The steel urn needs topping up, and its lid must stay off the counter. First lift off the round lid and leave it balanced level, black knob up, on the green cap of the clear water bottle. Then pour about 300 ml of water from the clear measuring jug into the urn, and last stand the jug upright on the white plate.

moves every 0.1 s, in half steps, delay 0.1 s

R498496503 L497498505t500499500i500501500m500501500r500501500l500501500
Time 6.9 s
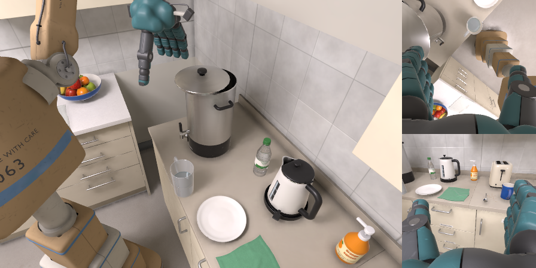C542 R467678231580508560560502420157t500404681i543593684m514593684r486593684l457593684e356648245 L468583421499600500464500407157t500597680i543407683m514407683r486407683l457407683e400513470

L501500510501496498500t500494500i500506500m500506500r500506500l500506500
L509502517501490498500t500488500i500512500m500512500r500512500l500512500
L516506528504482498500t500488500i500512500m500512500r500512500l500512500
L525512540506474497500t500489500i500511500m500511500r500511500l500511500
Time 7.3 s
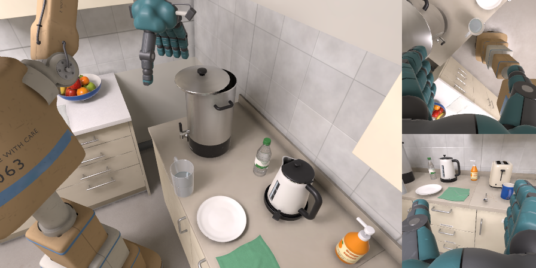C542 R467678231580508560560502420157t500404681i543593684m514593684r486593684l457593684e356649245 L470583423500600501469501405149t500590681i543415684m514415684r486415684l457415684e401514471

L530514545507468495500t500490499i500511500m500511500r500511500l500511500
L532514548508466493500t500490500i500511500m500511500r500511500l500511500
L531514550509464492500t500490500i500511500m500511500r500511500l500511500
L529514549509464492500t500490500i500511500m500511500r500511500l500511500
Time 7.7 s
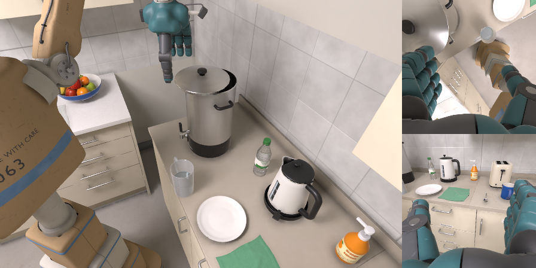C542 R467678231580508560560502420157t500404681i543593684m514593684r486593684l457593684e356648245 L478587433503600507494507400125t500578681i543428684m514428684r486428684l457428684e406518474

L528512548509464492500t500490500i500511500m500511500r500511500l500511500
L528512548509466492500t500490500i500511500m500511500r500511500l500511500
R497496501 L528512548510466490500t500490500i500511500m500511500r500511500l500511500
L526512547512464491500t500490500i500511500m500511500r500511500l500511500
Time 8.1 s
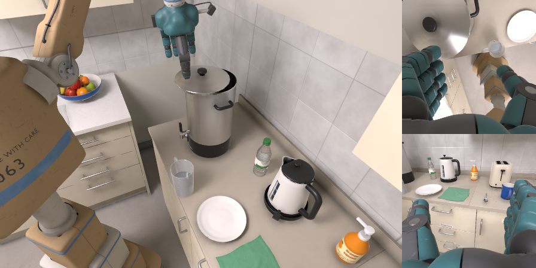C542 R467678231580508560560502420157t500404681i543593684m514593684r486593684l457593684e356649245 L485590443505599515521513403102t500568681i543440684m514440684r486440684l457440684e410522477

L525512549510464490500t500490500i500511500m500511500r500511500l500511500
L523512548510466490500t500490500i500512500m500512500r500512500l500512500
L522512550510466490500t500490500i500505500m500505500r500505500l500505500
L519512550510466490500t500489500i500505500m500505500r500505500l500505500
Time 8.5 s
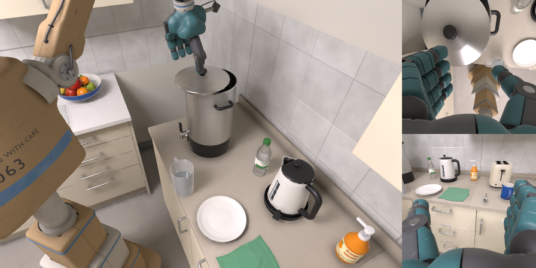C542 R467678231580508560560502420157t500404681i543593684m514593684r486593684l457593684e356648245 L492593454507597524548518414080t500558681i543453684m514453684r486453684l457453684e413524478

L519512550509466489500t500489500i500504500m500504500r500504500l500504500
L519512550510466487500t500498499i500503499m500503499r500503499l500503499
L517512551510466487500t500489498i500508499m500508499r500508499l500508499
L515512550509466489500t500496500i500501500m500501500r500501500l500501500
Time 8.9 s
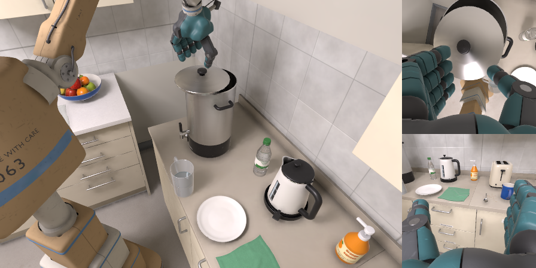C542 R467678231580508560560502420157t500404681i543593684m514593684r486593684l457593684e356648245 L498597465507594533570518431068t500550681i543457684m514457684r486457684l457457684e417525478

L513512549509468489500t500493499i500503500m500503500r500503500l500503500
L511510545509470489500t500499500i500498500m500498500r500498500l500498500
L507508536506476490500
L501504526505484491500
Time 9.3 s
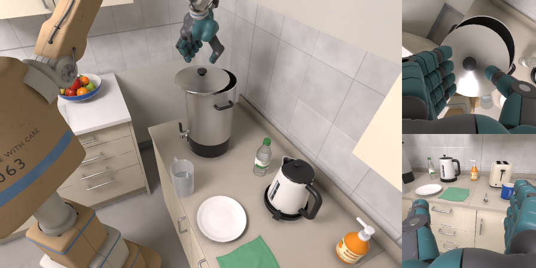C542 R467678231580508560560502420157t500404681i543593684m514593684r486593684l457593684e356649245 L502600475506592539586515452060t500545680i543459683m514459683r486459683l457459683e420527478

L497500517505492496500
L494498506
hold
hold
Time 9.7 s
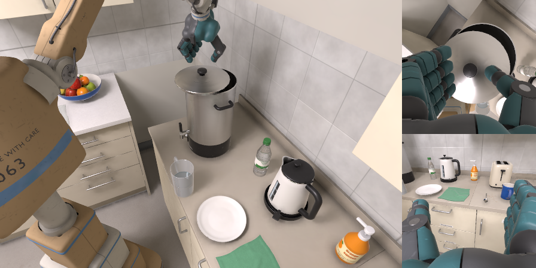C542 R467678231580508560560502420157t500404681i543593684m514593684r486593684l457593684e356649245 L503601478506591542589514457061t500545680i543458683m514458683r486458683l457458683e421528478

hold
hold
hold
L489494503
hold
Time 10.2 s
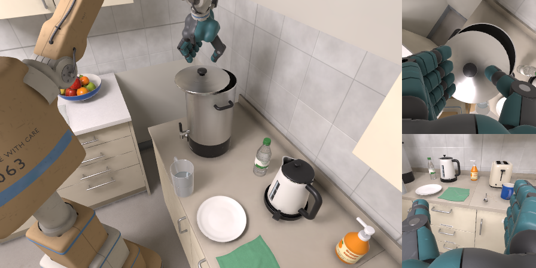C542 R467678231580508560560502420157t500404681i543593684m514593684r486593684l457593684e356648245 L503601477506591542589514457061t500545680i543458683m514458683r486458683l457458683e421528478

hold
L492498502
hold
hold
L491514504t500499500
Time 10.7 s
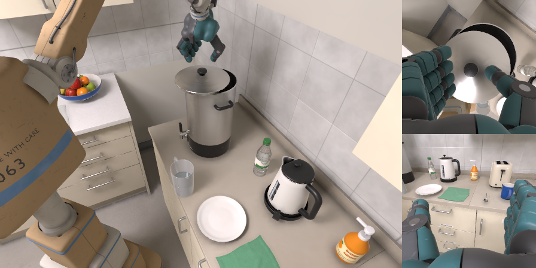C542 R467678231580508560560502420157t500404681i543593684m514593684r486593684l457593684e356649245 L502600478506591542589514456061t500545680i543458683m514458683r486458683l457458683e420529479

L487532506t500496500i500502500m500502500r500502500l500502500
L488544509t500498500
L488548509t500496500
L490538506t500500501i500500501m500500501r500500501l500500501
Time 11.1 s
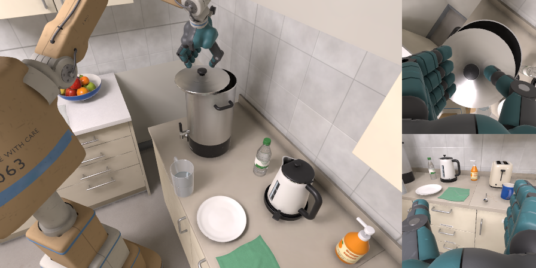C542 R467678231580508560560502420157t500404681i543593684m514593684r486593684l457593684e356649245 L501608479506591542589514456059t500543680i543459683m514459683r486459683l457459683e421533483

L491524504i500501500m500501500r500501500l500501500
L490514501t500501500
L490510501
L492504502
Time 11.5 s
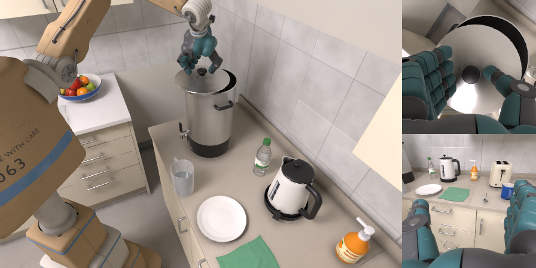C542 R467678231580508560560502420157t500404681i543593684m514593684r486593684l457593684e356648245 L501614479506591542589514457058t500543681i543460684m514460684r486460684l457460684e422537485

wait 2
Lt500497500i500503500m500503500r500503500l500503500
Lt500492500i500508500m500508500r500508500l500508500
Lt500488500i500512500m500512500r500512500l500512500
Lt500488500i500512500m500512500r500512500l500512500
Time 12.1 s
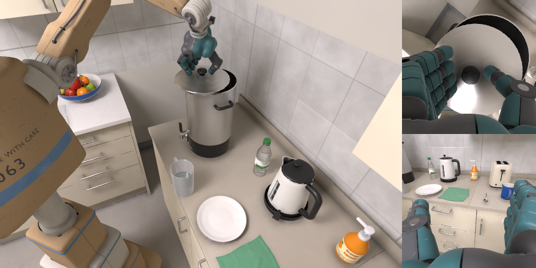C542 R467678231580508560560502420157t500404681i543593684m514593684r486593684l457593684e356649245 L501615479506591542589514457054t500542680i543463683m514463683r486463683l457463683e422537485

Lt500492500i500501500m500501500r500501500l500501500
Lt500494498i500501499m500501499r500501499l500501499
Lt500484494i500504498m500504498r500504498l500504498
Lt500483494i500507498m500507498r500508498l500507498
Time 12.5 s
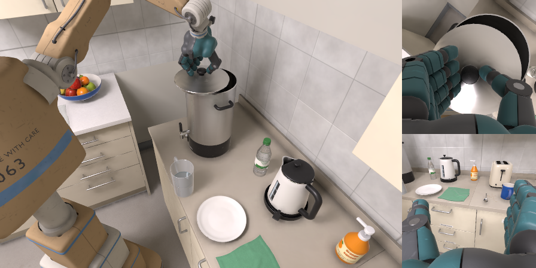C542 R467678231580508560560502420157t500404681i543593684m514593684r486593684l457593684e356648245 L501615479506591542589514456039t500534681i543470683m514470683r486470683l457470683e422537485

Lt500488496i500505499m500505499r500506499l500505499
Lt500486496i500506499m500506499r500508499l500507499
Lt500484495i500507498m500507498r500509498l500508498
L492496502499500497500t500481494i500508498m500508498l500509498
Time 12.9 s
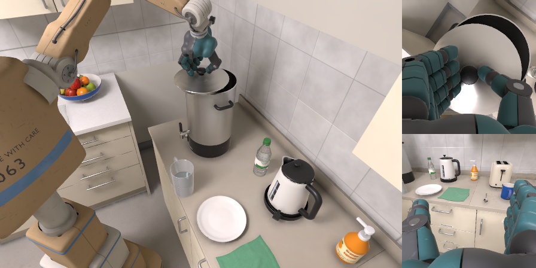C542 R467678231580508560560502420157t500404681i543593684m514593684r486593684l457593684e356649245 L501615479505591542589515456035t500531679i543471683m514471683r486470683l457471683e423537485

Lt500478492i500509497m500509497r500511497l500510497
hold
L493496500t500476492i500511497m500511497r500513497l500512497
L493484500
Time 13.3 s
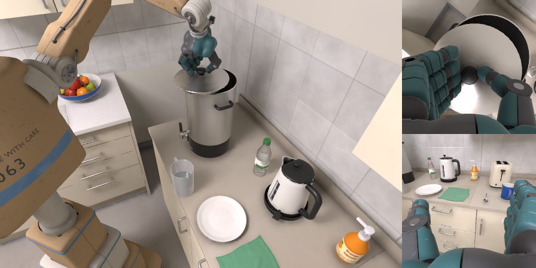C542 R467678231580508560560502420157t500404681i543593684m514593684r486593684l457593684e356649245 L501615479506591541589514456034t500531679i543471683m514471683r486471683l457471683e422538486

L493470500
L494456503
L494448503500502500500t500478493r500511497l500510498
L499456506500510500500t500478492
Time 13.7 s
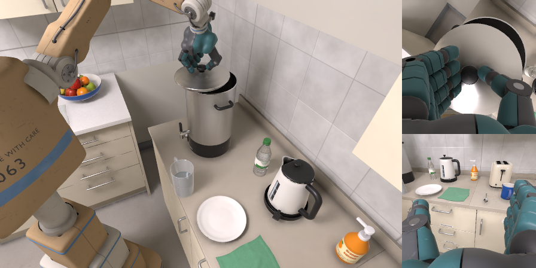C542 R468678231580508560560502420157t500404681i543593684m514593684r486593684l457593684e356649245 L501610479506591541589514456034t500531679i543472683m514472683r486471683l457472683e421537486

L502470508502514501500t500476492i500511497r500512497l500511497
L501484510500512500500
L500490507500510500500
hold
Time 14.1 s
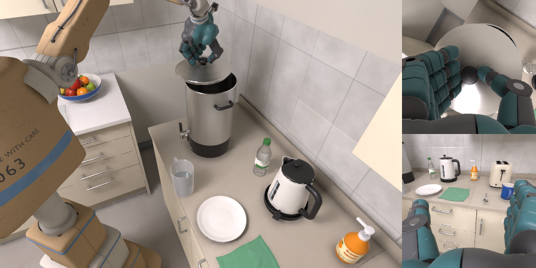C542 R467678231580508560560502420157t500404681i543593684m514593684r486593684l457593684e356648245 L503604480509591541585514449034t500531679i543472683m514472683r486471683l457472683e420537487

hold
hold
hold
L490494501
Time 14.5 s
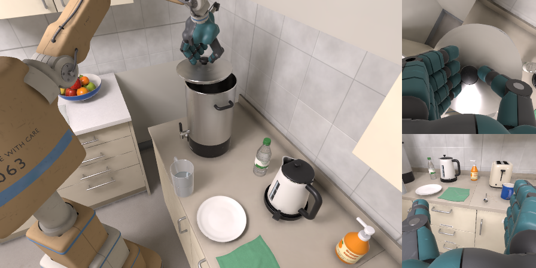C542 R468678232580508560560502420157t500404681i543593684m514593684r486593684l457593684e356649245 L504604481510591540584514447034t500531679i543472683m514472683r486471683l457472683e420538487

L489494503
L487494502
hold
hold
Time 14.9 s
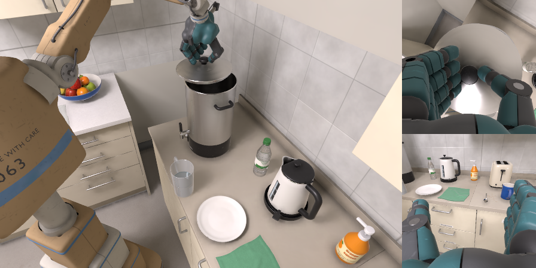C542 R467678231580508560560502420157t500404681i543593684m514593684r486593684l457593684e356649245 L504604481510591540584514447034t500531679i543472683m514472683r486471683l457472683e420539488

hold
hold
L491494504500502500500
L493490508500506500500
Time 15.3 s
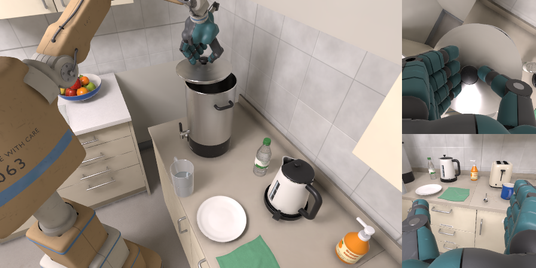C542 R467678231580508560560502420157t500404681i543593684m514593684r486593684l457593684e356649245 L504604481510591541584514447034t500531679i543472683m514472683r486471683l457472683e420539488

L497488512498510499500
L502486517500514500500
L507486520501518498500
L509486517501522498500e514562529
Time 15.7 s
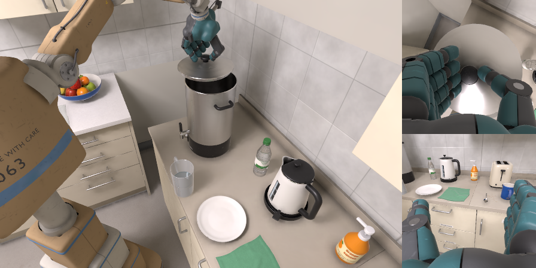C542 R467678232580508560560502420157t500404681i543593684m514593684r486593684l457593684e356649245 L506602484514591539578514440034t500531679i543472683m514472683r486471683l457472683e421544491

L511490509500522500500e519572523
L513492505501522498500e529572517
L514494496503522499500
L511494488502520501500
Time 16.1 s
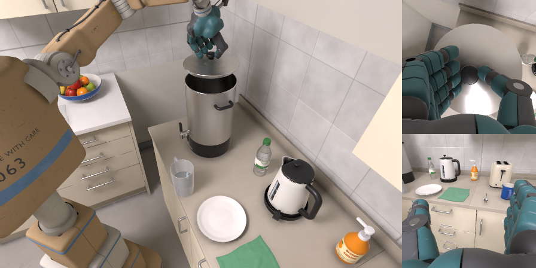C542 R468678232580508560560502420157t500404681i543593684m514593684r486593684l457593684e356648245 L512600485521591536567514427034t500531679i543472683m514472683r486471683l457472683e425558496

L511492485500518500500
L508496486500514500500
L503496490500508500500
L499496495501504498500
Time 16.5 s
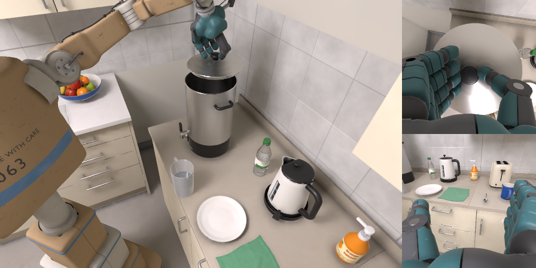C542 R468678231580508560560502420157t500404681i543593684m514593684r486593684l457593684e356649245 L516600482524591533557514419034t500531679i543472683m514472683r486471683l457472683e431570496

hold
hold
L490494501500500500500
hold
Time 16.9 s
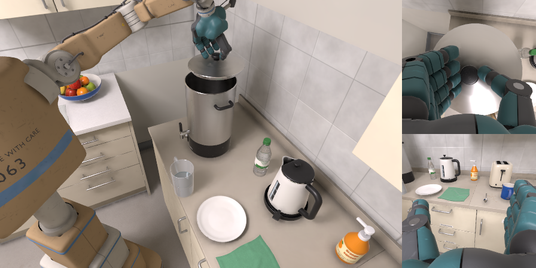C542 R467678232580508560560502420157t500404681i543593684m514593684r486593684l457593684e356649245 L517600482525591533556514419034t500531679i543472683m514472683r486471683l457472683e432572496

L498498499500504500500
L509500496498510499500t500477492r500513496
L525502493499516497500
L540502491499526497500
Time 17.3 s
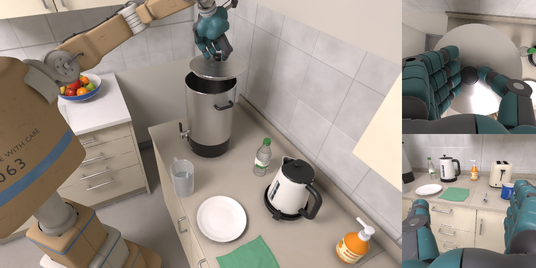C542 R467678232580508560560502420157t500404681i543593684m514593684r486593684l457593684e356649245 L519600481527591531552514416034t500531679i543472683m514472683r486471683l457472683e434574496

L553504484499532497500
L561504478499536497500
L565504471500536496500
L567502464500536496500
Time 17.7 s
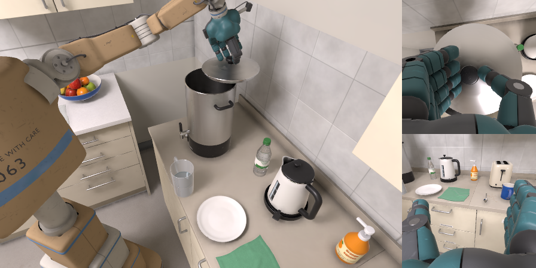C542 R468678232580508560560502420157t500404681i543593684m514593684r486593684l457593684e356649245 L535602477536591521526512404034t500531679i543472683m514472683r486471683l457472683e446586488

L570500455502536497500
L572496442502536497500
L571494428502532497500
L566494418504526498500
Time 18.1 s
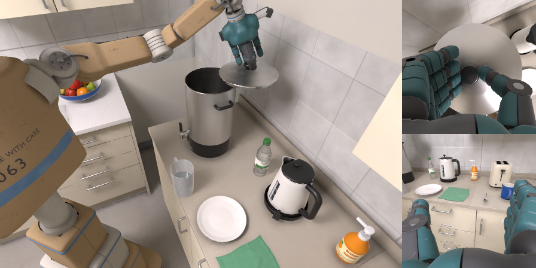C542 R468678232580508560560502420157t500404681i543593684m514593684r486593684l457593684e355649245 L550603467541591512503512401034t500531679i543472683m514472683r486471683l457472683e457592477

L560504412505522496500
L551520412503516495500
L542542423502512497500
L532564436501508498500
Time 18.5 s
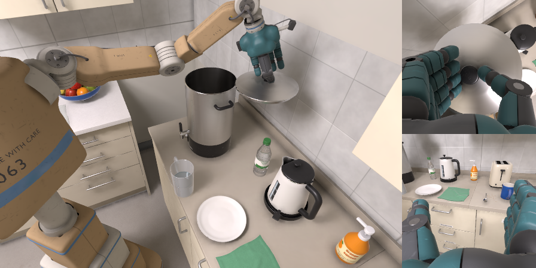C542 R468678231580508560560502420157t500404681i543593684m514593684r486593684l457593684e355649245 L564607448543590507488514402034t500531679i543472683m514472683r486472683l457472683e469596459

L523582448501506498500
L518592457500506500500
L508590466
L498584471499502502500
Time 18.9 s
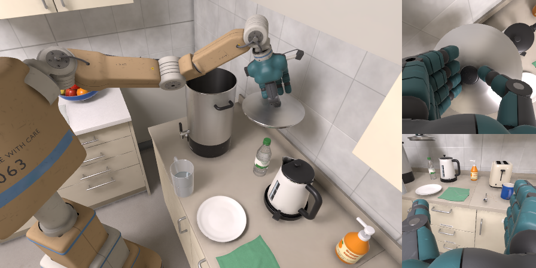C542 R467678231580508560560502420157t500404681i543593684m514593684r486593684l457593684e355649245 L570626437543590506483515403034t500531679i543472683m514472683r486472683l457472683e471606450

L494568478
L493548484499502502500
L493526492
hold
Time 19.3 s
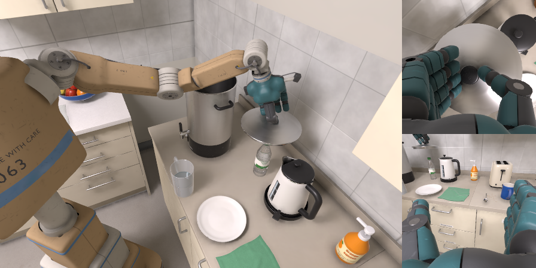C542 R467678231580508560560502420157t500404681i543593684m514593684r486593684l457593684e355649245 L570641433541591505481514403034t500531679i543472683m514472683r486472683l457472683e469615447

hold
hold
hold
hold
L500494500
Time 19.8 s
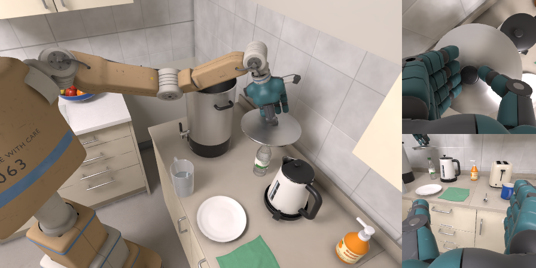C542 R467678231580508560560502420157t500404681i543593684m514593684r486593684l457593684e355649245 L570642432541591505481514403034t500531679i543472683m514472683r486472683l457472683e468616447

L502494501
hold
hold
hold
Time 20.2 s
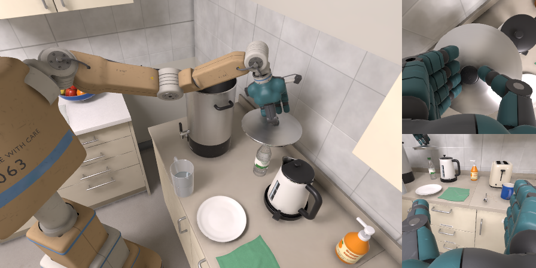C542 R468678231580508560560502420157t500404681i543593684m514593684r486593684l457593684e355649245 L570642433541591505481514403034t500531679i543472683m514472683r486472683l457472683e469615446

L495512501503500499500
L496532502
L497550501
L497552501503500499500
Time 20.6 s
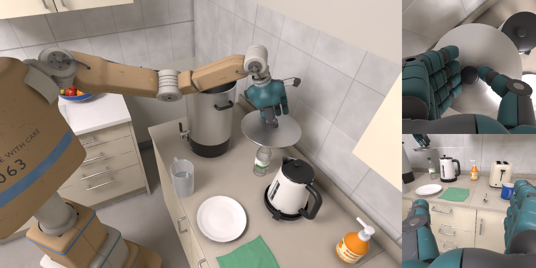C542 R467678231580508560560502420157t500404681i543593684m514593684r486593684l457593684e355649245 L570646433541591506481515403034t500531679i543472683m514472683r486472683l457472683e468617446

L496542502
L495526501
L495512501
L495506501
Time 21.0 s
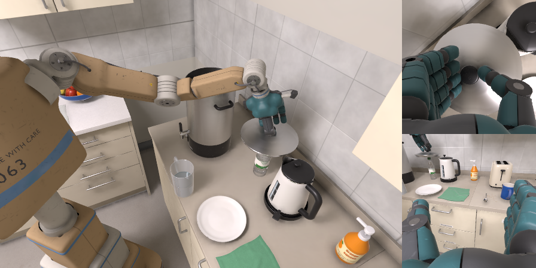C542 R468678231580508560560502420157t500404681i543593684m514593684r486593684l457593684e355649245 L571657433541591507481516403034t500531679i543472683m514472683r486472683l457472683e466623446

L496504500
L496504500
L497500501
hold
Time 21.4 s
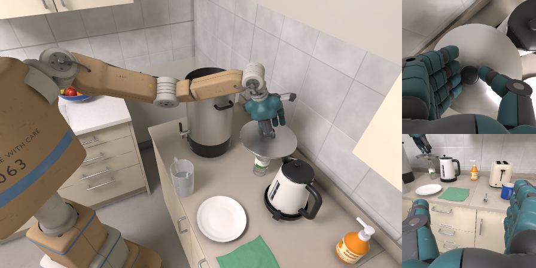C542 R467678231580508560560502420157t500404681i543593684m514593684r486593684l457593684e355649245 L570659433542591507481516403034t500531679i543472683m514472683r486472683l457472683e465624445

hold
Lt500483495i500508498m500508498r500511497l500508498
Lt500494498i500503499m500503499r500504499l500503499
Lt500501500i500499500m500499500r500499500l500499500
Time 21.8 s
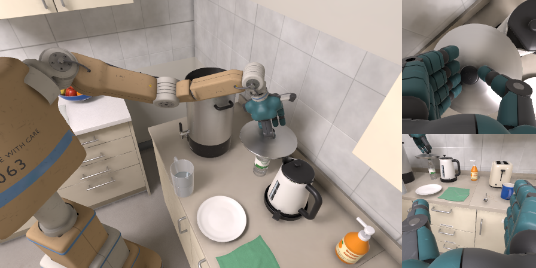C542 R467678231580508560560502420157t500404681i543593684m514593684r486593684l457593684e355649245 L571659433542591507481516403034t500531679i543472683m514472683r486471683l457472683e465624445

Lt500501500i500498500m500498500r500498500l500498500
Lt500501500i500498500m500498500r500498500l500498500
Lt500502500i500498500m500498500r500498500l500498500
Lt500506500i500495500m500495500r500494500l500495500
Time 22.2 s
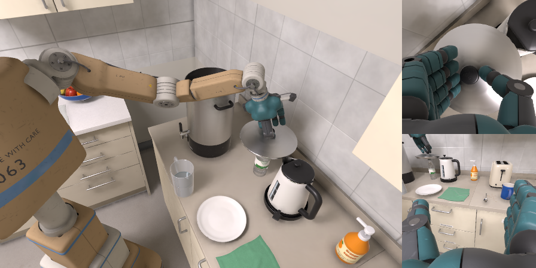C542 R467678231580508560560502420157t500404681i543593684m514593684r486593684l457593684e355649245 L571658433542591507481516403039t500534679i543469683m514469683r486469683l457469683e465624445

Lt500507500i500494500m500495500r500493500l500495500
Lt500506501m500495500l500495500
Lr500497500
Lt500502501
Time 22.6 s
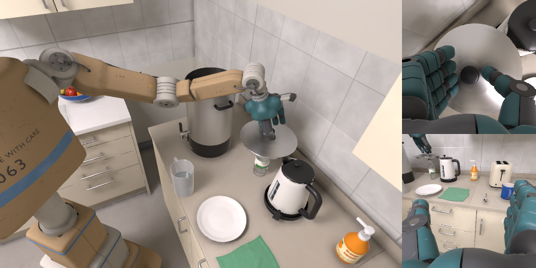C542 R467678231580508560560502420157t500404681i543593684m514593684r486593684l457593684e355649245 L571658433542591507481516403051t500539680i543463683m514463683r486463683l457463683e465624445

Lt500503500i500498500m500498500r500498500l500498500
L496494500i500498500m500498500r500498500l500498500
Lt500503500i500497500m500497500r500497500l500497500
L497492501
L496492502
L496492502
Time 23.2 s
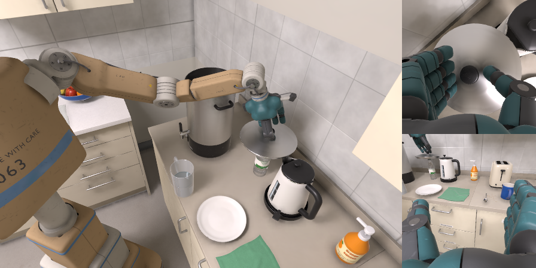C542 R467678231580508560560502420157t500404681i543593684m514593684r486593684l457593684e355649245 L570658433541591507481516403056t500542680i543461683m514461683r486461683l457461683e466623445

hold
L497496501
hold
hold
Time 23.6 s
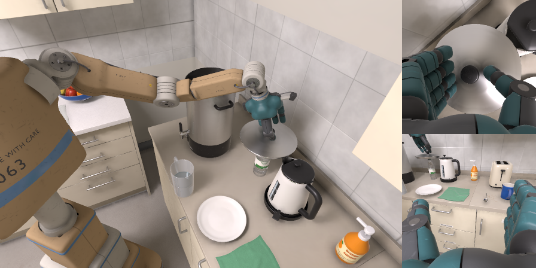C542 R467678231580508560560502420157t500404681i543593684m514593684r486593684l457593684e355649245 L570658433541591507481516403057t500543680i543460683m514460683r486460683l457460683e466623445

hold
L496478502t500506500i500494500m500494500r500494500l500494500
L495458501t500503500i500497500m500497500r500497500l500497500
L491438499t500509500i500492500m500492500r500492500l500492500
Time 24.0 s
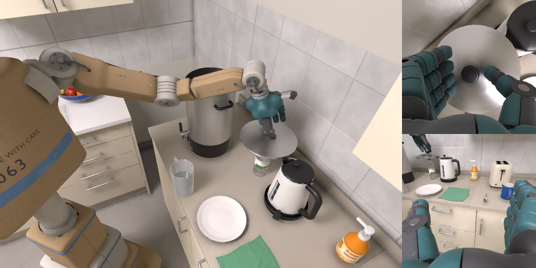C542 R467678231580508560560502420157t500404681i543593684m514593684r486593684l457593684e355649245 L571655433542591507481517403060t500544680i543458683m514458683r486458683l457458683e466623445

L484430495497498501500t500512500i500489500m500489500r500489500l500489500
L472428477492490502500t500517500i500484500m500484500r500484500l500484500
L460438454485480503500t500520500i500482500m500482500r500482500l500482500
L449466432476468505500t500521500i500481500m500481500r500481500l500481500
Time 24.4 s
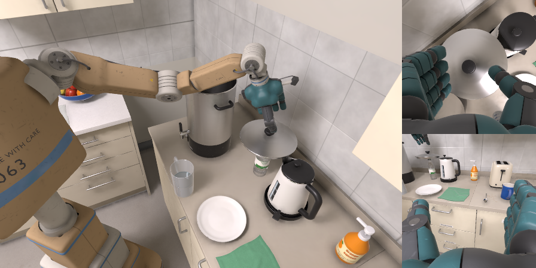C542 R467678231580508560560502420157t500404681i543593684m514593684r486593684l457593684e355649245 L566641429541591506486512402084t500555680i543445683m514445683r486445683l457445683e468618447

L444494417469462505500t500522500i500482500m500482500r500482500l500482500
L437510413466460506500t500519500i500484500m500484500r500484500l500484500
L432514417464458507500i500489500m500489500r500489500l500489500
L431516423463458509500
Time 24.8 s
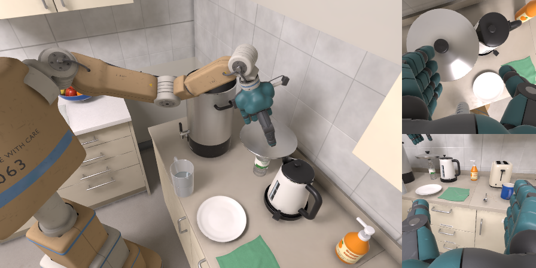C542 R467678231580508560560502420157t500404681i543593684m514593684r486593684l457593684e355649245 L554640411538593496515490402126t500577681i543425684m514425684r486425684l457425684e467622444

L428518429461460512500
L428522436461462512500
L428526440462462515500
L430532448461464517500
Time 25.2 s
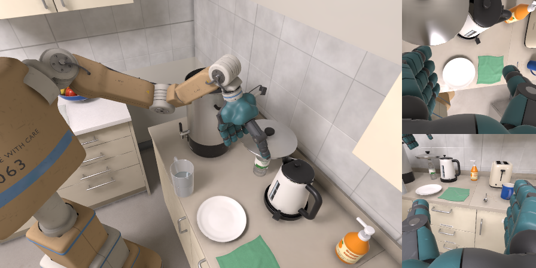C542 R467678231580508560560502420157t500404681i543593684m514593684r486593684l457593684e355649245 L538644395535592481546466418135t500582681i543421684m514421684r486421684l457421684e461631445

L432534454460464518500
L434536462459464520500
L436534470459466523500
L437532478459468523500
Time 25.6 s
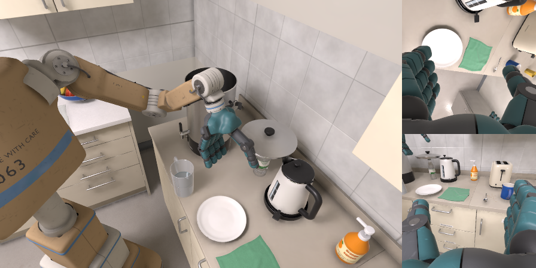C542 R467678231580508560560502420157t500404681i543593684m514593684r486593684l457593684e355649245 L524652385530588464571454447135t500582681i543421684m514421684r486421684l457421684e452640450

L440530484460470525500
L442528488459470527500
L445524491461470528500
L445520496462470529500
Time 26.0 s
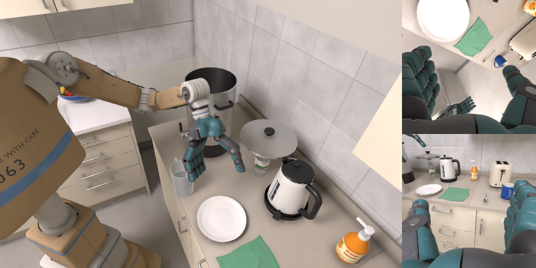C542 R467678231580508560560502420157t500404681i543593684m514593684r486593684l457593684e355649245 L511658380525580446589458480135t500582681i543421684m514421684r486421684l457421684e440645461

L447514500461472531500
L450512503461472531500
L450508506463472532500
L451504509464474535500
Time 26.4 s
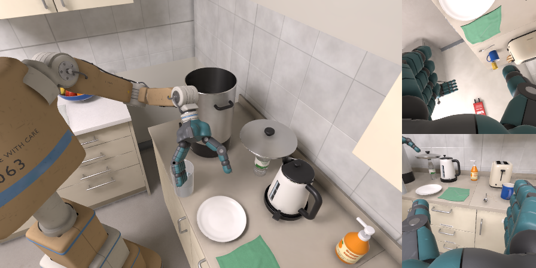C542 R467678231580508560560502420157t500404681i543593684m514593684r486593684l457593684e356649245 L499661379522568430597479510135t500582681i543421684m514421684r486421684l457421684e427645474

L455500511466474536500
L456498512466476536500
L458494513467476537500
L463492516469476538500
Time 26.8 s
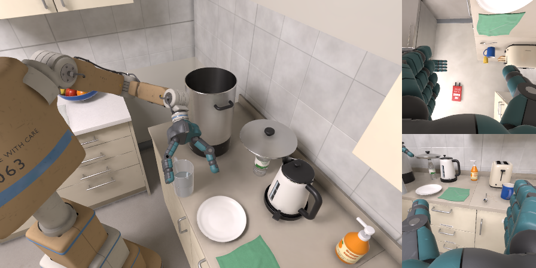C542 R467678231580508560560502420157t500404681i543593684m514593684r486593684l457593684e356649245 L490661381520554419594512531135t500582681i543421684m514421684r486421684l457421684e415641485

L465490517469476538500
L467488518469478538500
L470486520470478540500
L475484520472480541500
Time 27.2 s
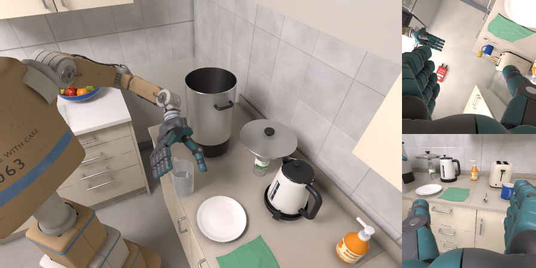C542 R467678231580508560560502420157t500404681i543593684m514593684r486593684l457593684e356649245 L482659384522541411578547541135t500582681i543421684m514421684r486421684l457421684e405634494

L479484520473480542500
L483484522473480542500
L483486522473480542500
L485486522475482543500
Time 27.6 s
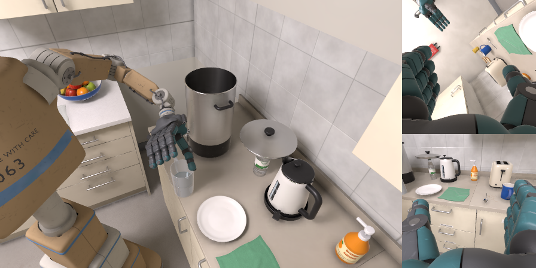C542 R467678231580508560560502420157t500404681i543593684m514593684r486593684l457593684e356648245 L479656389525531408549578539135t500582681i543421684m514421684r486421684l457421684e399626500

L488486521475482543500
L492488523477482544500
L492492523477484544500
L493494524476484546500
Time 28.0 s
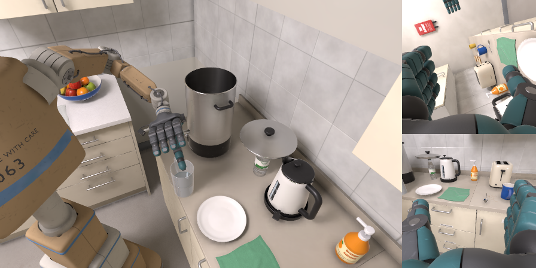C542 R467678231580508560560502420157t500404681i543593684m514593684r486593684l457593684e356649245 L477654393529524407513595528135t500582681i543421684m514421684r486421684l457421684e395619504

L493496524478482547500
L495502525479482545500
L495506525479484545500
L496510528480484546500
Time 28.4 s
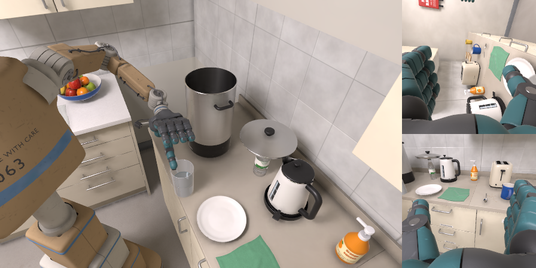C542 R467678231580508560560502420157t500404681i543593684m514593684r486593684l457593684e356648245 L477654398534519408475596511135t500582681i543421684m514421684r486421684l457421684e392615505

L495516529479484548500
L494522531479484548500
L493526533480486546500
L493528533480486546500
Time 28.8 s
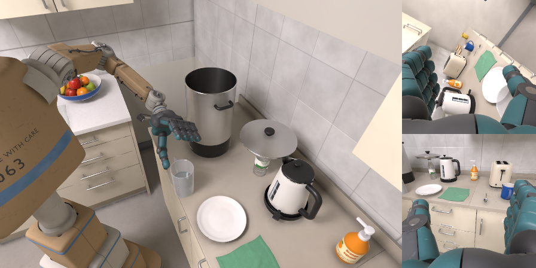C542 R467678231580508560560502420157t500404681i543593684m514593684r486593684l457593684e356649245 L476659404539519410441580491135t500582681i543421684m514421684r486421684l457421684e387614506

L493532533481484549500
L490534533481486549500
L492538534482486547500
L491540532484484548500
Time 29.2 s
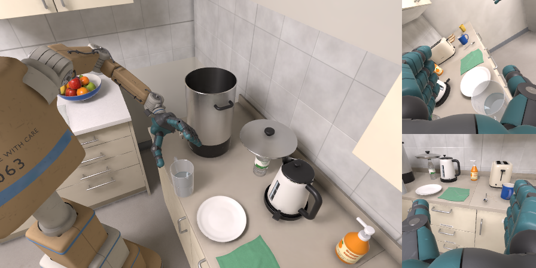C542 R467678231580508560560502420157t500404681i543593684m514593684r486593684l457593684e356648245 L475667412542520411418550473135t500582681i543421684m514421684r486421684l457421684e382617505

L492538530484484548500
L491536527483486546500
L491532525484488539500
L494524519489492531500
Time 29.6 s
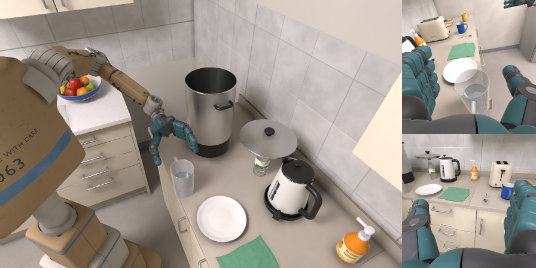C542 R467678231580508560560502420157t500404681i543593684m514593684r486593684l457593684e356648245 L474677418544524414410513458135t500582681i543421684m514421684r486421684l457421684e378621503

L495514513494494519500
L497504505497498510500
L496500502501500503500
hold
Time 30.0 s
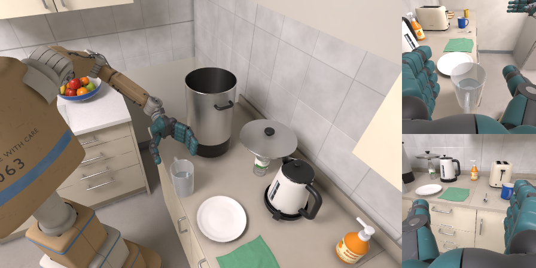C542 R467678231580508560560502420157t500404681i543593684m514593684r486593684l457593684e356648245 L473680420544526414411499454135t500582681i543421684m514421684r486421684l457421684e377622502

L497496501
hold
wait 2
L500498500
hold
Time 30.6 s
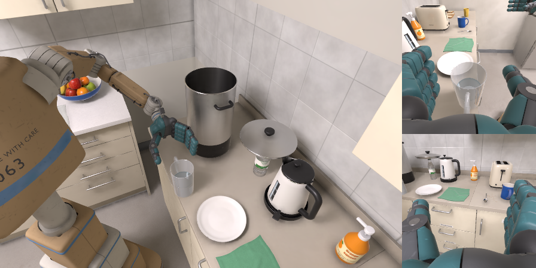C542 R467678231580508560560502420157t500404681i543593684m514593684r486593684l457593684e356648245 L473680420544526414411500454135t500582681i543421684m514421684r486421684l457421684e377622503

hold
L497496501
hold
L498506499t500496500i500505500m500505500r500505500l500505500
L500524496
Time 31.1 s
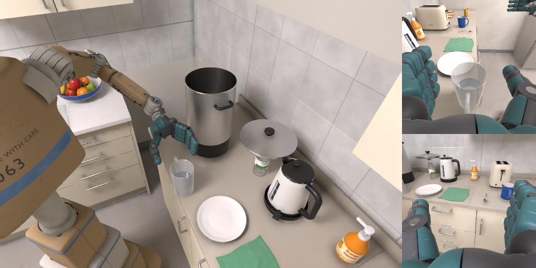C542 R467678231580508560560502420157t500404681i543593684m514593684r486593684l457593684e356648245 L474680420544526414411500454135t500582681i543421684m514421684r486421684l457421684e377622502

L502546492
L505566487t500496500i500504500m500504500r500504500l500504500
L507580483t500499500i500501500m500501500r500501500l500501500
L508582482t500490502i500504501m500504501r500504501l500504501
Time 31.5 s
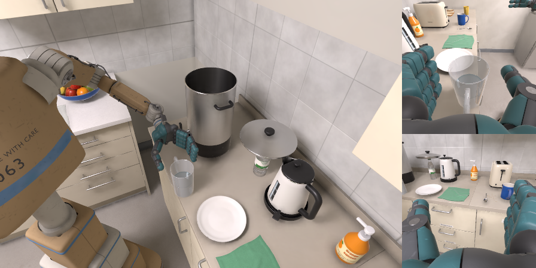C542 R467678231580508560560502420157t500404681i543593684m514593684r486593684l457593684e356648245 L475690419544525414411500454126t500578681i543426684m514426684r486426684l457426684e375636495

L509570480t500497500i500504500m500504500r500504500l500504500
L509554480t500497499i500505500m500505500r500505500l500505500
L508538482t500499499
L507528483t500498499i500503500m500503500r500503500l500503500
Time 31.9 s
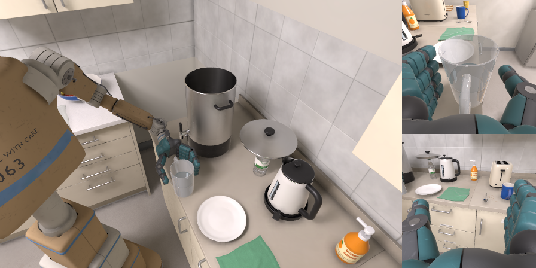C542 R467678231580508560560502420157t500404681i543593684m514593684r486593684l457593684e356648245 L477706414544525414411500454117t500573681i543430684m514430684r486430684l457430684e376651482

L505516487t500498500i500501500m500501500r500501500l500501500
Lt500489501i500505500m500505500r500505500l500505500
L499498502t500499500i500501500m500501500r500501500l500501500
Lt500492500i500503500m500503500r500503500l500503500
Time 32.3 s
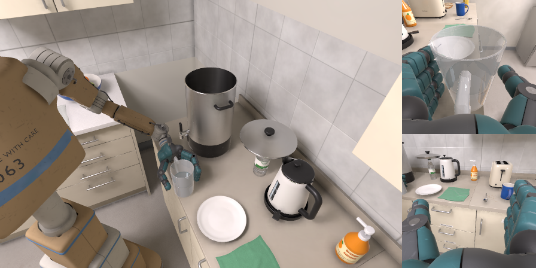C542 R467678231580508560560502420157t500404681i543593684m514593684r486593684l457593684e356649245 L479711411544525414411500454113t500571681i543433684m514433684r486433684l457433684e378655478

Lt500501499
Lt500495499i500507500m500507500r500507500l500507500
Lt500491500i500512500m500512500r500512500l500512500
Lt500489500i500512500m500512500r500512500l500512500
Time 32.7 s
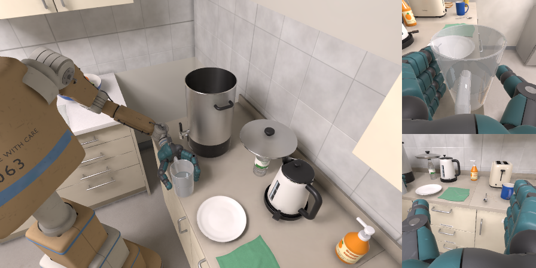C542 R467678231580508560560502420157t500404681i543593684m514593684r486593684l457593684e356648245 L479711411544526414411500454103t500566681i543437684m514437684r486437684l457437684e378655478

Lt500488500i500512500m500512500r500512500l500512500
Lt500489500i500499500m500499500r500505500l500505500
Lt500501500i500498500m500498500r500499500l500505500
Lt500492500i500503500m500503500r500503500l500503500
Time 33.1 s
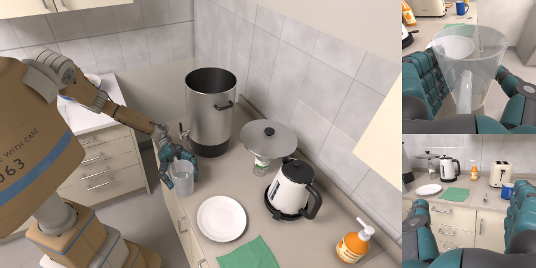C542 R467678231580508560560502420157t500404681i543593684m514593684r486593684l457593684e356648245 L479711411544526414411500454088t500559681i543446684m514446684r486446684l457446684e378655478

Lt500481498i500509499m500509499r500509499l500509499
Lt500470496i500514499m500514499r500514499l500513499
Ll500513499
L497498501500500500500t500470496i500514499m500514499r500514499l500514499
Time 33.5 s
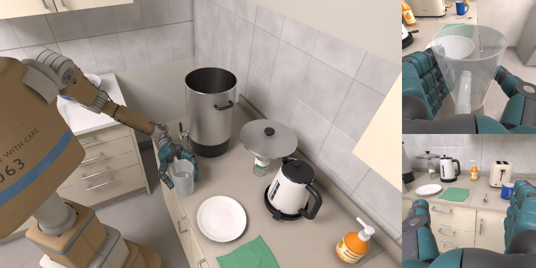C542 R467678231580508560560502420157t500404681i543593684m514593684r486593684l457593684e356649245 L479711411544526414411500454086t500558680i543446684m514446684r486446684l457446684e378655478

hold
hold
hold
L499480502
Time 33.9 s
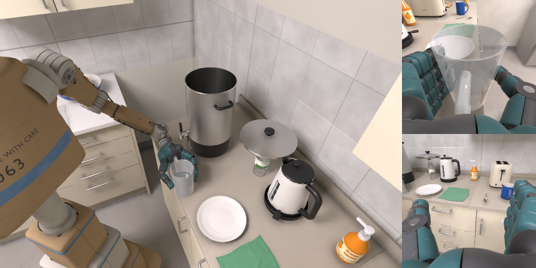C542 R467678231580508560560502420157t500404681i543593684m514593684r486593684l457593684e356648245 L479711411544526414411500454086t500557680i543446684m514446684r486446684l457446684e378655478

L498460503
L499438502
L500426500499498497500
L504412498496498495500
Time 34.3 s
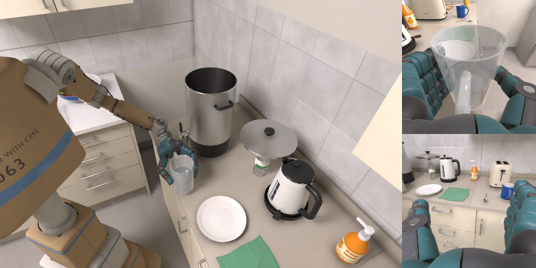C542 R467678231580508560560502420157t500404681i543593684m514593684r486593684l457593684e356649245 L479702411544526414411500454085t500557680i543446684m514446684r486446684l457446684e377651482

L507402495496498495500
L515396495497496494500
L518394492497496494500
L524394486
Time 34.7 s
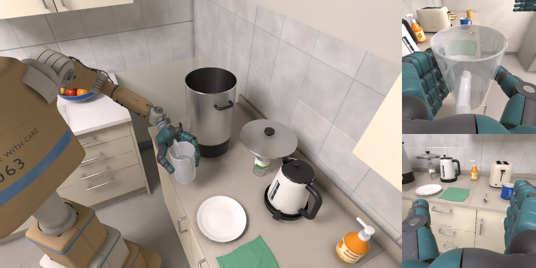C542 R467678231580508560560502420157t500404681i543593684m514593684r486593684l457593684e356648245 L482681410547524415412502452085t500557680i543446684m514446684r486446684l457446684e378638493

L529396482
L535398479
L540400475498498499500
L543404474
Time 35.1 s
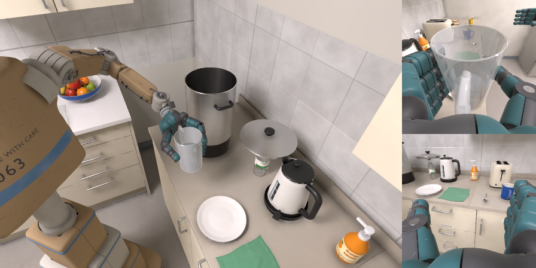C542 R468678231580508560560502420157t500404681i543593684m514593684r486593684l457593684e356648245 L489659405547524415412502452085t500557680i543446684m514446684r486446684l457446684e390620504

L544404475501500498500
L549404482503500499500
L554406494503500499500
L559414511502502497500
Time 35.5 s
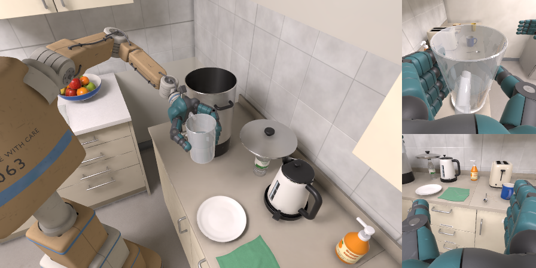C542 R467678231580508560560502420157t500404681i543593684m514593684r486593684l457593684e356649245 L501640400547526416412502452085t500557680i543446684m514446684r486446684l457446684e407600506

L561418526501504494500
L559422541503504490500
L556428555504504486500
L549438567505506484500
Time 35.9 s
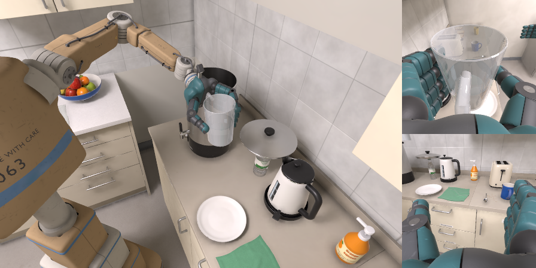C542 R468678231580508560560502420157t500404681i543593684m514593684r486593684l457593684e356649245 L516624406545527415411508455085t500557680i543446684m514446684r486446684l457446684e417584504

L544444576505506482500
L539452585507504479500
L533462591508502477500
L526468596508502477500
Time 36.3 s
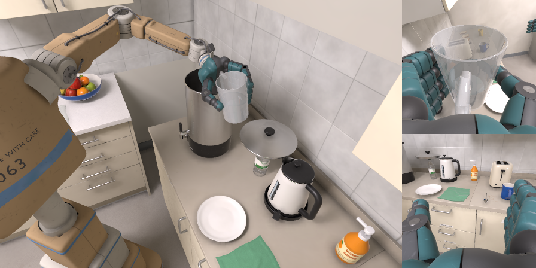C542 R467678232580508560560502420157t500404681i543593684m514593684r486593684l457593684e356649245 L528613423544524414411523461085t500557680i543446684m514446684r486446684l457446684e420578503

L520472597508502477500
L515476599508500477500
L509480600507500479500
L505482600507500479500
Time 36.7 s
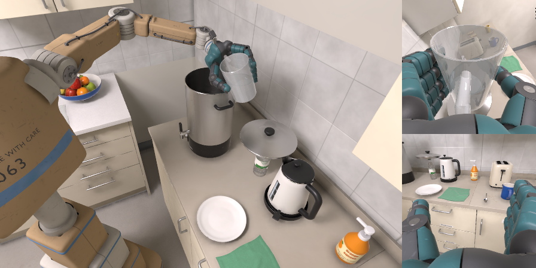C542 R468678232580508560560502420157t500404681i543593684m514593684r486593684l457593684e356649245 L535607445547522415416541464085t500557680i543446684m514446684r486446684l457446684e420579503

L502488600510498478500
L498492600510498478500
L494496598510498478500
L490502598510496478500
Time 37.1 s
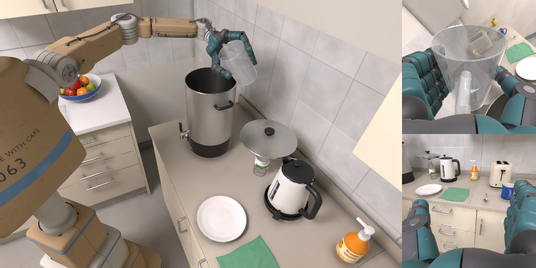C542 R467678232580508560560502420157t500404681i543593684m514593684r486593684l457593684e356648245 L536605468551520416424557468085t500558680i543446684m514446684r486446684l457447684e422585502

L487504599510494478500
L485506591511492481500
L484510576510492483500
L484508556508494486500
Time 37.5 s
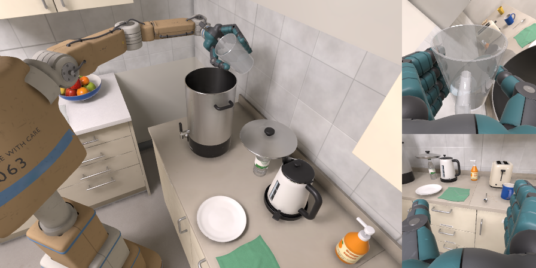C542 R467678232580508560560502420157t500404681i543593684m514593684r486593684l457593684e356648245 L535606490557518420436571470085t500558680i543447684m514446684r486447684l457447684e425591501

L487504534505496491500
L490500513
hold
hold
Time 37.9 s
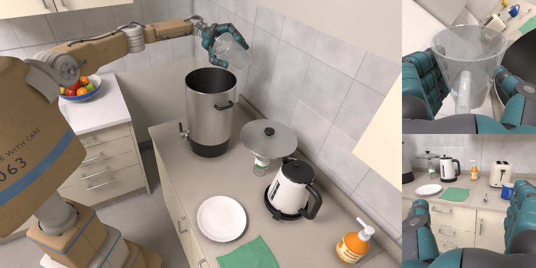C542 R468678232580508560560502420157t500404681i543593684m514593684r486593684l457593684e356648245 L534608498560517422441575470085t500558680i543447684m514446684r486447684l457447684e427593500

hold
hold
hold
L491494495
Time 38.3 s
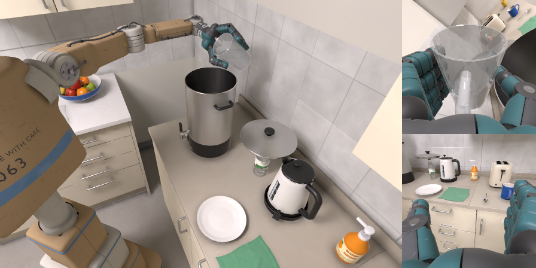C542 R467678232580508560560502420157t500404681i543593684m514593684r486593684l457593684e356648245 L534608498560517422440575470085t500558680i543447684m514446684r486447684l457447684e427593500

L489494491
hold
hold
hold
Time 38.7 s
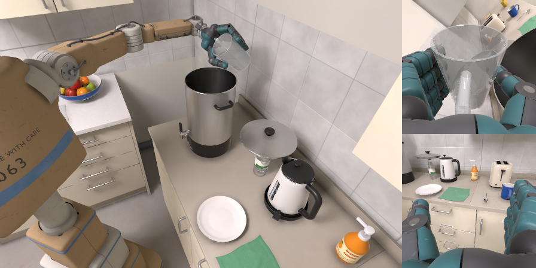C542 R467678232580508560560502420157t500404681i543593684m514593684r486593684l457593684e356648245 L533608497560517422440575470085t500558680i543447684m514446684r486447684l457447684e426593500

hold
hold
hold
hold
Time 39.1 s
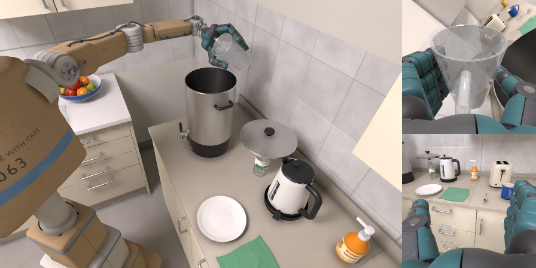C542 R468678232580508560560502420157t500404681i543593684m514593684r486593684l457593684e356648245 L534608497560517422440575470085t500558680i543447684m514446684r486447684l457447684e426593500

hold
hold
hold
hold
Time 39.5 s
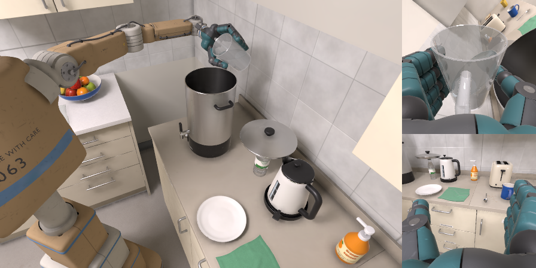C542 R467678232580508560560502420157t500404681i543593684m514593684r486593684l457593684e356648245 L533608497560517422440575470085t500558680i543447684m514446684r486447684l457447684e426593500

hold
L492488498505500491500
L492482498510500483500
L491480495509500480500
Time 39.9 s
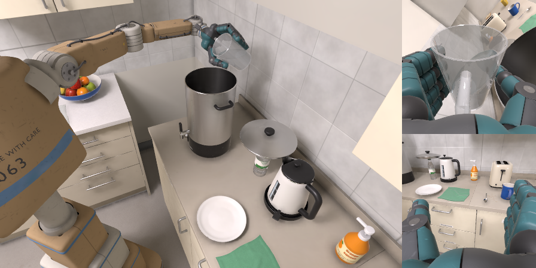C542 R468678232580508560560502420157t500404681i543593684m514593684r486593684l457593684e356648245 L534607498561516422444578472085t500558680i543447684m514446684r486447684l457447684e425593501

L491484495508500482500
L490486497508500486500
L492488498507500488500
L493488496506500490500
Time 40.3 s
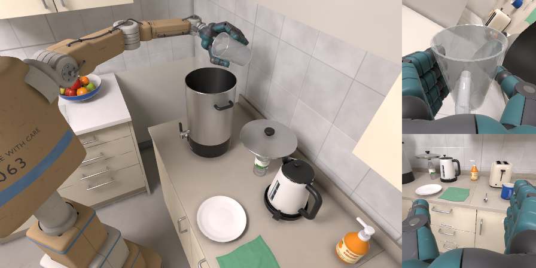C542 R467678232580508560560502420157t500404681i543593684m514593684r486593684l457593684e356648245 L533605497562514423454586478085t500558680i543447684m514447684r486447684l457447684e423591502

L493488496503500490500
L491488495504500489500
L490490494506500490500
L489488496506500490500
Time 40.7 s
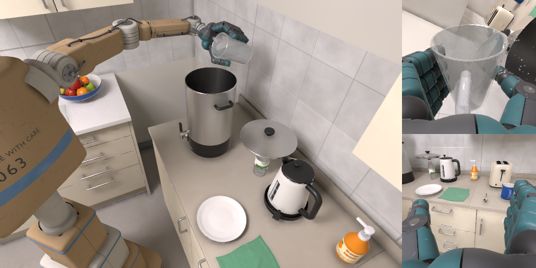C542 R468678232580508560560502420157t500404681i543593684m514593684r486593684l457593684e356648245 L533604497563511423461590481085t500558680i543447684m514447684r486447684l457447684e422590502

L490488497505500491500
L491490495503500490500
L491490495504500489500
L491490495506500490500
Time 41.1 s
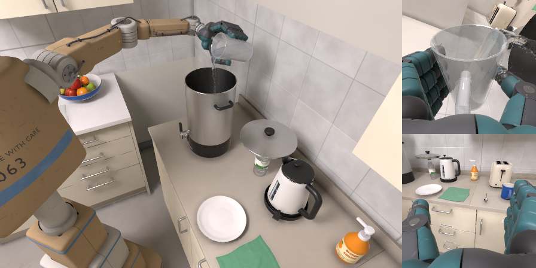C542 R467678232580508560560502420157t500404681i543593684m514593684r486593684l457593684e356648245 L533603497564509424467593484085t500558680i543447684m514447684r486447684l457447684e421589503

L490488494506500490500
L490490494505500491500
L489490496505500491500
L489490496504500489500
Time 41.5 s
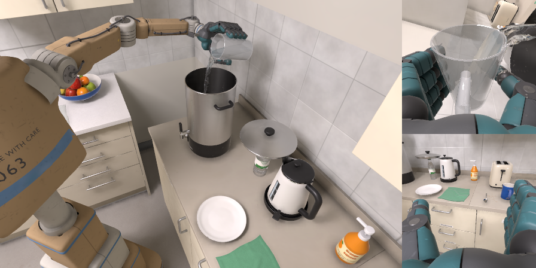C542 R467678232580508560560502420157t500404681i543593684m514593684r486593684l457593684e356648245 L533602497565508424474596487085t500558680i543447684m514447684r486447684l457447684e419587504

L490492497504500489500
L491492495505500491500
L490490494505500491500
L488490493506500490500
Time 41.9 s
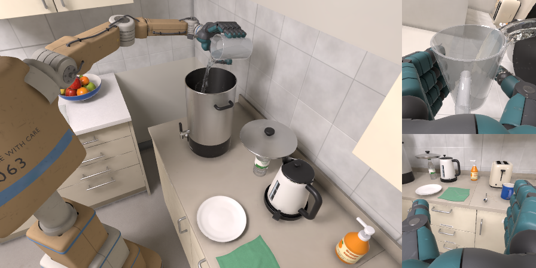C542 R467678232580508560560502420157t500404681i543593684m514593684r486593684l457593684e356648245 L532602497565505424481598491085t500558680i543447684m514447684r486447684l457447684e418587504

L489492496505500491500
L490492497503500495500
hold
hold
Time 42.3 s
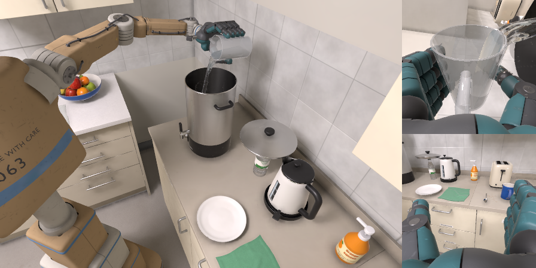C542 R467678232580508560560502420157t500404681i543593684m514593684r486593684l457593684e356648245 L531601497565504425486599494085t500558680i543447684m514447684r486447684l457447684e417586504

hold
hold
hold
hold
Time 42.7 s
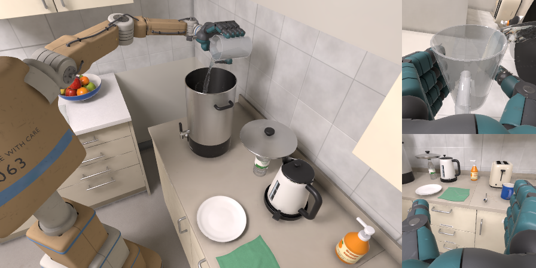C542 R467678232580508560560502420157t500404681i543593684m514593684r486593684l457593684e356648245 L532601497565504424486599494085t500558680i543447684m514446684r486447684l457447684e417586504

hold
hold
hold
hold
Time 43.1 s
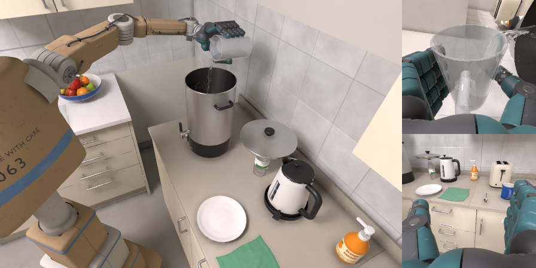C542 R467678232580508560560502420157t500404681i543593684m514593684r486593684l457593684e356648245 L531601497565504424486599494085t500558680i543447684m514446684r486447684l457447684e417586504

hold
L495496497497500505500
L497498498493500512500
L499500497491500520500
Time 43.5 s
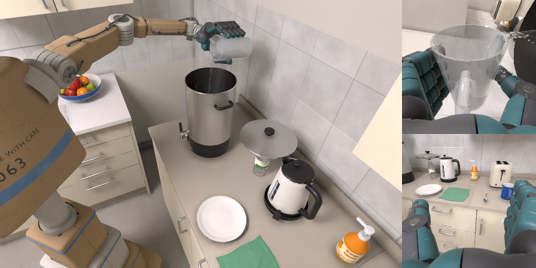C542 R467678232580508560560502420157t500404681i543593684m514593684r486593684l457593684e356648245 L532601497565505424483598492085t500558680i543447684m514446684r486447684l457447684e418586504

L501502498489500524500
L501502498488500525500
L498506499488498525500
L497504498490498522500
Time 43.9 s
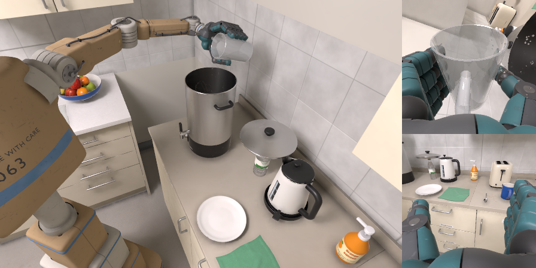C542 R468678232580508560560502420157t500404681i543593684m514593684r486593684l457593684e356648245 L533603497564510424465592483085t500558680i543447684m514446684r486447684l457447684e421589503

L495502497491500516500
L493502496491500516500
L494506494492500518500
L496506495491500520500
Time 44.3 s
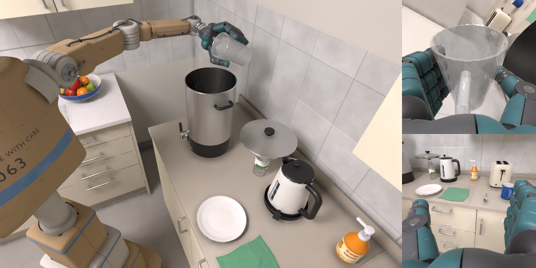C542 R467678232580508560560502420157t500404681i543593684m514593684r486593684l457593684e356648245 L533605497562514423452585476085t500558680i543447684m514446684r486447684l457447684e423591502

L495506497489500524500
L491508495488500525500
L490508494489500524500
L491502495494500515500
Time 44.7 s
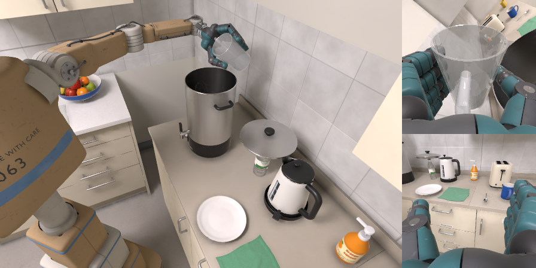C542 R468678232580508560560502420157t500404681i543593684m514593684r486593684l457593684e356648245 L533608497559518422438572469085t500558680i543447684m514446684r486447684l457447684e426593500

hold
L493494496500500500500
hold
hold
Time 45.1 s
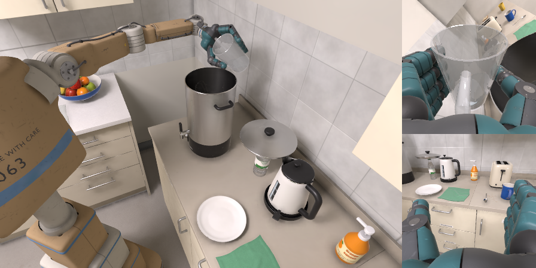C542 R467678232580508560560502420157t500404681i543593684m514593684r486593684l457593684e356648245 L533609497558519421434568468085t500558680i543447684m514446684r486447684l457447684e428594499

L500492484498500499500
L512492468496498502500
L524490447494496503500
L534488429491496504500
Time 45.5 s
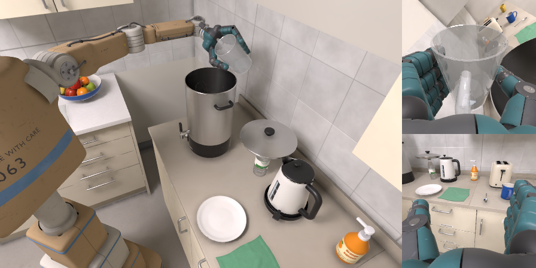C542 R467678232580508560560502420157t500404681i543593684m514593684r486593684l457593684e356648245 L536609493559518421433566466085t500558680i543447684m514446684r486447684l457447684e427594500

L537486415488494505500
L538486406488492505500
L533486402487490506500
L530486400485488505500
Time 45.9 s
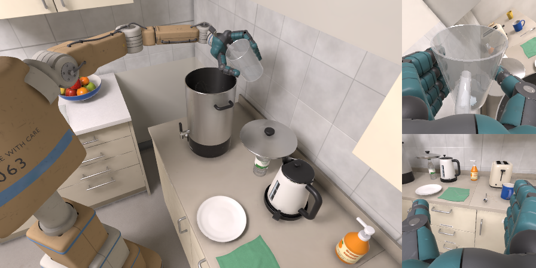C542 R468678232580508560560502420157t500404681i543593684m514593684r486593684l457593684e356648245 L546607474561514422432560457085t500558680i543447684m514446684r486447684l457447684e425594501

L522486397486486504500
L516486396485486503500
L507488396484484504500
L499492393484482504500
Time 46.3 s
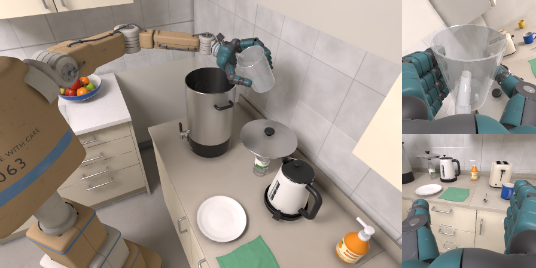C542 R467678231580508560560502420157t500404681i543593684m514593684r486593684l457593684e356649245 L552606451569507428435551443085t500558680i543447684m514446684r486447684l457447684e423594502

L487496394482482503500
L476500394480482502500
L463510400481482505500
L451518405482482508500
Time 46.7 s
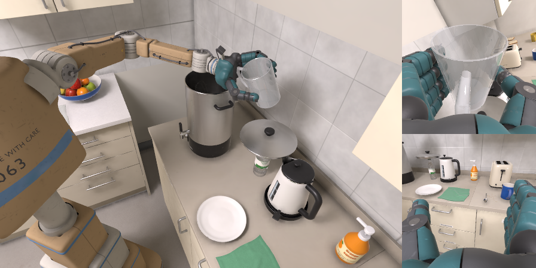C542 R467678231580508560560502420157t500404681i543593684m514593684r486593684l457593684e356649245 L551608428578501438442539428085t500558680i543447684m514446684r486447684l457447684e422600501

L440528415483484509500
L433538424487486511500
L431550435489490515500
L434558442493494517500
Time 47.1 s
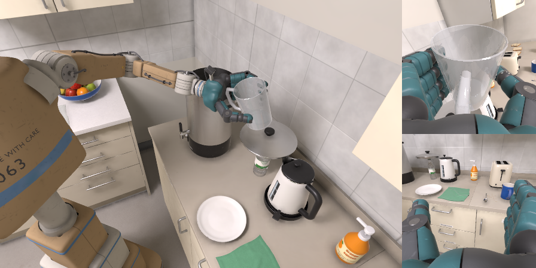C542 R467678231580508560560502420157t500404681i543593684m514593684r486593684l457593684e356649245 L540617409586501449450526417085t500558680i543447684m514446684r486447684l457447684e419621496

L441566446493498517500
L448570447494500515500
L453574450495500516500
L456578452497502517500
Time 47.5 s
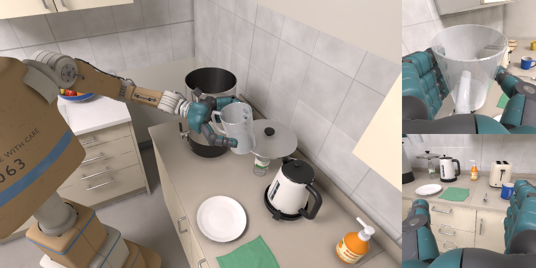C542 R467678231580508560560502420157t500404681i543593684m514593684r486593684l457593684e356649245 L528633397587508452451516414085t500558680i543447684m514446684r486447684l457447684e410645483

L461582455495504516500
L468586459495504516500
L477592464497504517500
L482594467496504514500
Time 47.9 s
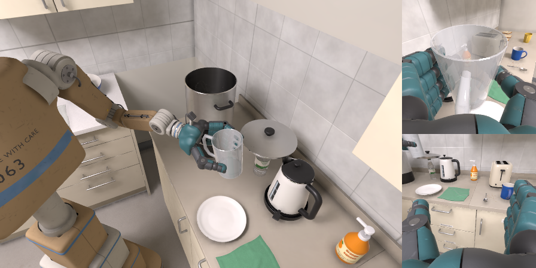C542 R467678231580508560560502420157t500404681i543593684m514593684r486593684l457593684e356649245 L520652387586517451450507414085t500558680i543447684m514446684r486447684l457447684e398664463

L487598470497504512500
L491598472498502511500
L493598473500502507500
L493598473499502506500
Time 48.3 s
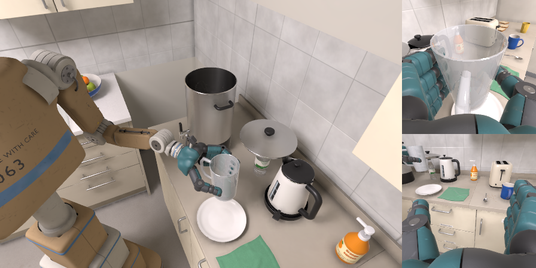C542 R467678231580508560560502420157t500404681i543593684m514593684r486593684l457593684e356649245 L518674379584522450448502414085t500558680i543447684m514446684r486447684l457447684e388672446

L494592474499500506500
L492580477
L494560483501498503500
L494542490
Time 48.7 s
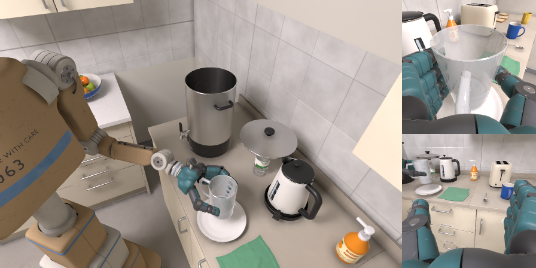C542 R467678231580508560560502420157t500404681i543593684m514593684r486593684l457593684e356649245 L517693373583524450449500414085t500558680i543447684m514446684r486447684l457447684e384674434

L496520495501500503500
hold
hold
hold
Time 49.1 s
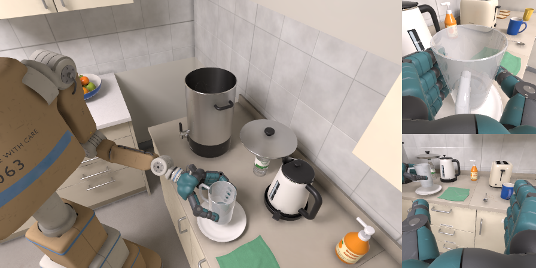C542 R467678231580508560560502420157t500404681i543593684m514593684r486593684l457593684e356649245 L516698372583526451449500414085t500558680i543447684m514446684r486447684l457447684e383675430

hold
L500498504
L503498506
L504498509
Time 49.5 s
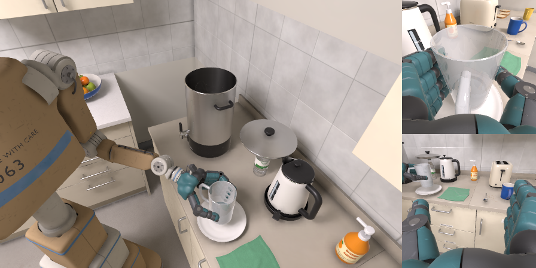C542 R467678231580508560560502420157t500404681i543593684m514593684r486593684l457593684e356649245 L517698372583526451449500414085t500558680i543447684m514446684r486447684l457447684e383675431

hold
hold
hold
L497514501
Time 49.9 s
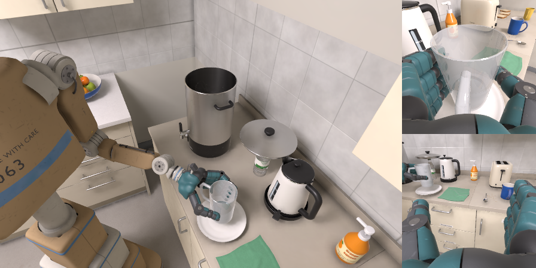C542 R467678231580508560560502420157t500404681i543593684m514593684r486593684l457593684e356649245 L517698373583526451449500414085t500558680i543447684m514446684r486447684l457447684e384675432

L499532502
L498540503
L498538503
L498528503
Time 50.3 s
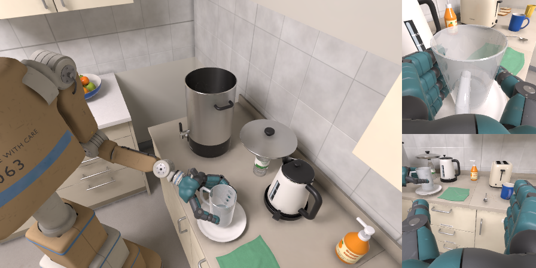C542 R467678231580508560560502420157t500404681i543593684m514593684r486593684l457593684e356649245 L517705373583526451449500414085t500558680i543447684m514446684r486447684l457447684e384675431

L499516502
L499510502
L498508503
hold
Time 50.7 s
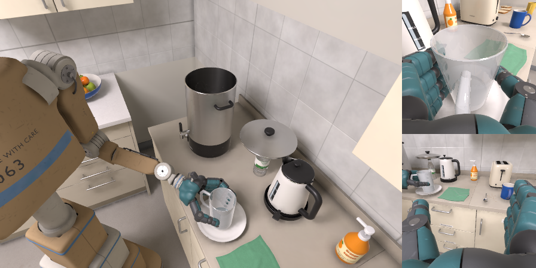C542 R467678231580508560560502420157t500404681i543593684m514593684r486593684l457593684e356649245 L517710373583526451449500414085t500558680i543447684m514446684r486447684l457447684e385675430

hold
hold
L499502502
L497504501
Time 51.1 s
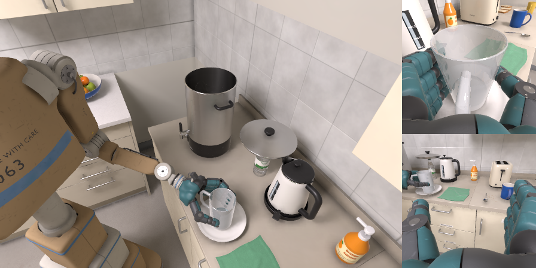C542 R467678231580508560560502420157t500404681i543593684m514593684r486593684l457593684e356649245 L517710373583526451449500414085t500558680i543447684m514446684r486447684l457447684e385675430

hold
hold
hold
L497500505
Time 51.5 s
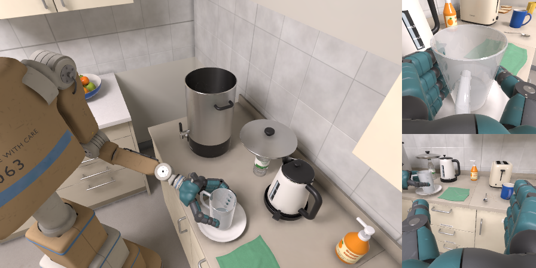C542 R467678231580508560560502420157t500404681i543593684m514593684r486593684l457593684e356649245 L517710373583525451449500414085t500557680i543446684m514446684r486446684l457447684e386675430

L497498505t500477497i500511499m500511499r500511499l500511499
Lt500492500i500504500m500504500r500504500l500504500
Lt500501500i500499500m500499500r500499500l500499500
Lt500501500i500498500m500498500r500498500l500498500
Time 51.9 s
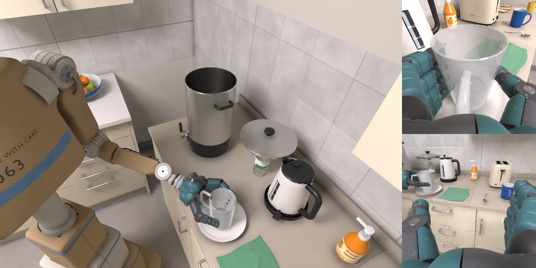C542 R467678231580508560560502420157t500404681i543593684m514593684r486593684l457593684e356649245 L517710373583526451449500414087t500559680i543446684m514446684r486446684l457446684e385675430

Lt500501500i500498500m500498500r500498500l500498500
Lt500502500i500498500m500498500r500498500l500498500
Lt500505500i500494500m500494500r500495500l500495500
Lt500512500i500487500m500487500r500489500l500489500
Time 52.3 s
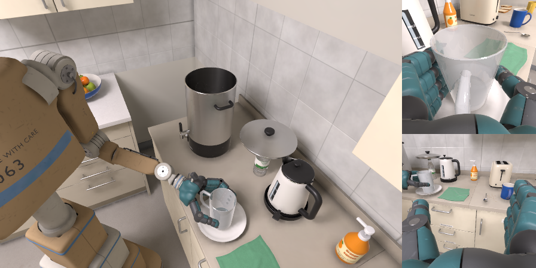C542 R467678231580508560560502420157t500404681i543593684m514593684r486593684l457593684e356649245 L517710373583526451449500414092t500561680i543443684m514443684r486443684l457443684e385675430

Lt500516500i500483500m500484500r500485500l500485500
Lt500513500i500488500
Lt500508500m500493500
hold
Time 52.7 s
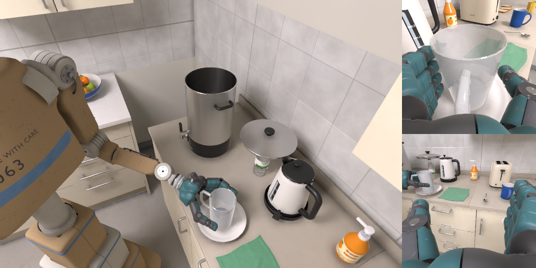C542 R467678231580508560560502420157t500404681i543593684m514593684r486593684l457593684e356649245 L517710373583526451449500414118t500573680i543429684m514429684r486429684l457429684e385675430

L496496502t500503500i500497500m500497500r500497500l500497500
L485492510t500508500i500492500m500492500r500492500l500492500
L471490518
L455484530
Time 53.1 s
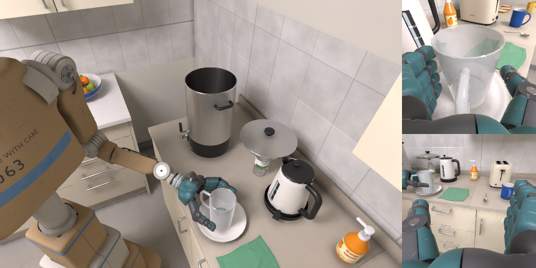C542 R467678231580508560560502420157t500404681i543593684m514593684r486593684l457593684e356649245 L515709374583526451449500414128t500578681i543424684m514424684r486424684l457424684e384675430

L444478537
L439470541
L438464540
L438456540
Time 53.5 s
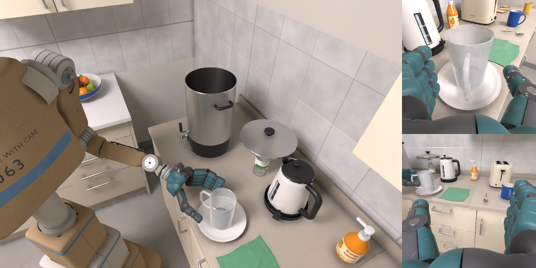C542 R467678231580508560560502420157t500404681i543593684m514593684r486593684l457593684e356649245 L503704382583526451449500414136t500583680i543421684m514421684r486421684l457421684e371673435

L438452540
L443452539
L451456534
L463466525
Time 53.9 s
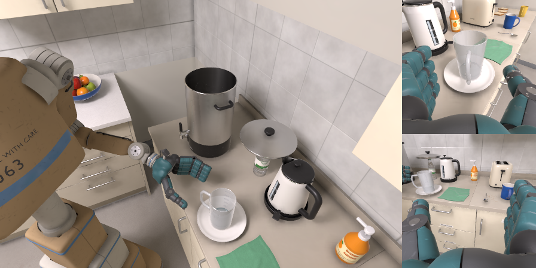C542 R467678231580508560560502420157t500404681i543593684m514593684r486593684l457593684e356649245 L489694389583526451449500414136t500583680i543421684m514421684r486421684l457421684e357668443

L477478517
L490488510
hold
hold
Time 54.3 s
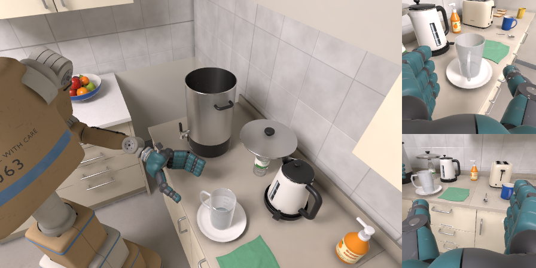C542 R467678231580508560560502420157t500404681i543593684m514593684r486593684l457593684e356648245 L485691392583526450449500414136t500583680i543421684m514421684r486421684l457421684e351665447

hold
hold
hold
hold
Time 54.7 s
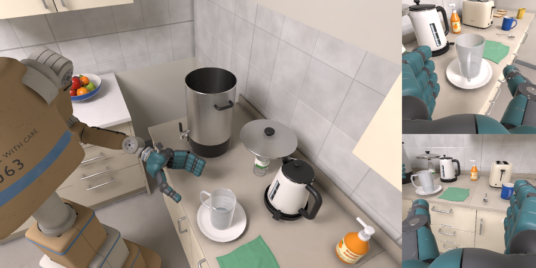C542 R467678231580508560560502420157t500404681i543593684m514593684r486593684l457593684e356649245 L485691392583526450449500414136t500583680i543421684m514421684r486421684l457421684e351664447

hold
hold
hold
hold
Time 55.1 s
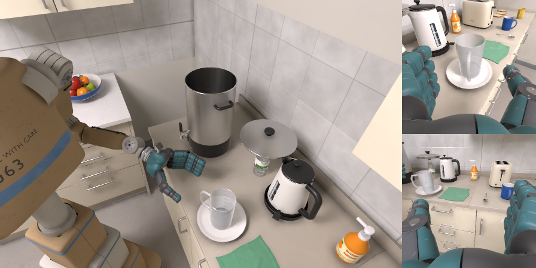C542 R467678231580508560560502420157t500404681i543593684m514593684r486593684l457593684e356649245 L485691392583526450449500414136t500583680i543421684m514421684r486421684l457421684e351664447

hold
hold
hold
hold
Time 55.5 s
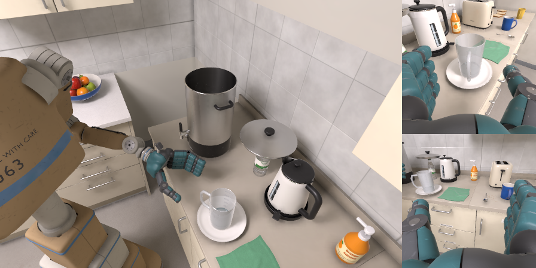C542 R467678231580508560560502420157t500404681i543593684m514593684r486593684l457593684e356649245 L485691392583526450449500414136t500583680i543421684m514421684r486421684l457421684e351664447

hold
hold
hold
hold
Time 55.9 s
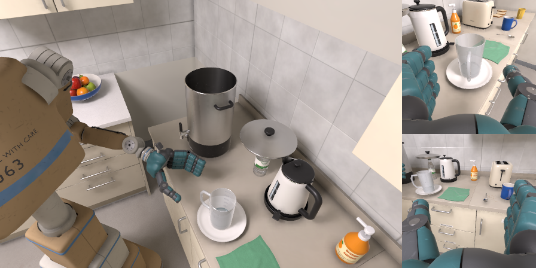C542 R467678231580508560560502420157t500404681i543593684m514593684r486593684l457593684e356649245 L485691392583526450449500414136t500583680i543421684m514421684r486421684l457421684e351664447

hold
hold
hold
hold
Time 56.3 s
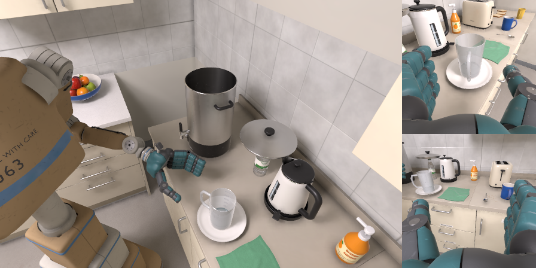C542 R467678231580508560560502420157t500404681i543593684m514593684r486593684l457593684e356649245 L485691392583526450449500414136t500583680i543421684m514421684r486421684l457421684e351664447

hold
hold
hold
hold
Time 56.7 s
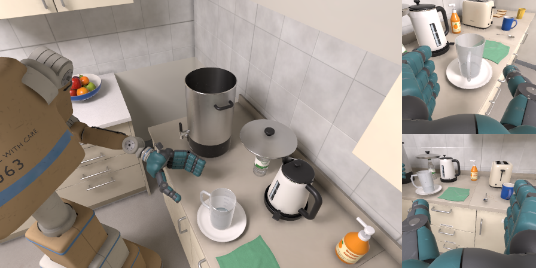C542 R467678231580508560560502420157t500404681i543593684m514593684r486593684l457593684e356649245 L485691392583526450449500414136t500583680i543421684m514421684r486421684l457421684e351664447

hold
hold
hold
hold
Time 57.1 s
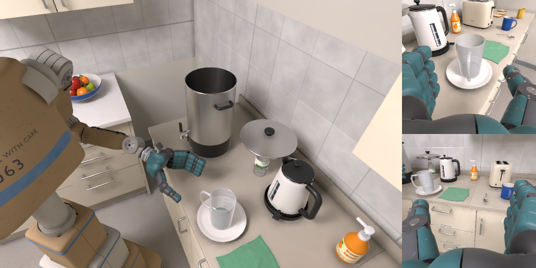C542 R467678231580508560560502420157t500404681i543593684m514593684r486593684l457593684e356649245 L485691392583526450449500414136t500583680i543421684m514421684r486421684l457421684e351664447

done
